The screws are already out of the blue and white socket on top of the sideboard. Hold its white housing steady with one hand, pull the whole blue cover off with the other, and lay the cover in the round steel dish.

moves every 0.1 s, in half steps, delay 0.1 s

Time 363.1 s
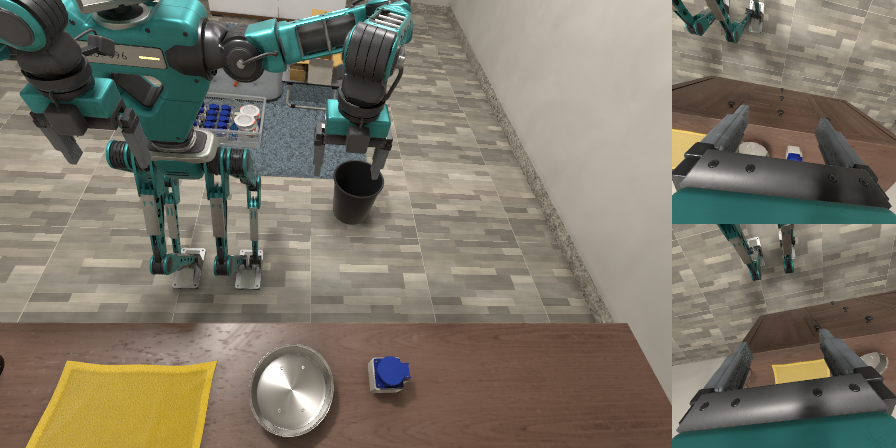C554 R422606347500600500600500503094e350569347 L518609354500600500600500503094e536572423

hold
L510500491495498497500
L527500478488496493500
L549498459476496488500
L569496442466494482500
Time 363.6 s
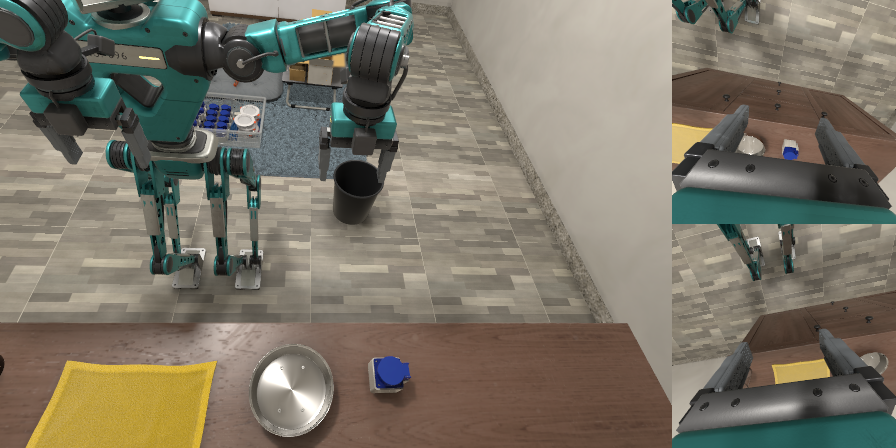C554 R421606347500600500600500503094e350569347 L524609349505599490600495506094e537575424

L583492431461492478500
L588490428458490474500
L590486427455492473500
L592480429457494471500e509548495
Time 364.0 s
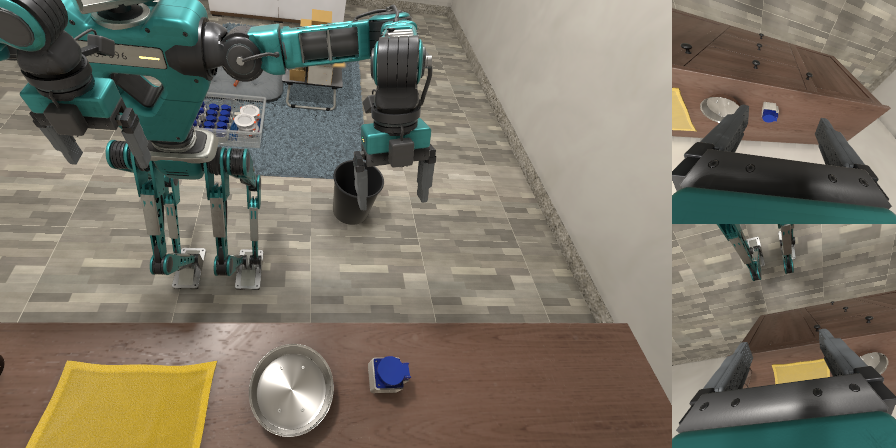C554 R421606347500600500600500503094e350569347 L542607334523589461597481516094e539584423

R501504496502504499500e499496502 L593472433457496466500e507530502
R504510491506512498500e497488505 L592464435458500462500e502512508
R506514484510518497500e497494503 L589456438459504455500e500502508
R509520479512524497500 L587448439459506449500e500500506
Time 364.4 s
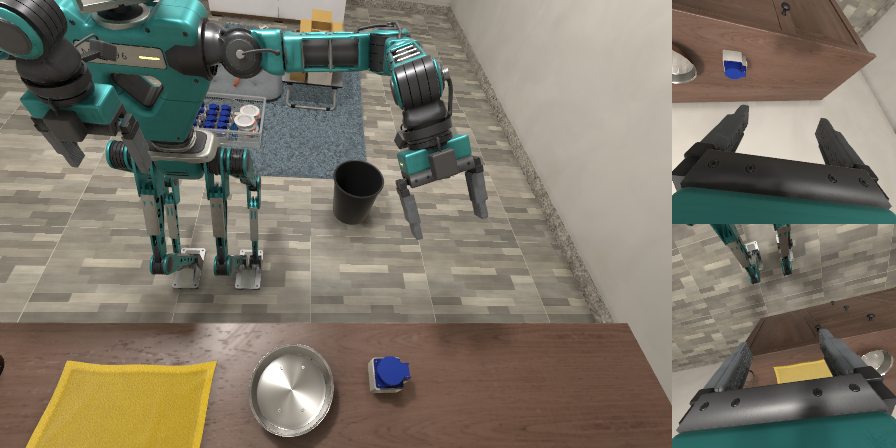C554 R422608345501600504600499495094e350568348 L563600319545563437589461525094e539588424

R511524474513530494500 L577442439462512444500
R515528471517534493500 L559440444467516441500
R516530467519536493500 L535440447474520437500
R515532465518538491500 L515446448480524435500
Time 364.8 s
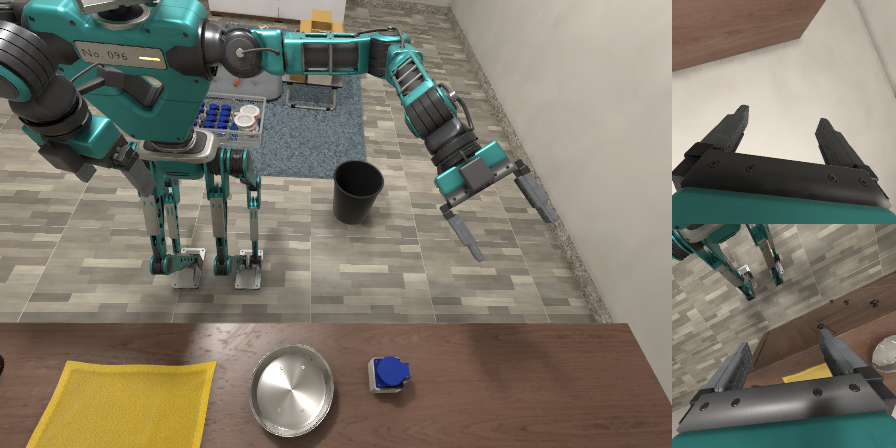C554 R425614338508598515595497470094e350574346 L576587307555522420568433529094e540591423

R517530464520538488500 L494458448484526436500
R518530466520538488500 L475468449491528436500
R518530466519538486500 L459480451497530437500
R519530464520538484500 L447492452501532437500
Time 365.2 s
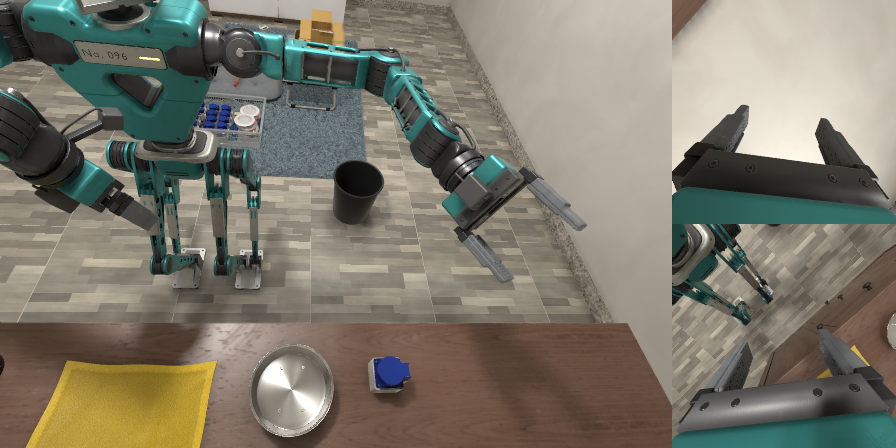C554 R429621331523594525582495443094e349582343 L571580296539492408535409523094e540600418

R516526469519532485500 L447502459503528445500
R512518476513524488500 L456510469505522459500
R511514480509520489500 L460514476506520467500
R510512483509520489500 L461512478506518469500
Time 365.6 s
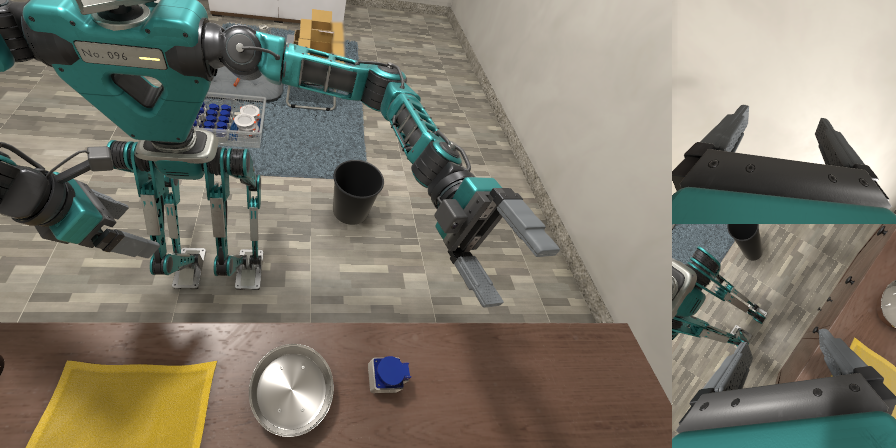C554 R432625325538587529568495426094e347588342 L561581288517485403505401516094e539603413

R510512483509518489500 L463518479508516471500
R508512483508516490500 L469520486507514473500
R508510485507514488500 L470524488508514475500
R508510485507514488500 L469528486510516475500
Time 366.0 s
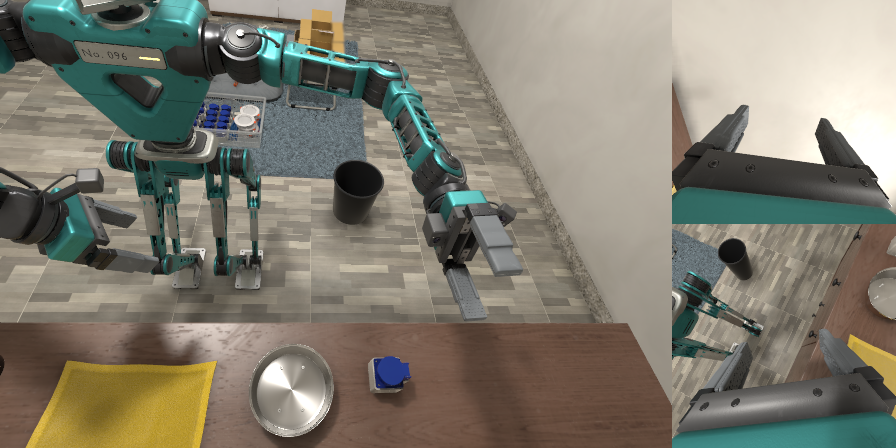C554 R434628321550582529557495418094e344593342 L553586284503488401485402511094e539599411

R509512481506516486500 L462532483512518470500
R513516473511524478500 L449554481519524457500
R518520466513530472500 L442572479525528447500
R519522464510532470500 L446582484531530446500
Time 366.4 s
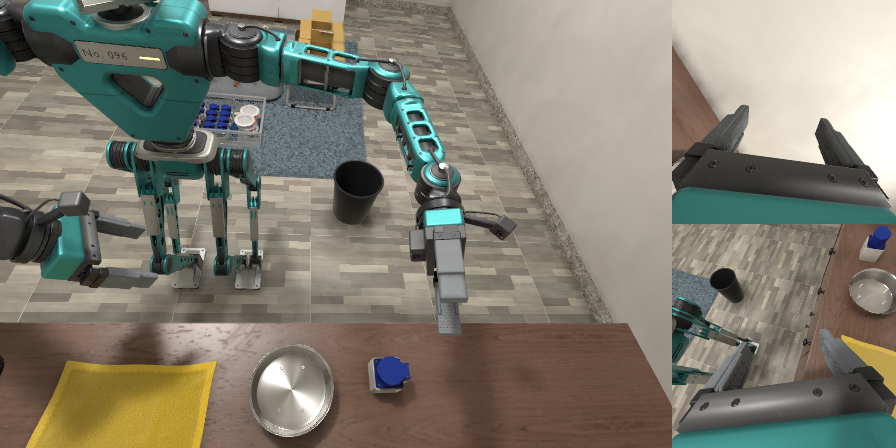C554 R437632315567570525541494409094e340601343 L542596280484504401456410504094e539597407

R517522464508530469490 L457586493533530445500
R517520464507530467500 L471590500535526445500
R517518462507530467500 L483594505537524446500
R515518463505530465500 L497594513539522446500
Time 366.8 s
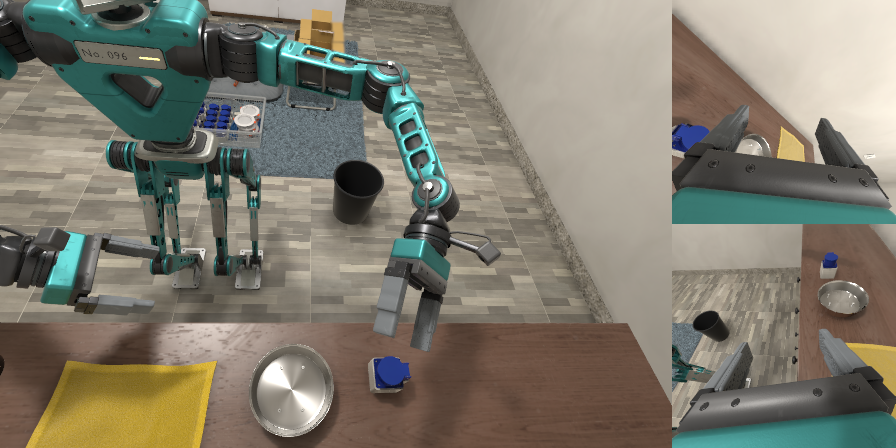C554 R441636307586550511517493402085e335613345 L535616280472539412423436496094e537595401

R515518463503530466500 L512594522541520447500
R515516463503530466500 L523592529543518447500
R513516463503530466500 L531588531542514449500
R511516464501528466500 L536582532541512451500
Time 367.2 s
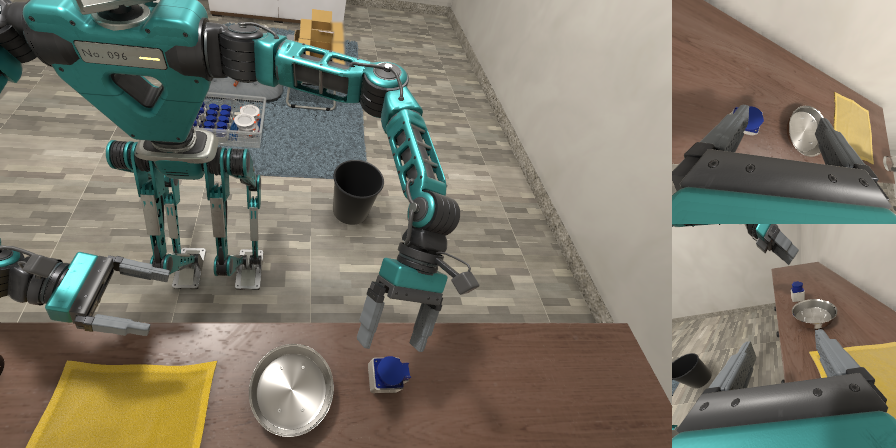C554 R444640299596526490492494401084e334627350 L540637286485573433404474494094e535593395

R509514466502526468500 L533570528534510457500
R508514471501522473500 L524548520525508470500
R506512476500520477500 L516528512516504483500
R503508482502516483500 L508512506506502492500
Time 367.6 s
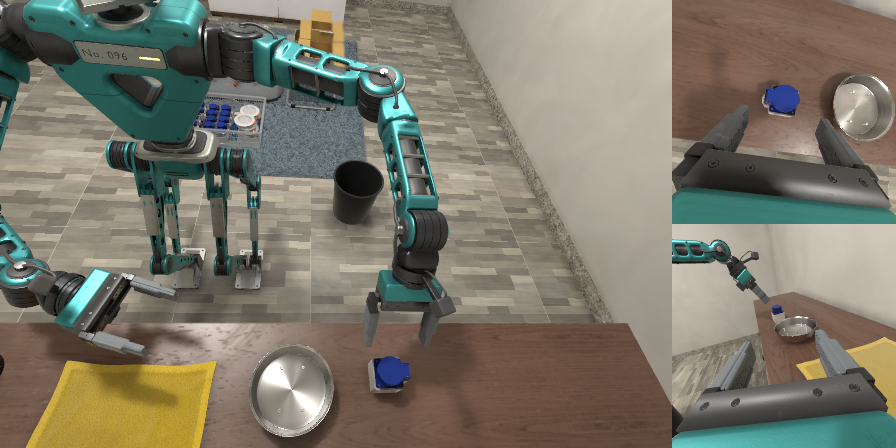C554 R446643292596505473474498404084e339641357 L545648290501586450400499497094e533592390

R503504487501510487500 L501504502
hold
R500502500
hold
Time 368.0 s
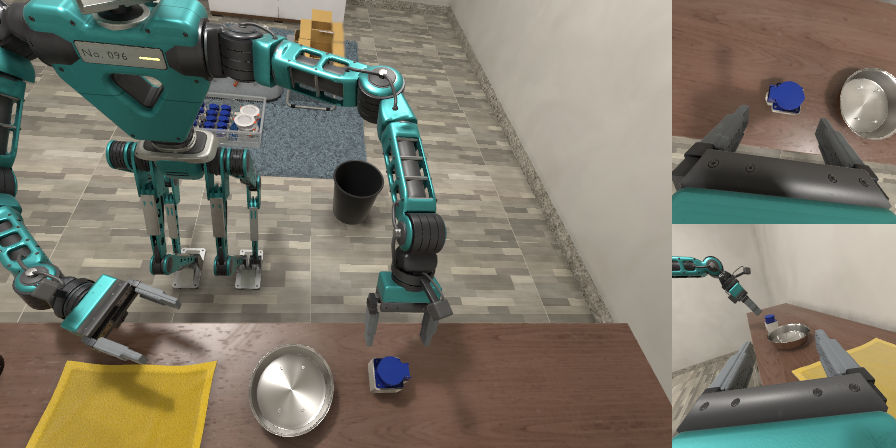C554 R446644290595500469469500405084e341645359 L546649290501587450400500497094e533592390

hold
L501520487
L501544475
L501562465
L502566462
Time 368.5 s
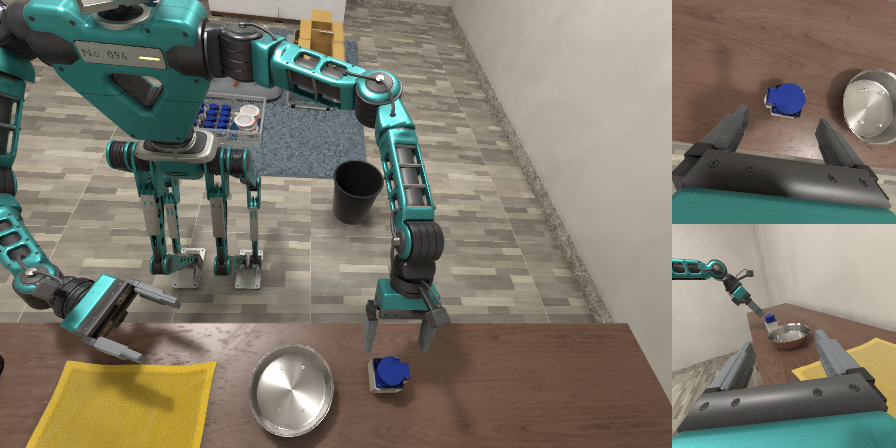C554 R446644290595500469469500405084e341645359 L546655287501587450400500497094e530595384

L502554468
L500538479
L501518489
L501504496
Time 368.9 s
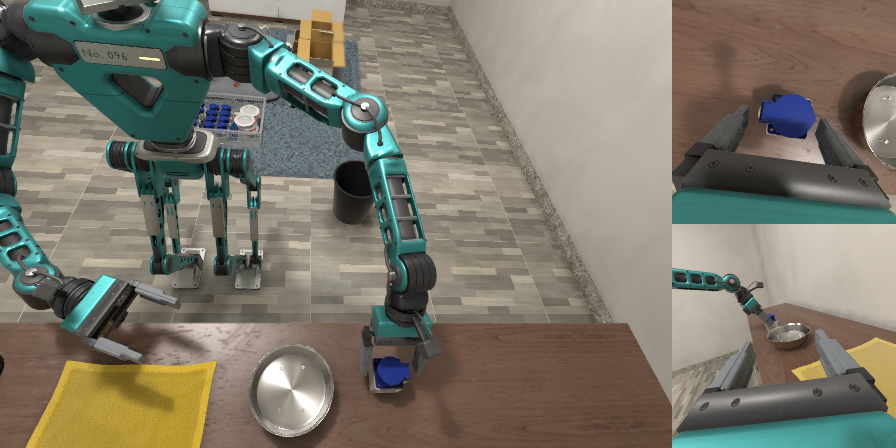C554 R446644290595500469469500405084e341645359 L546666281501587450400500498094e525601376

hold
L501500502500498500460
L501500502500498500460
L500500500500500500460
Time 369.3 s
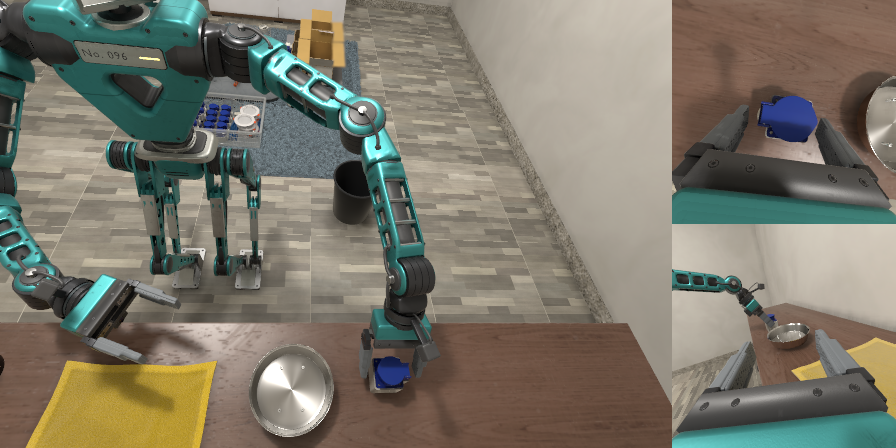C554 R446644290595500469469500405084e341645359 L546666281501587450400500497094e525600377

hold
L500500500500500500460
L500500500500500500460
L500500500500500500460
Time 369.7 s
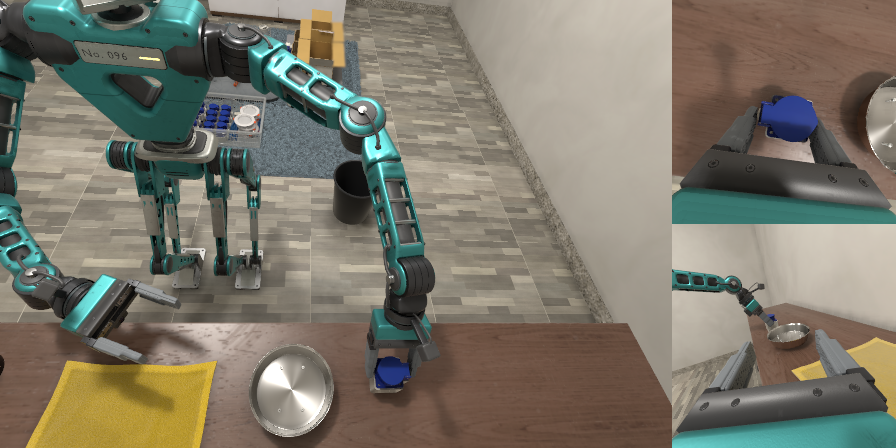C554 R446644290595500469469500405084e341645359 L546666281501587450400500497067e525600377

L500500500500500500490
L500496500500500500490
L500478500500500500490
L500454500
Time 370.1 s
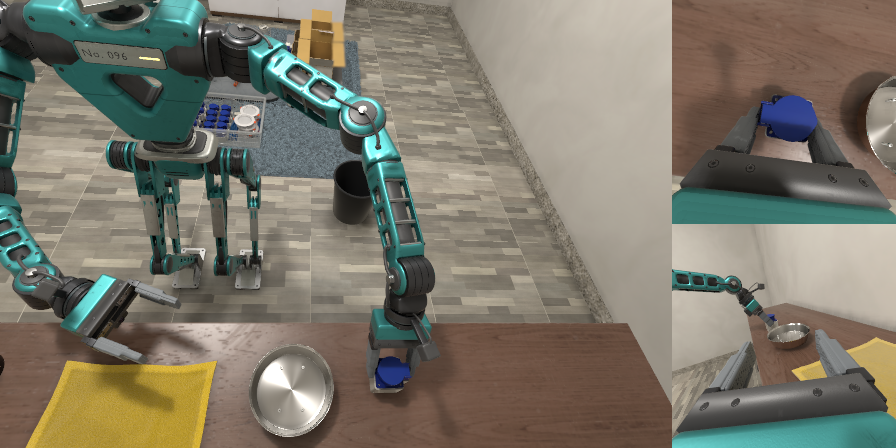C554 R446644290595500469469500405084e341645359 L546666281501587450400500497066e525600377

L500428500
L492412500
L467418501500504500500e508458514
L438438502500508500500e507458519
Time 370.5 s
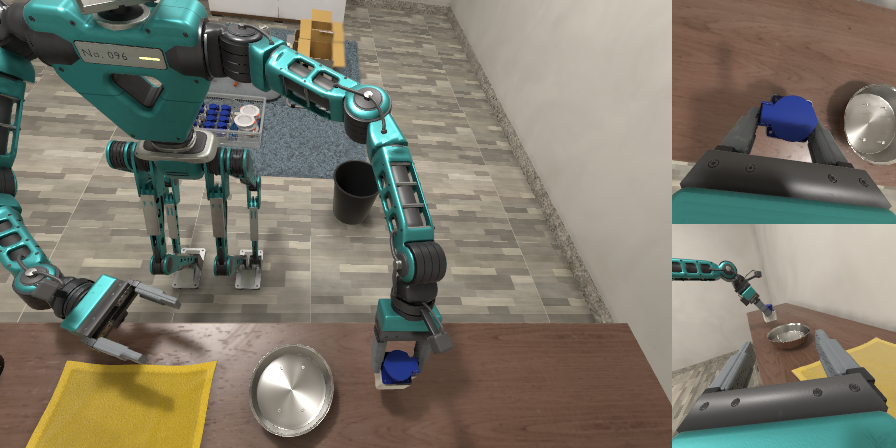C554 R446644290595500469469500405084e341645359 L544649281501586450400500497066e527592380

L416464504500510500500e508474514
L406486505500512500500e505484511
L402494504500514500500e501488504
L397496504500514500500
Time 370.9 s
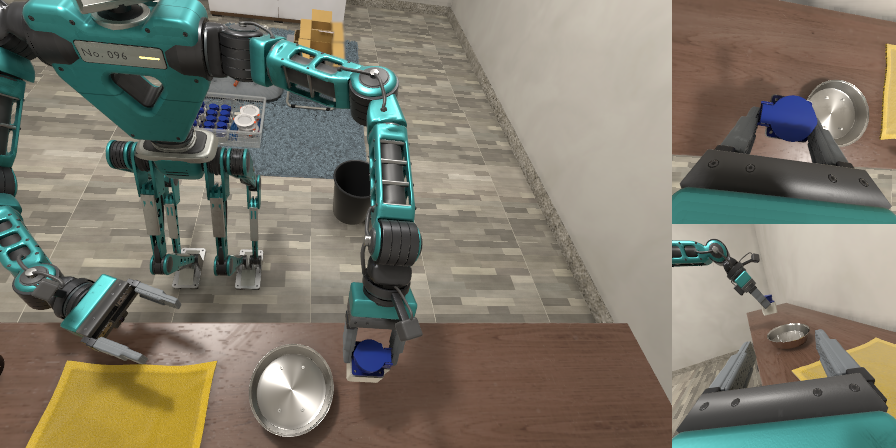C554 R446644290595500469469500405084e341645359 L526643282497587450400500506066e528587382

L397496504500512500500
L400494505500512500500
L402492504501512502500
L400494505501514502500
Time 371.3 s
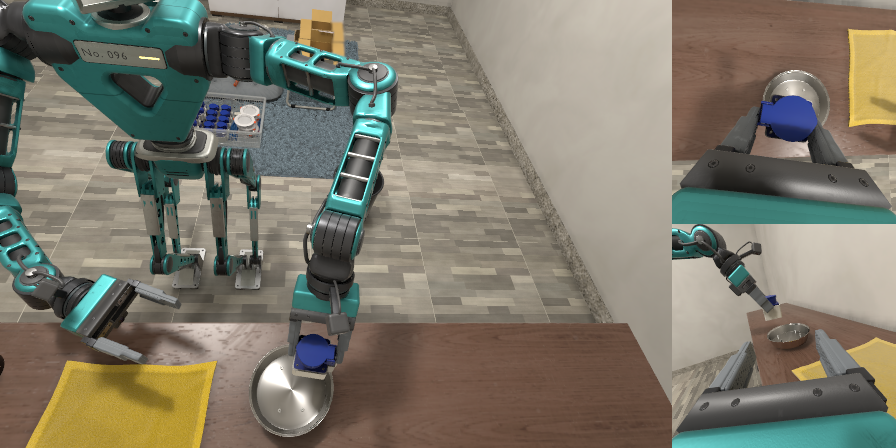C554 R446644290595500469469500405084e341645359 L503641283493587450401500515066e526585380

L400494505500514500500e479482475
L400494505500512500500
L402494504500512500500
L408496505500512500500
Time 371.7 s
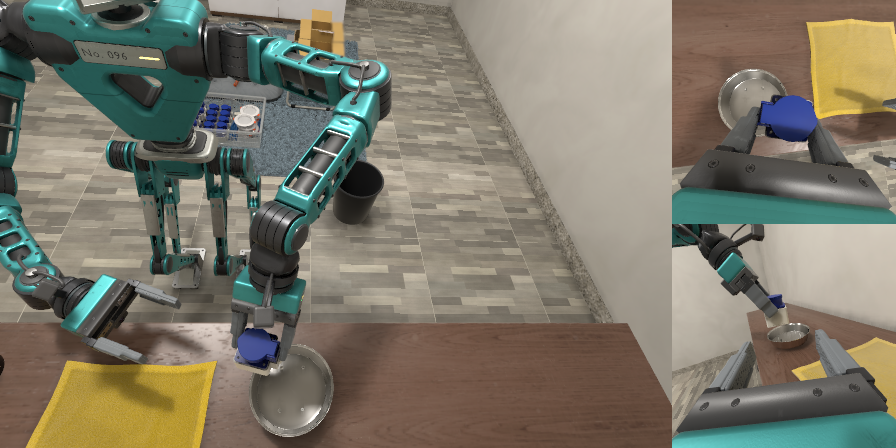C554 R446644290595500469469500405084e341645359 L481640284488587452403500525066e521582374

L428496503500510500500
L451496503501506502500
L476498503
hold
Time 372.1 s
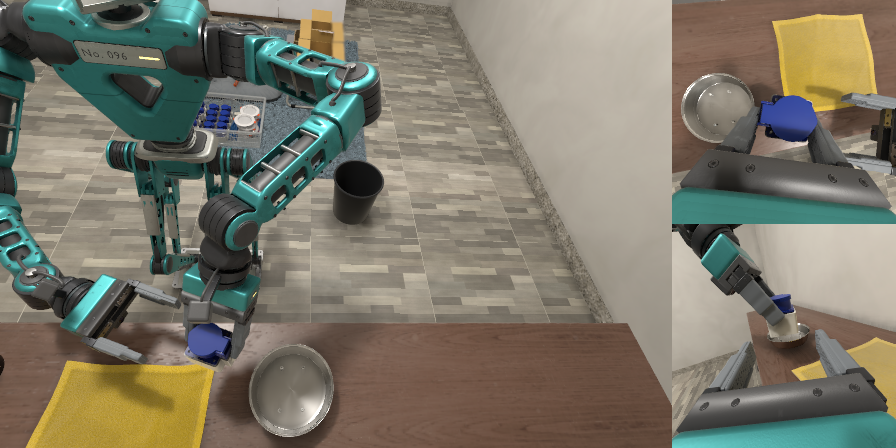C554 R446644290595500469469500405084e341645359 L466639285485587453405500531066e517581370

hold
hold
hold
R517500495
R535500490
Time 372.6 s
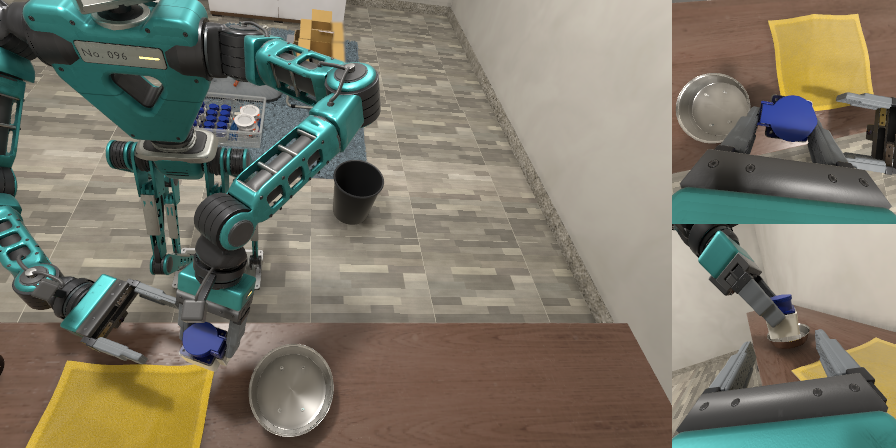C554 R446644290595500469469500405084e343645359 L466639285484587453405500531066e517581370

R552498486501500502500 L500500500
R561498481
R561498481
R552500484
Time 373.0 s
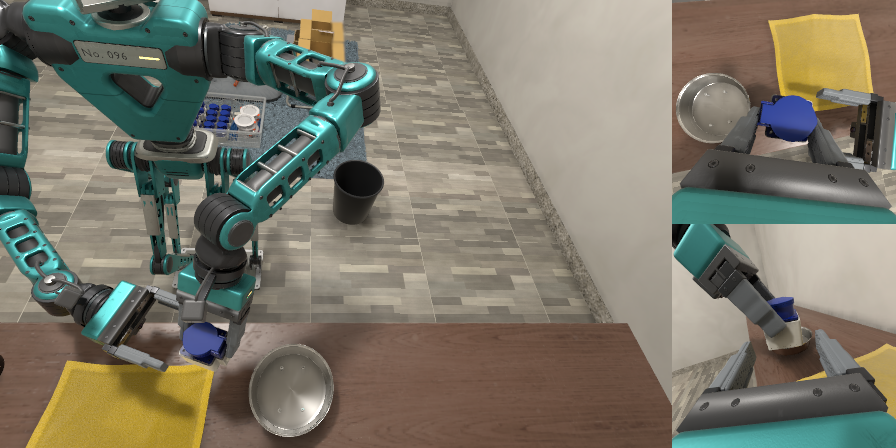C554 R458644287595501470470500405084e356642356 L466639285484587453405500531066e517581370

R540500489
R529502492501500502460
R515500494501500502460
R504500499500502500460
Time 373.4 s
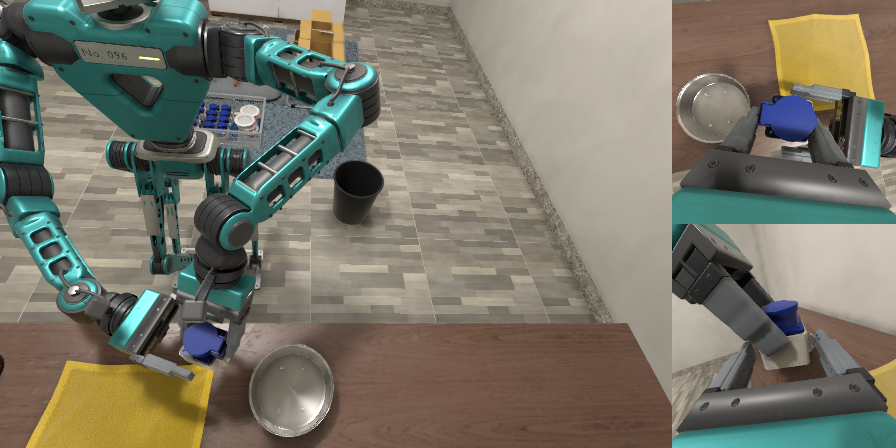C554 R466643284595501470470500405084e365639356 L466639285484587453405500531066e517581370

hold
R498500501500500500460
R500500500500500500460
R501498502500500500490
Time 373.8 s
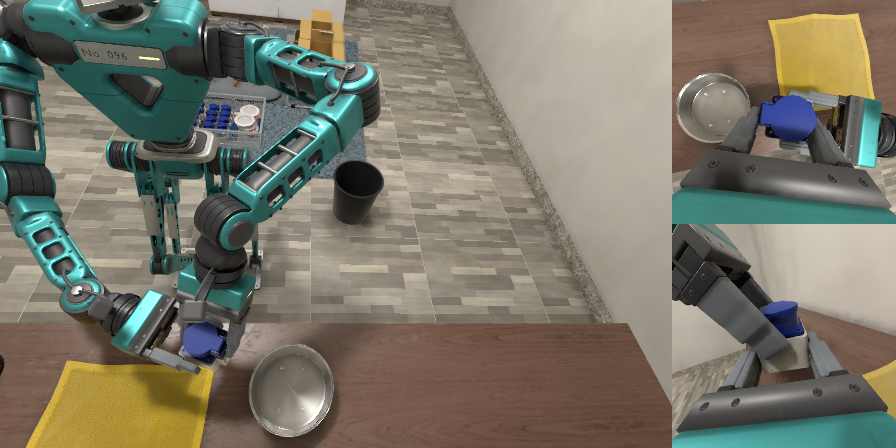C554 R466644284595501469469500405060e365639356 L466639285484587453405499531066e517581370

R501500502500500500490
R500500500500498500490 L499500498499500498528
hold
R501500502
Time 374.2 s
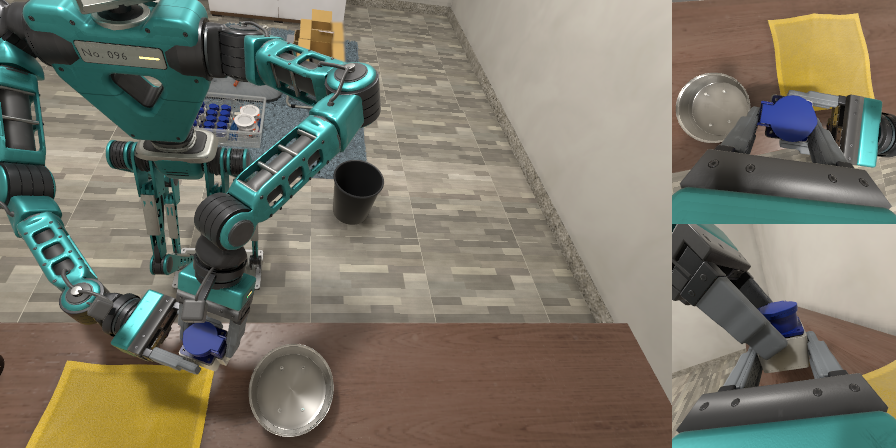C554 R466644284595501469469500405060e365639356 L466639285485587453405500531071e517581370

R500498500
hold
L500500500
L500496500
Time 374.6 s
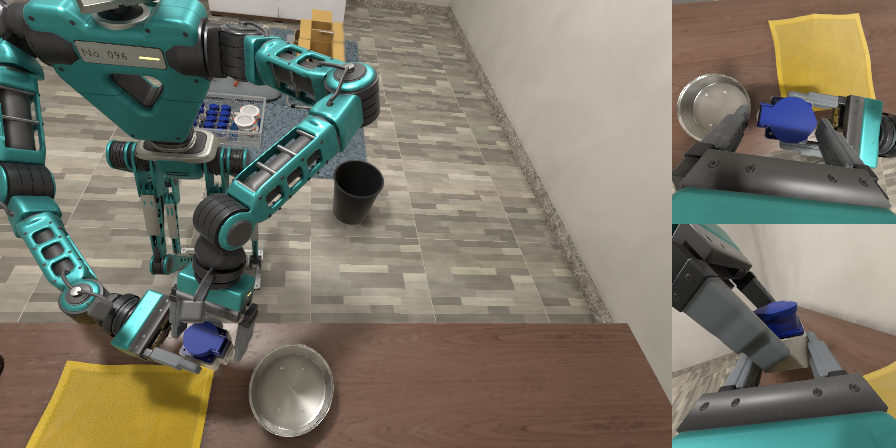C554 R466644284595502470470500405060e365639356 L466639285485587453405500531094e517581370

L500478500
L500458500501498502486
L502452499505482503500e490470501
L501456498514466505500
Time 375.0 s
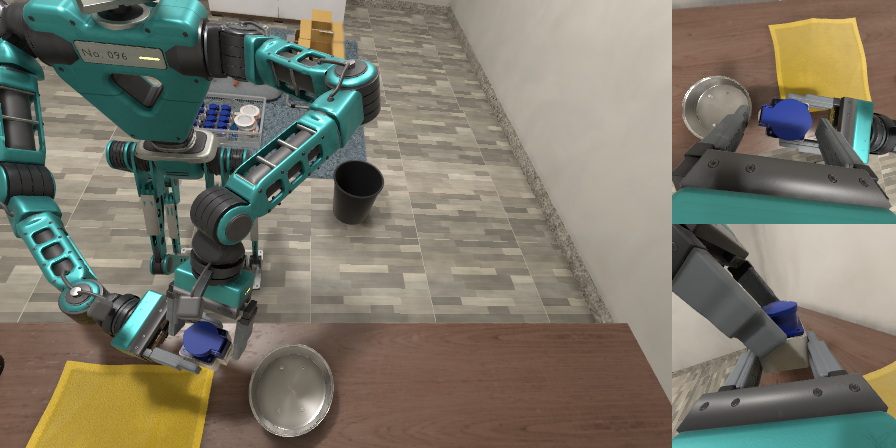C554 R466643284595502470470500405060e365639356 L466633285485587453404499528086e516577370

L498478499520452505500
L499500498522442506500
L499508498522438506500
L499510498522438506500
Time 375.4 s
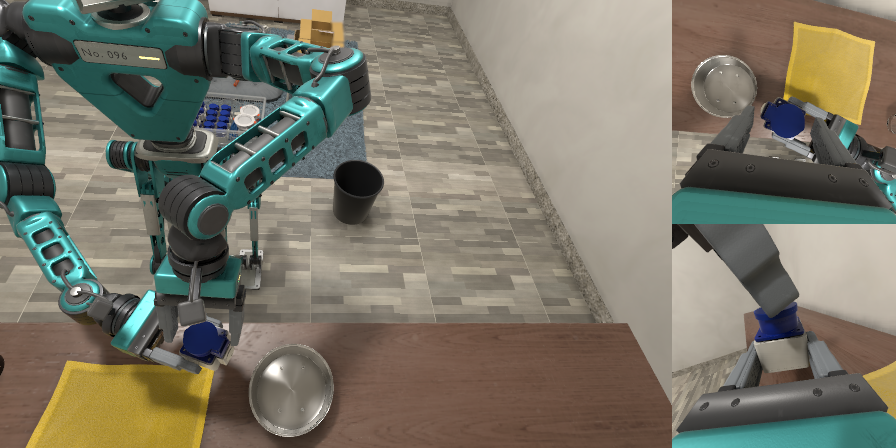C554 R466644284595502470470500405060e365639356 L466630284498593464401493489080e507573364

L498510501523438508500
L496510501523438508500
L496508501522438506500
L496508501522442506500
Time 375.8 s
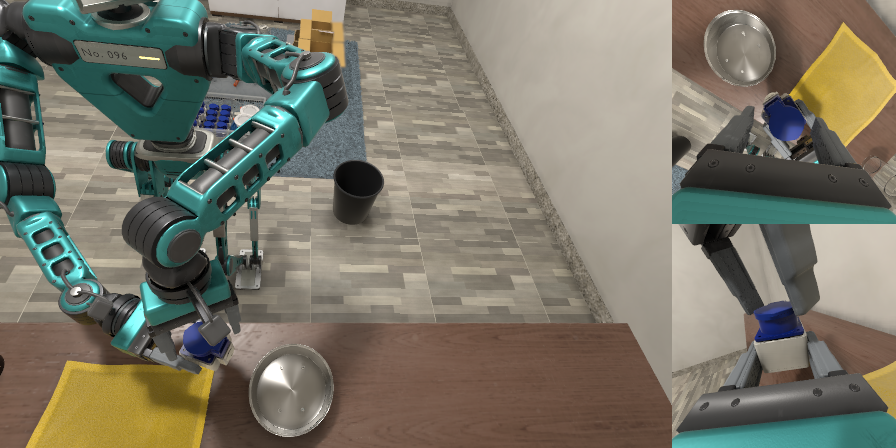C554 R466644284595502470470500405060e365639356 L466632284506598482418494443080e497573358

L496510501518456505500
L498510499511472503500
L498506501504486501500
L500502500
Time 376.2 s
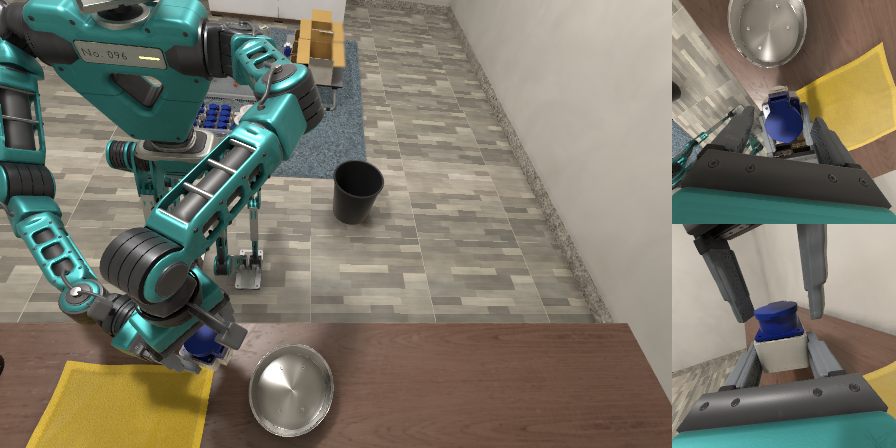C554 R466644284595502470470500405060e365639356 L465634284506600496438500421080e491576354

hold
hold
L500500500500502500460
L500500500500502500460
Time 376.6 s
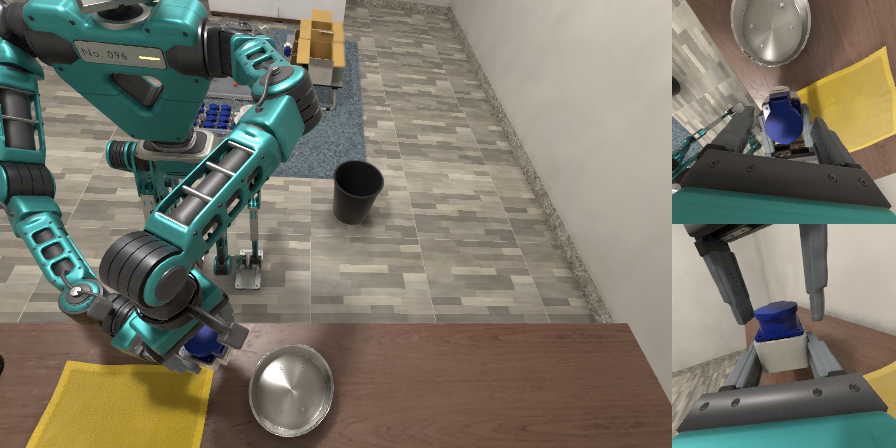C554 R466644284595502470470500405060e365639356 L465634284506600496439500421080e491576354

L500500500500500500460
L500500500500500500460
L500500500500500500460
L500500500500500500460
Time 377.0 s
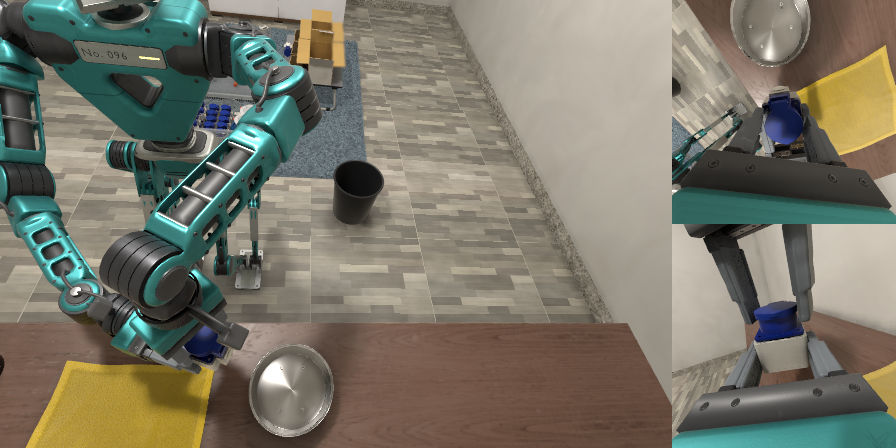C554 R466644284595502470470500405060e365639356 L465634284506600496438500421049e491576354

L500500500500500500490
L500500500500500500490
L500498500500500500490
L500486500
L500472500
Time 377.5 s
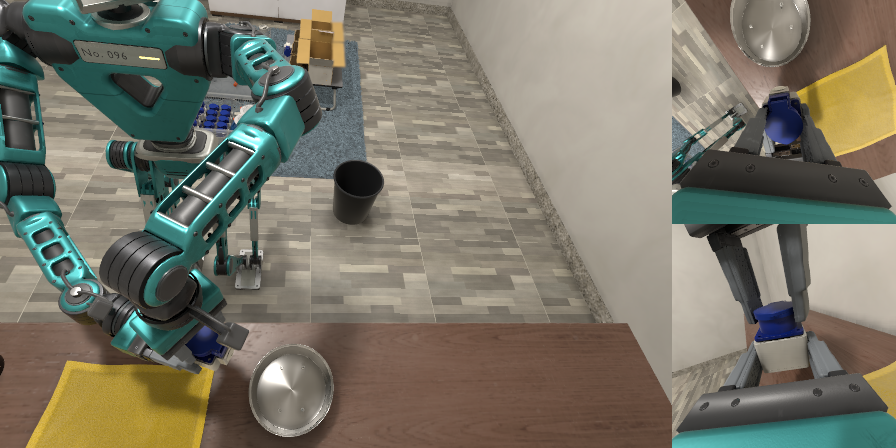C554 R466643284595502470470500405060e365639356 L465633284506600496438500421048e491575354

L500458500
L500450500
L500452500
L500460500
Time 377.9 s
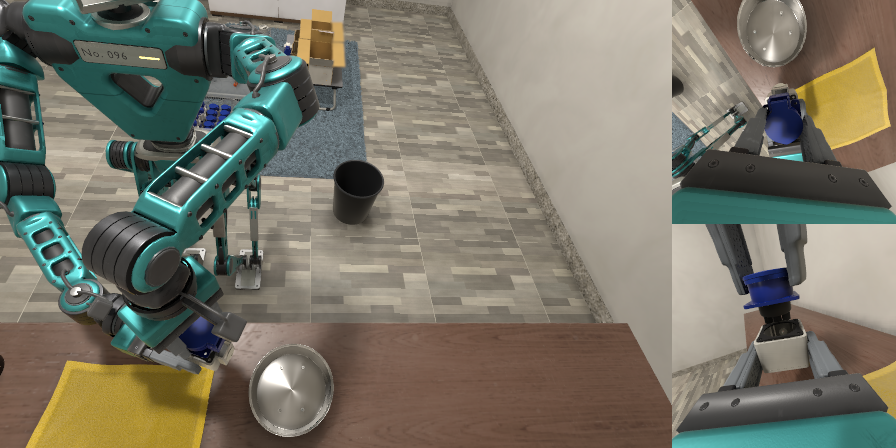C554 R466643284595501470470500405060e365639356 L465623284506600496438500421048e490572355

L500478500
hold
hold
L515502496498490509500
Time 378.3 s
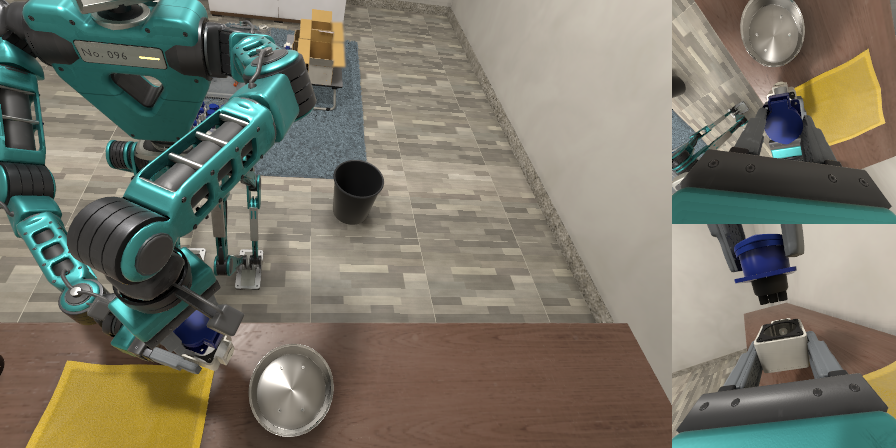C554 R466644284595501470470500405060e365639356 L465620284506600496438500421048e489571355

L533502491498480517500
L550504486499472525500
L559504482498464530500
L565504480496460532500
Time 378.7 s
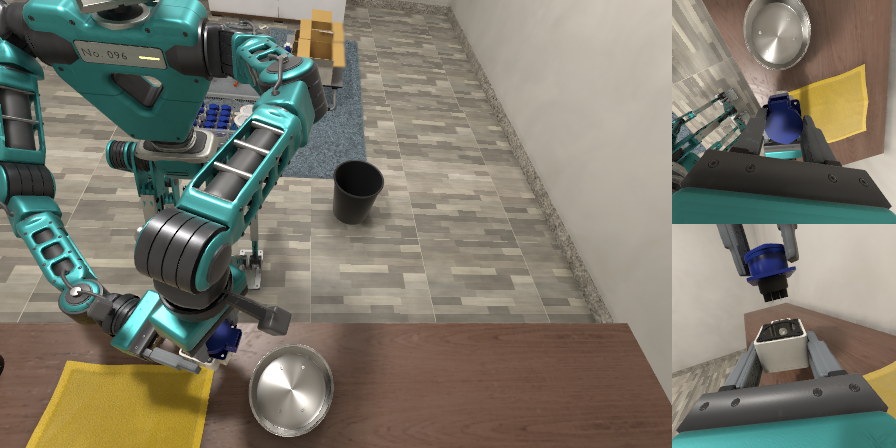C554 R466644284595502470470500405060e365639356 L475621281489599494457490410048e495574356

L566502478495460535500
L568502477497460534500
L566506478496460532500
L561520479496464530500
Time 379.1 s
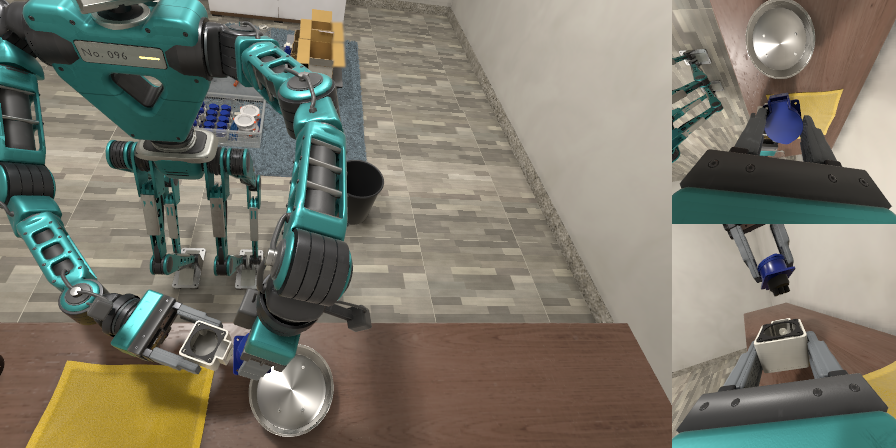C554 R466644284595502470470500405060e365639356 L490621276467593484491480402048e501581357

L553538481497468528500
L534560487499476519500
L514578492499486511500
L503584497498492507500
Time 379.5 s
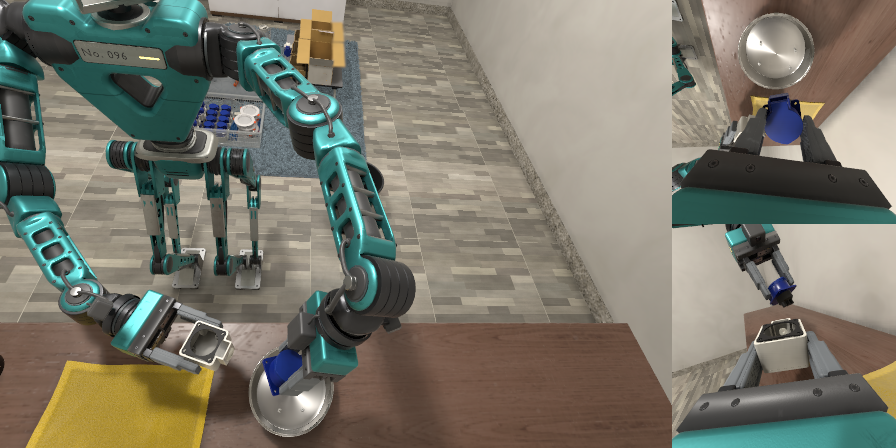C554 R466643284595502470470500405060e365639356 L498634273456587476512479403048e504590357

L500586500499494504500
L500586500499496504500
L499584498499496504500
L499572498
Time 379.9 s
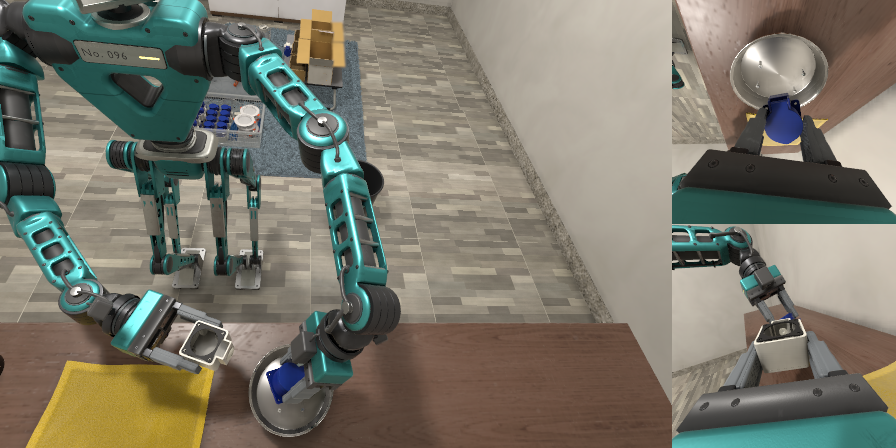C554 R466643284595502470470500405060e365639356 L498653273454585474517479404048e506600359

L500556500501498502500
L499536502
L498522501
L500510500
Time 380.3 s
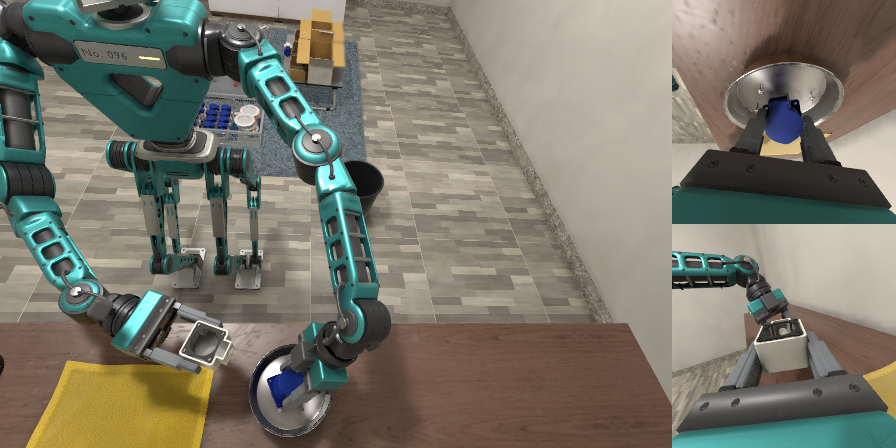C554 R466643284595502470470500405060e365639356 L498663273454585474518480404048e504605358

hold
L502500499
hold
hold
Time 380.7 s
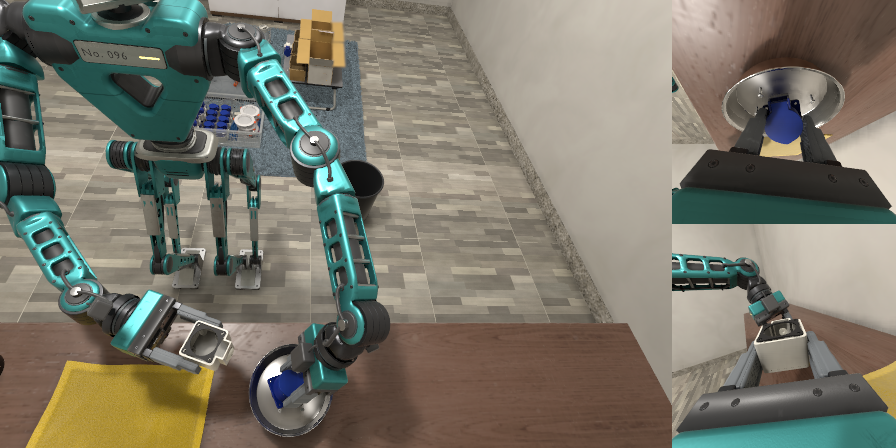C554 R466643284595501470470500405060e365639356 L498663273454585474518480404048e504605357

L500500500500498500517
hold
hold
hold
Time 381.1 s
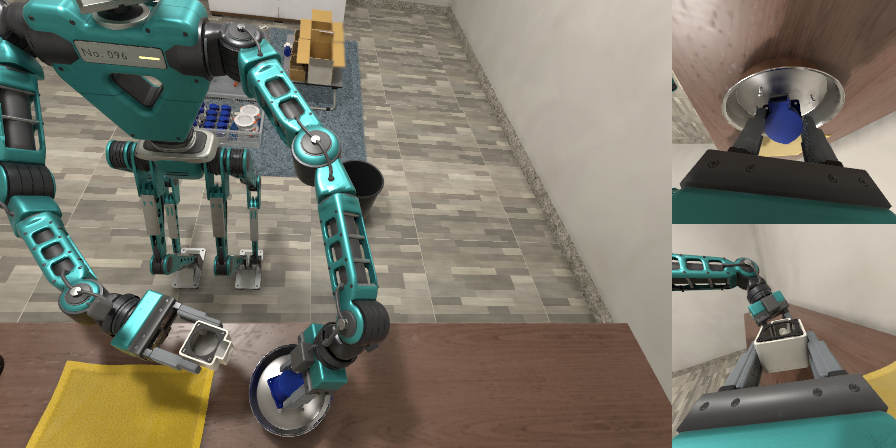C554 R466644284595501470470500405060e365639356 L498663273454585473519480404059e504605358

hold
hold
L501498502
L507480504
L515458508500502500529
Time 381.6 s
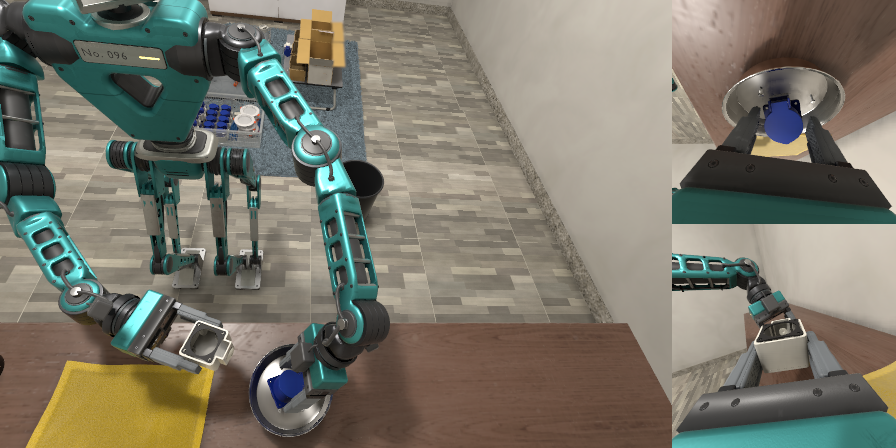C554 R466644284595501470470500405060e365639356 L498662273454585473519480404065e506604358

L518442514498504499500e530458517
Re498500501 L516432514495510495500e531452521
L501426512487526485500e526454518
L484424509482544474500
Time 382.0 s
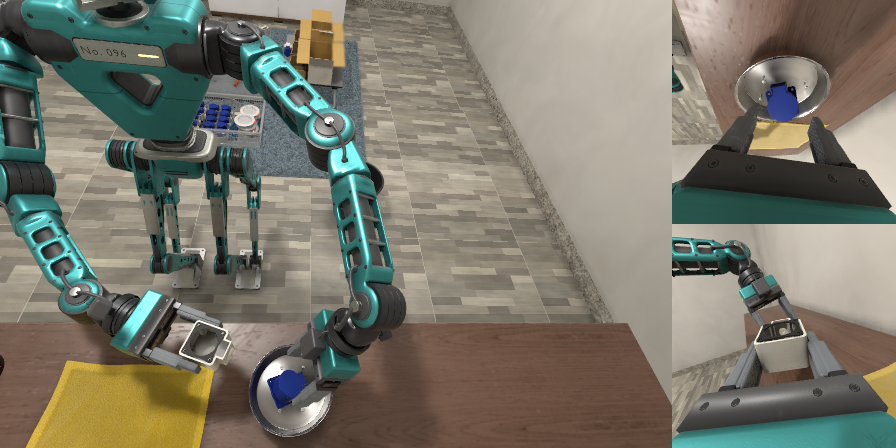C554 R466644284595502470470500405060e365639356 L502649276455585473512476404080e512595363

L473422507477554469500
L467432507474558468500
L462444506474560468500
L463456508475558470500
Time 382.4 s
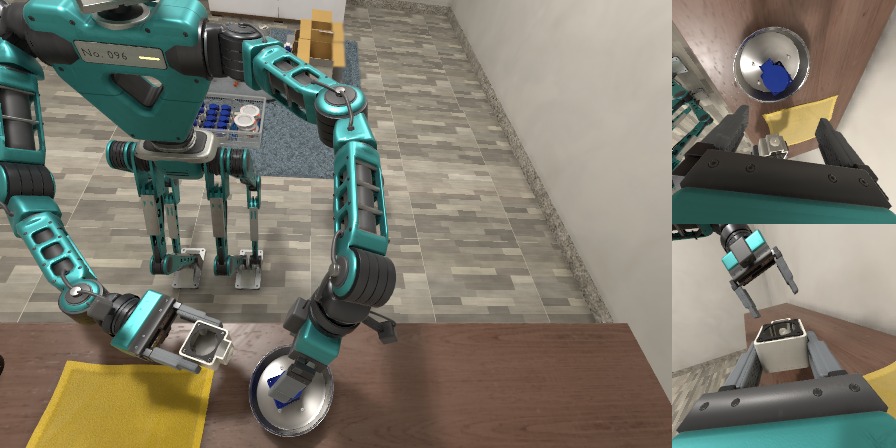C554 R466643284595501470470500405060e365639356 L495633277465590474465462415094e514585366

L459466509475558470500
L455476510474558468500
L453486511474558468500
L454492513474558468500
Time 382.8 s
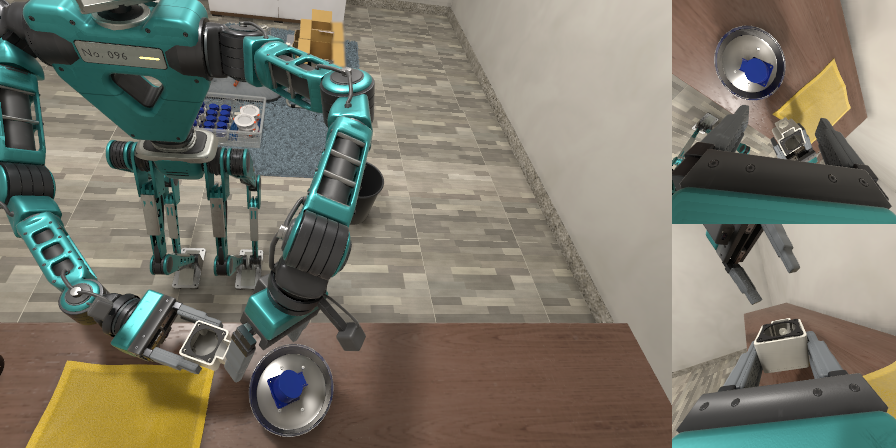C554 R466643284595501470470500405060e365639356 L486626280475592469423462448094e516580369

L452496513474558468500
L449496512477558469500e502486506
L449496512477558469500e502488506
L451500511475556470500e504492507
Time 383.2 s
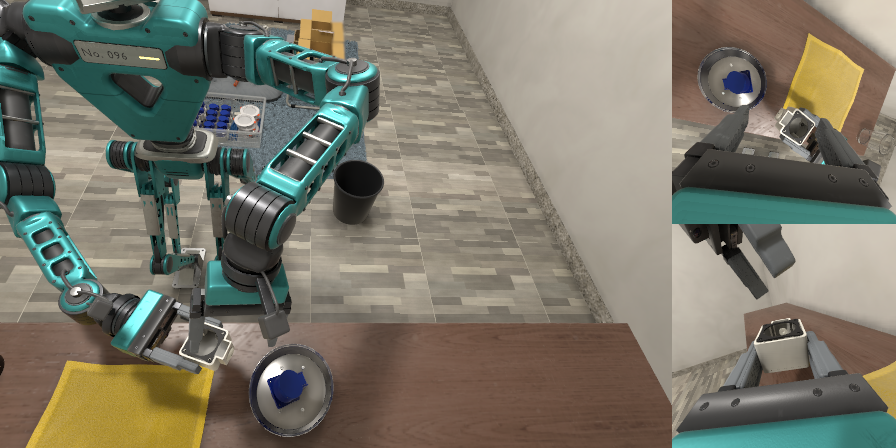C554 R466643284595501470470500405060e365639356 L475625282483590461402479495094e517578370

L457514510478548473500
L467530509484538480500
L481546505491522490500
L494552502497508497500
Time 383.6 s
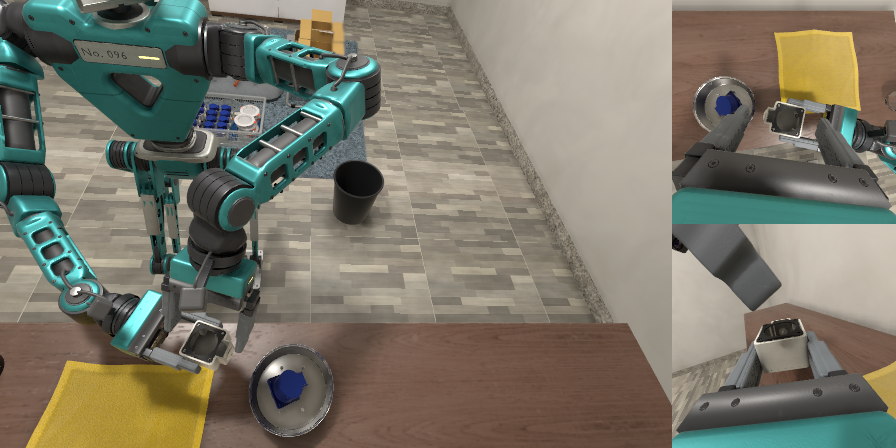C554 R466643284595501470470500405060e365639356 L466629285484587453405499530094e518579371

L500548500
L500540500
L500524500
hold
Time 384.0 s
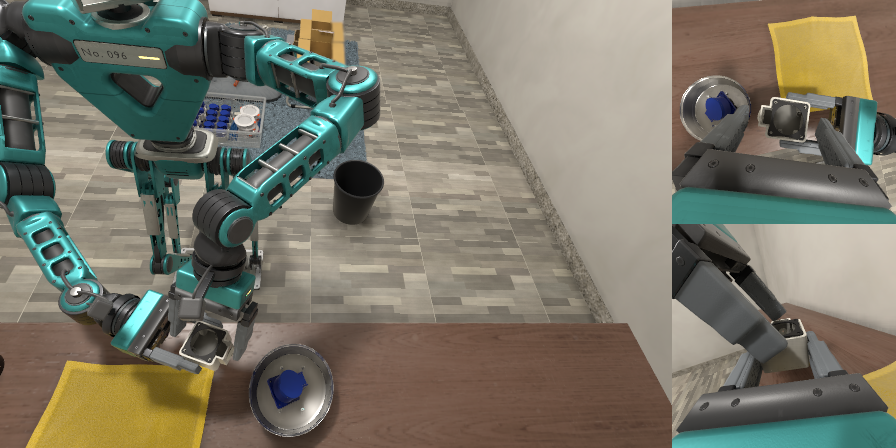C554 R466643284595502470470500405060e365639356 L466639285484587453405500531094e518583370

hold
hold
L500500500500500500460
L500500500500500500460
L500500500500500500460
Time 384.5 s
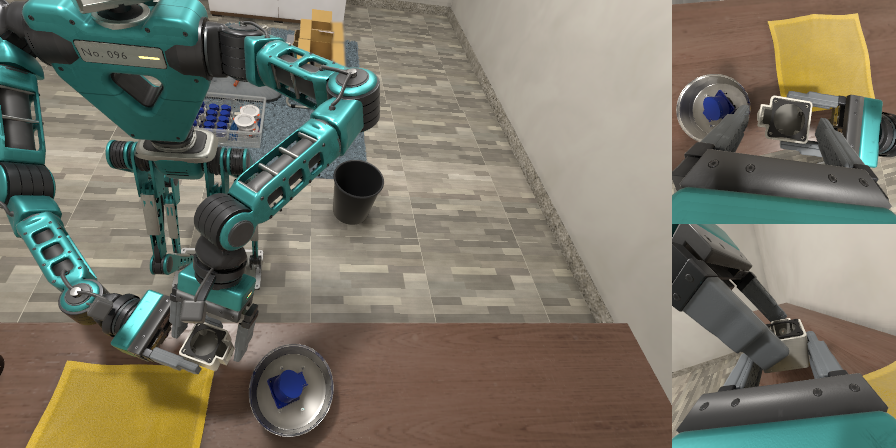C554 R466643284595501470470500405060e365639356 L466639285484587453405500531089e518583370

L500500500500500500460
L500500500500500500460
L500500500500500500460
L500500500500498500490
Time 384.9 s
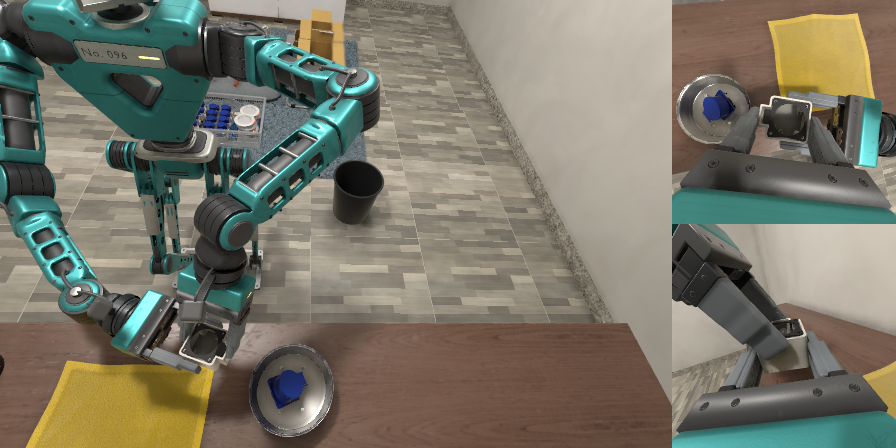C554 R466643284595501470470500405060e365639356 L466639285484587453405500531066e518583370

L500500500500498500490
R500500500500502500520 L500500500500500500490
hold
hold
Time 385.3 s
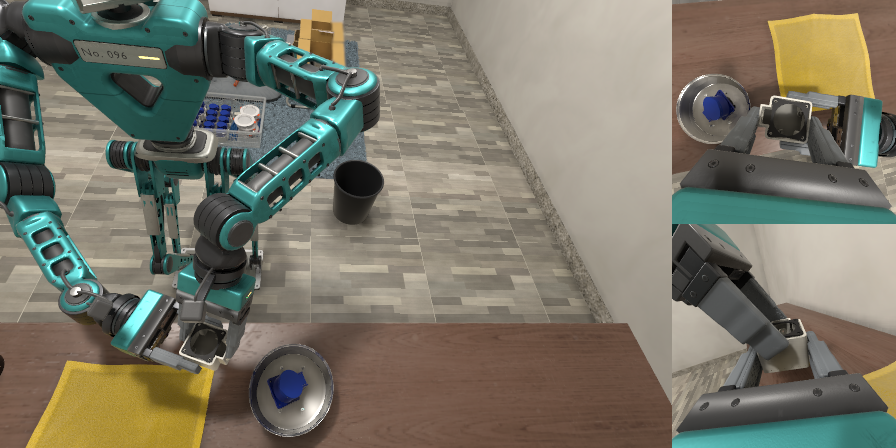C554 R466643284595501469469500405065e365639356 L466639285484587453405500531066e518583370

hold
hold
hold
R488500503
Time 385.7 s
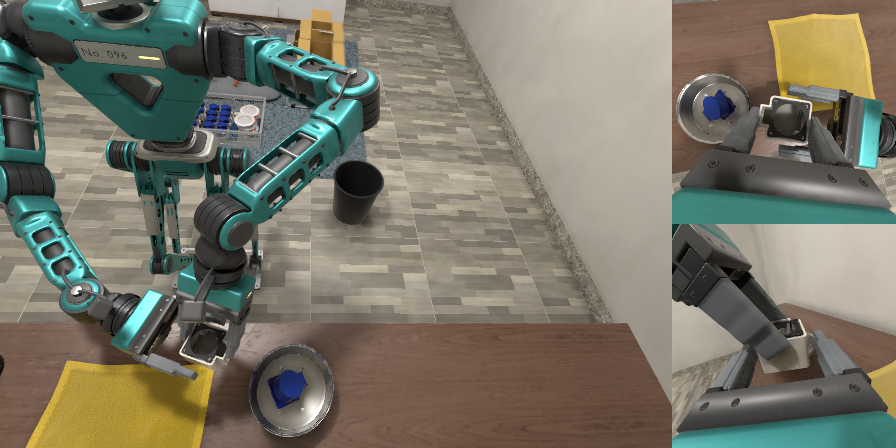C554 R466644284595502469469500405080e365639356 L466639285484587453405500531066e518583370

R467498509
R440498517500500500514
R418494525
R407486530 L512500499500498500500
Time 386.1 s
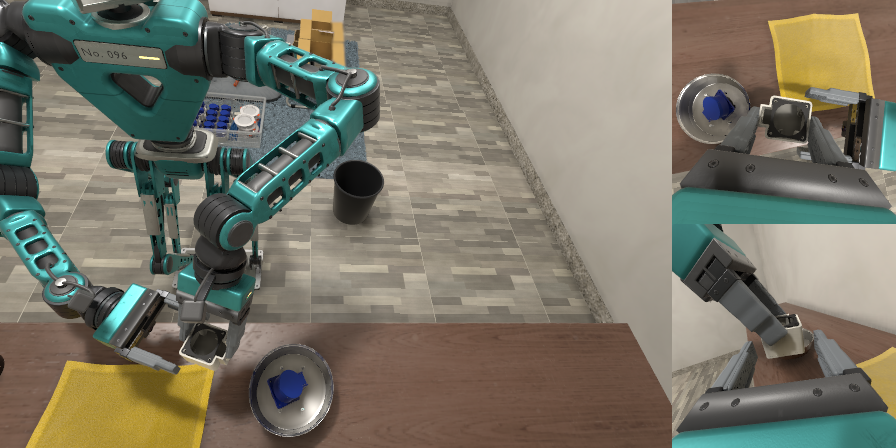C554 R454643288595502469469500405088e349642357 L466639285484587453405500531066e518583370

R409476531 L535500499500496500500
R424472527 L562502498500492500500
R443476518 L586504497500488500500
R465484510 L600506495500488500500e528508534
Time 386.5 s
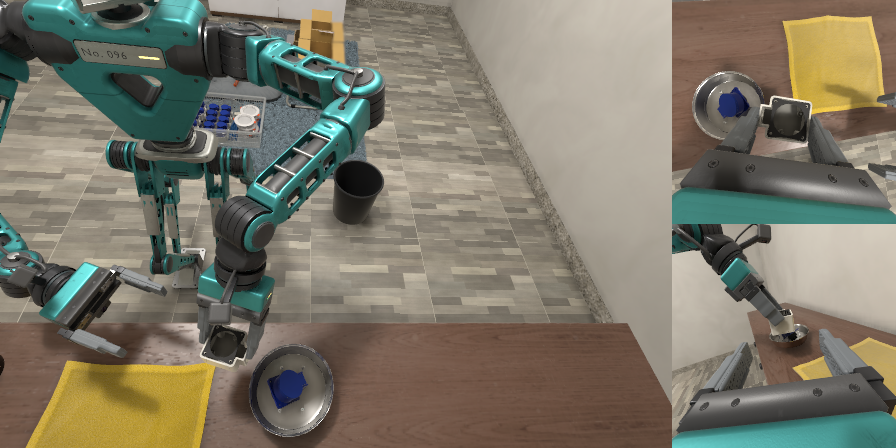C554 R437638294595502469469500405094e330641359 L479640284487587452403500525066e522585374

R487492504 L604506494500488500500e526508532
L604504494500486500500e520506526
L605504496500486500500
L605504496500488500500
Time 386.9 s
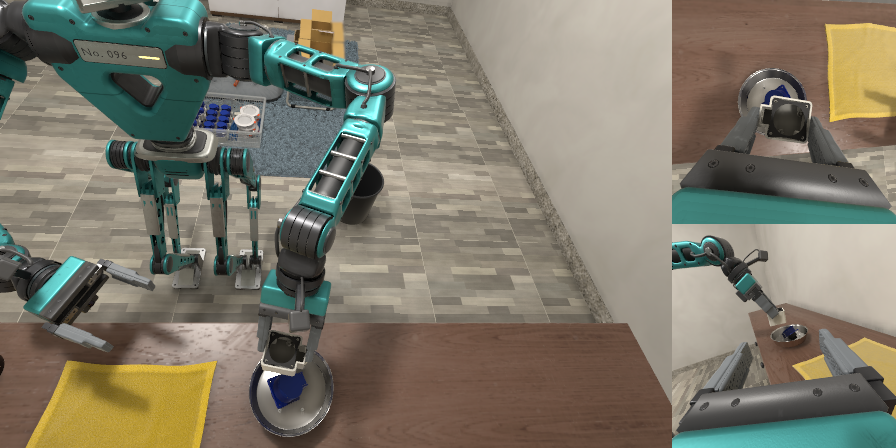C554 R435637294595502469469500405094e328640360 L502641283492587451401499516066e527586380

L603506496499488498500
L602504495499486498500
L602504495500486500500
L602512495500488500500
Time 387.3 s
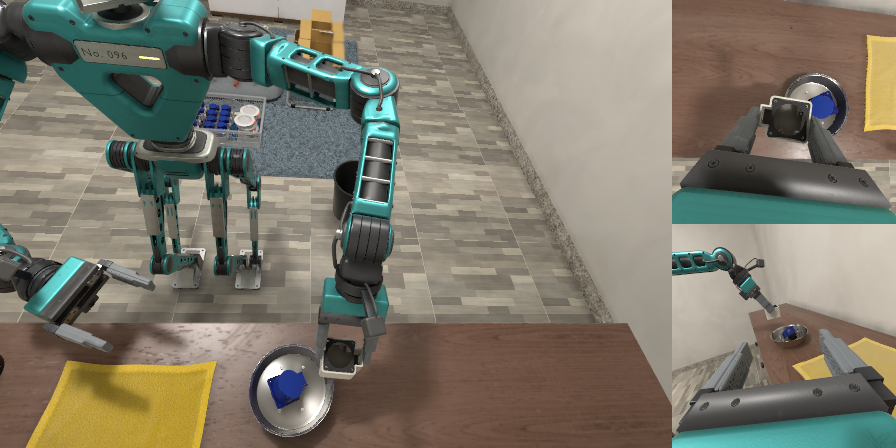C554 R435637294595501469469500405094e328640360 L525642282497587450400500506066e529589382

L598526496500488500500
L582548496499488498500
L561572496499492498500
L539580498
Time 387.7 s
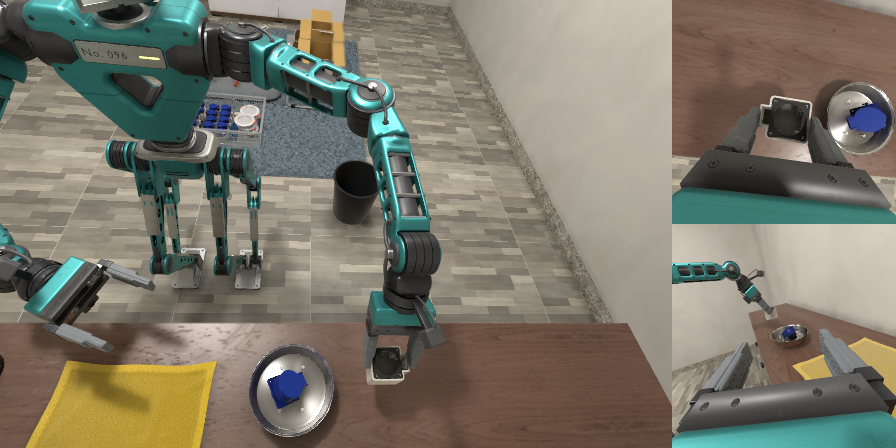C554 R435637294595501469469500405094e328640360 L544653281501587451400500498066e527595379

L516574500500498500500
L504554499
L500534500
L500518500
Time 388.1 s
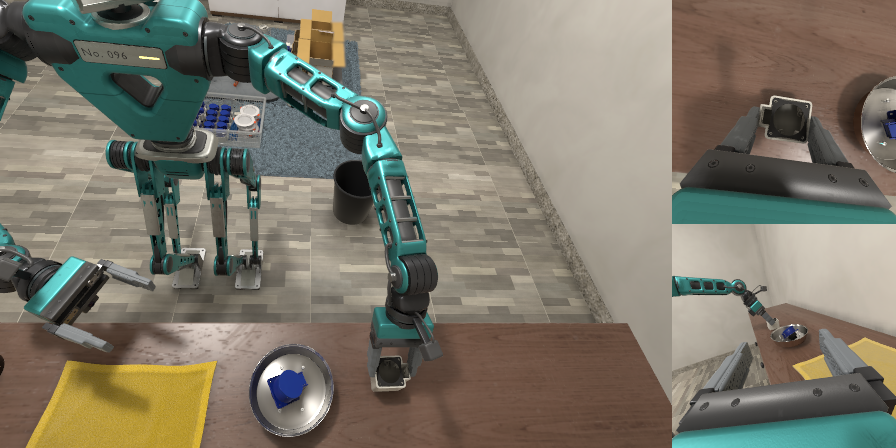C554 R435637294595501469469500405094e328640360 L546665281501587451400500497066e525601377

hold
hold
hold
L500500500500500500528
hold
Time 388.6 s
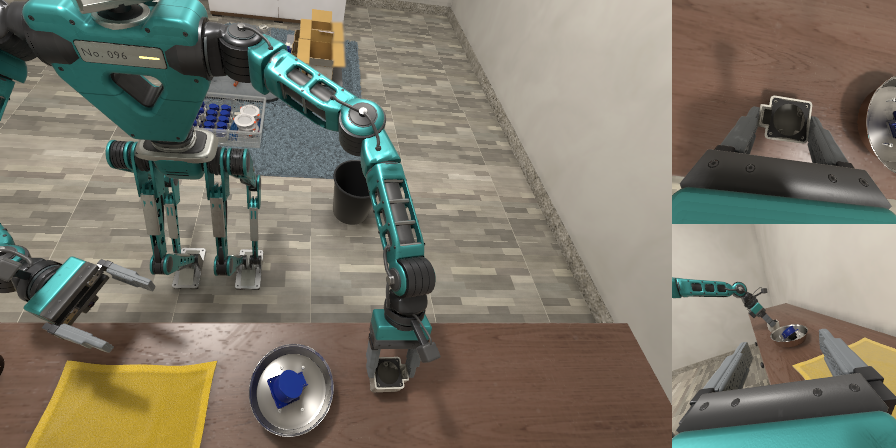C554 R435637294595501469469500405094e328640360 L546666280501587450400500497066e525602376

hold
hold
hold
hold
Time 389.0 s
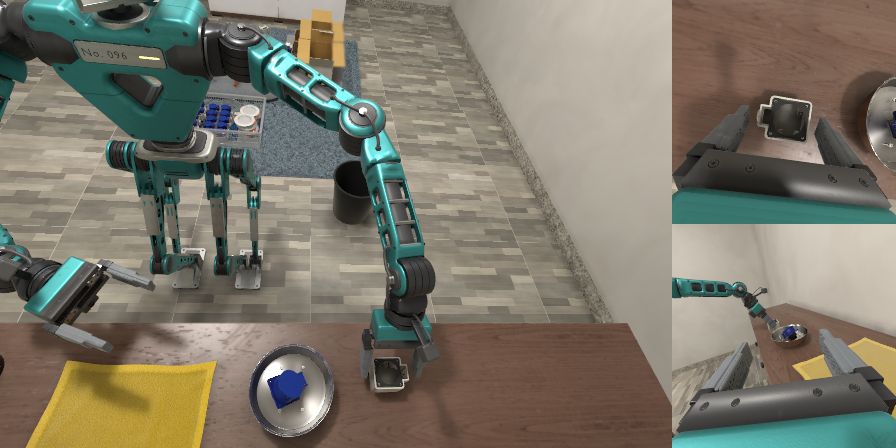C554 R435637294595501469469500405094e328640360 L546666280501587450400500497094e525602376

L499492504
L499476511
L500456521e523470531
L499440527e523462539
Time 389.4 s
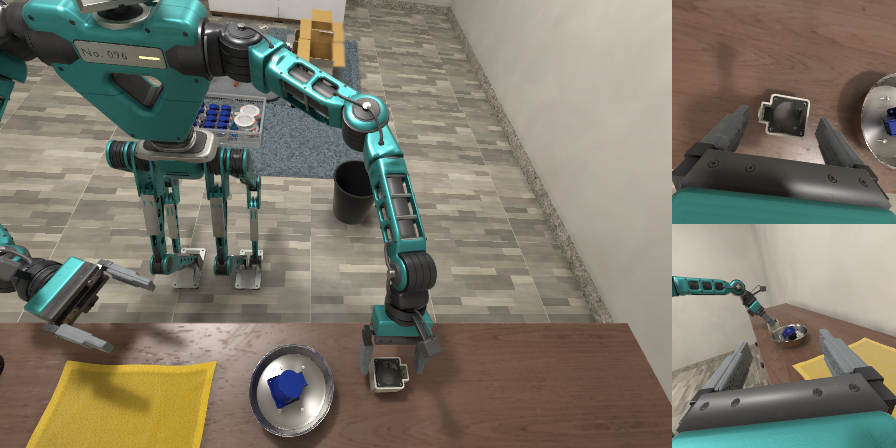C554 R435637294595501469469500405094e328641360 L546661283501587450400500497094e528598380

L498430532
L499428534500500500500
L500440529
L499458519
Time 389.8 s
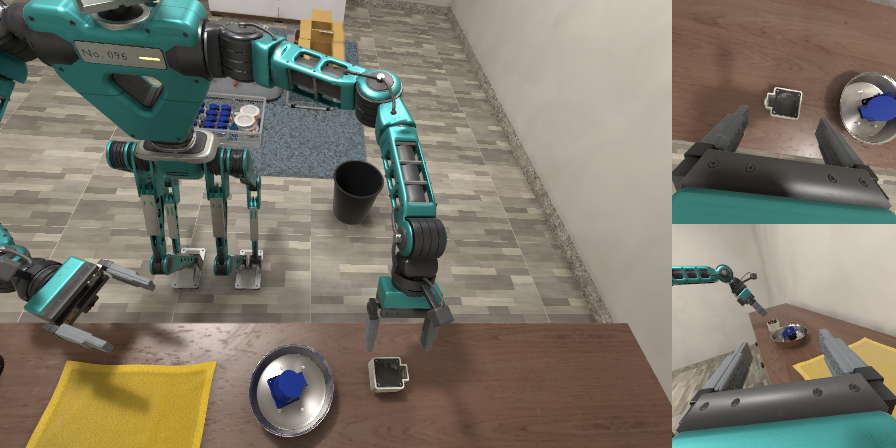C554 R435637294595501469469500405094e328641360 L546646290502587450400500497094e533592390

L499476511
L501490504
hold
hold
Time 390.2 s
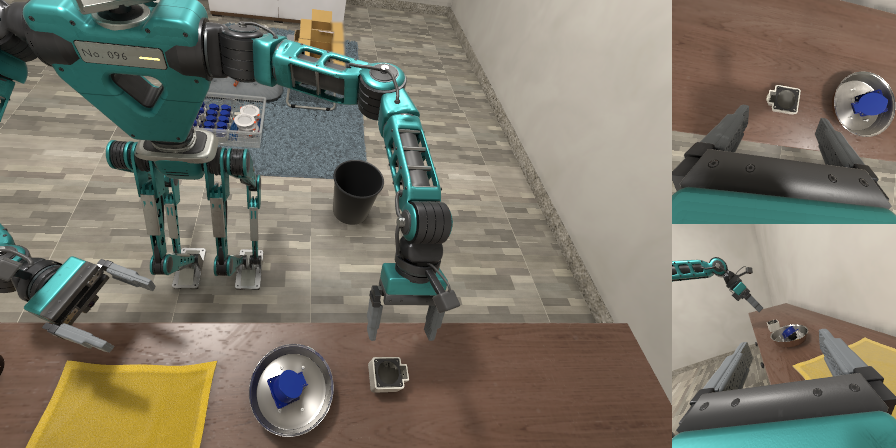C554 R435637294595501469469500405094e328641360 L546643291501587450400500497094e533591391

hold
hold
hold
hold
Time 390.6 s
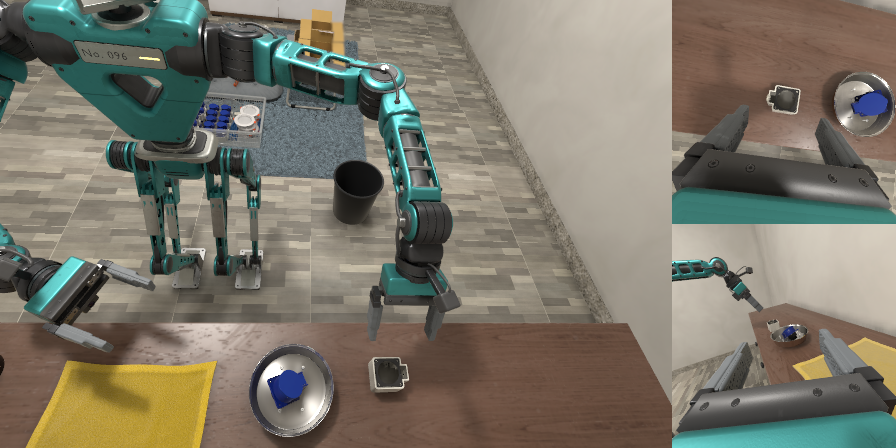C554 R435637294595501469469500405094e328641360 L546643291501587450400500497094e533591391

hold
hold
hold
hold
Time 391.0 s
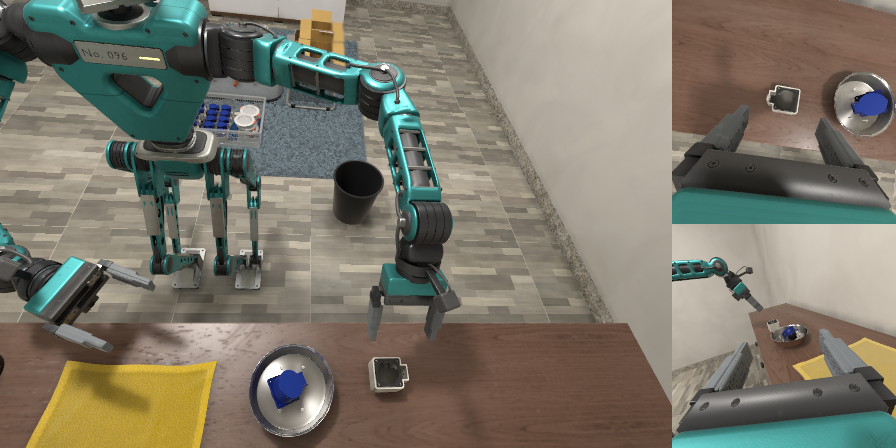C554 R435637294595501469469500405094e328641360 L546643291501587450400500497094e533591391

done
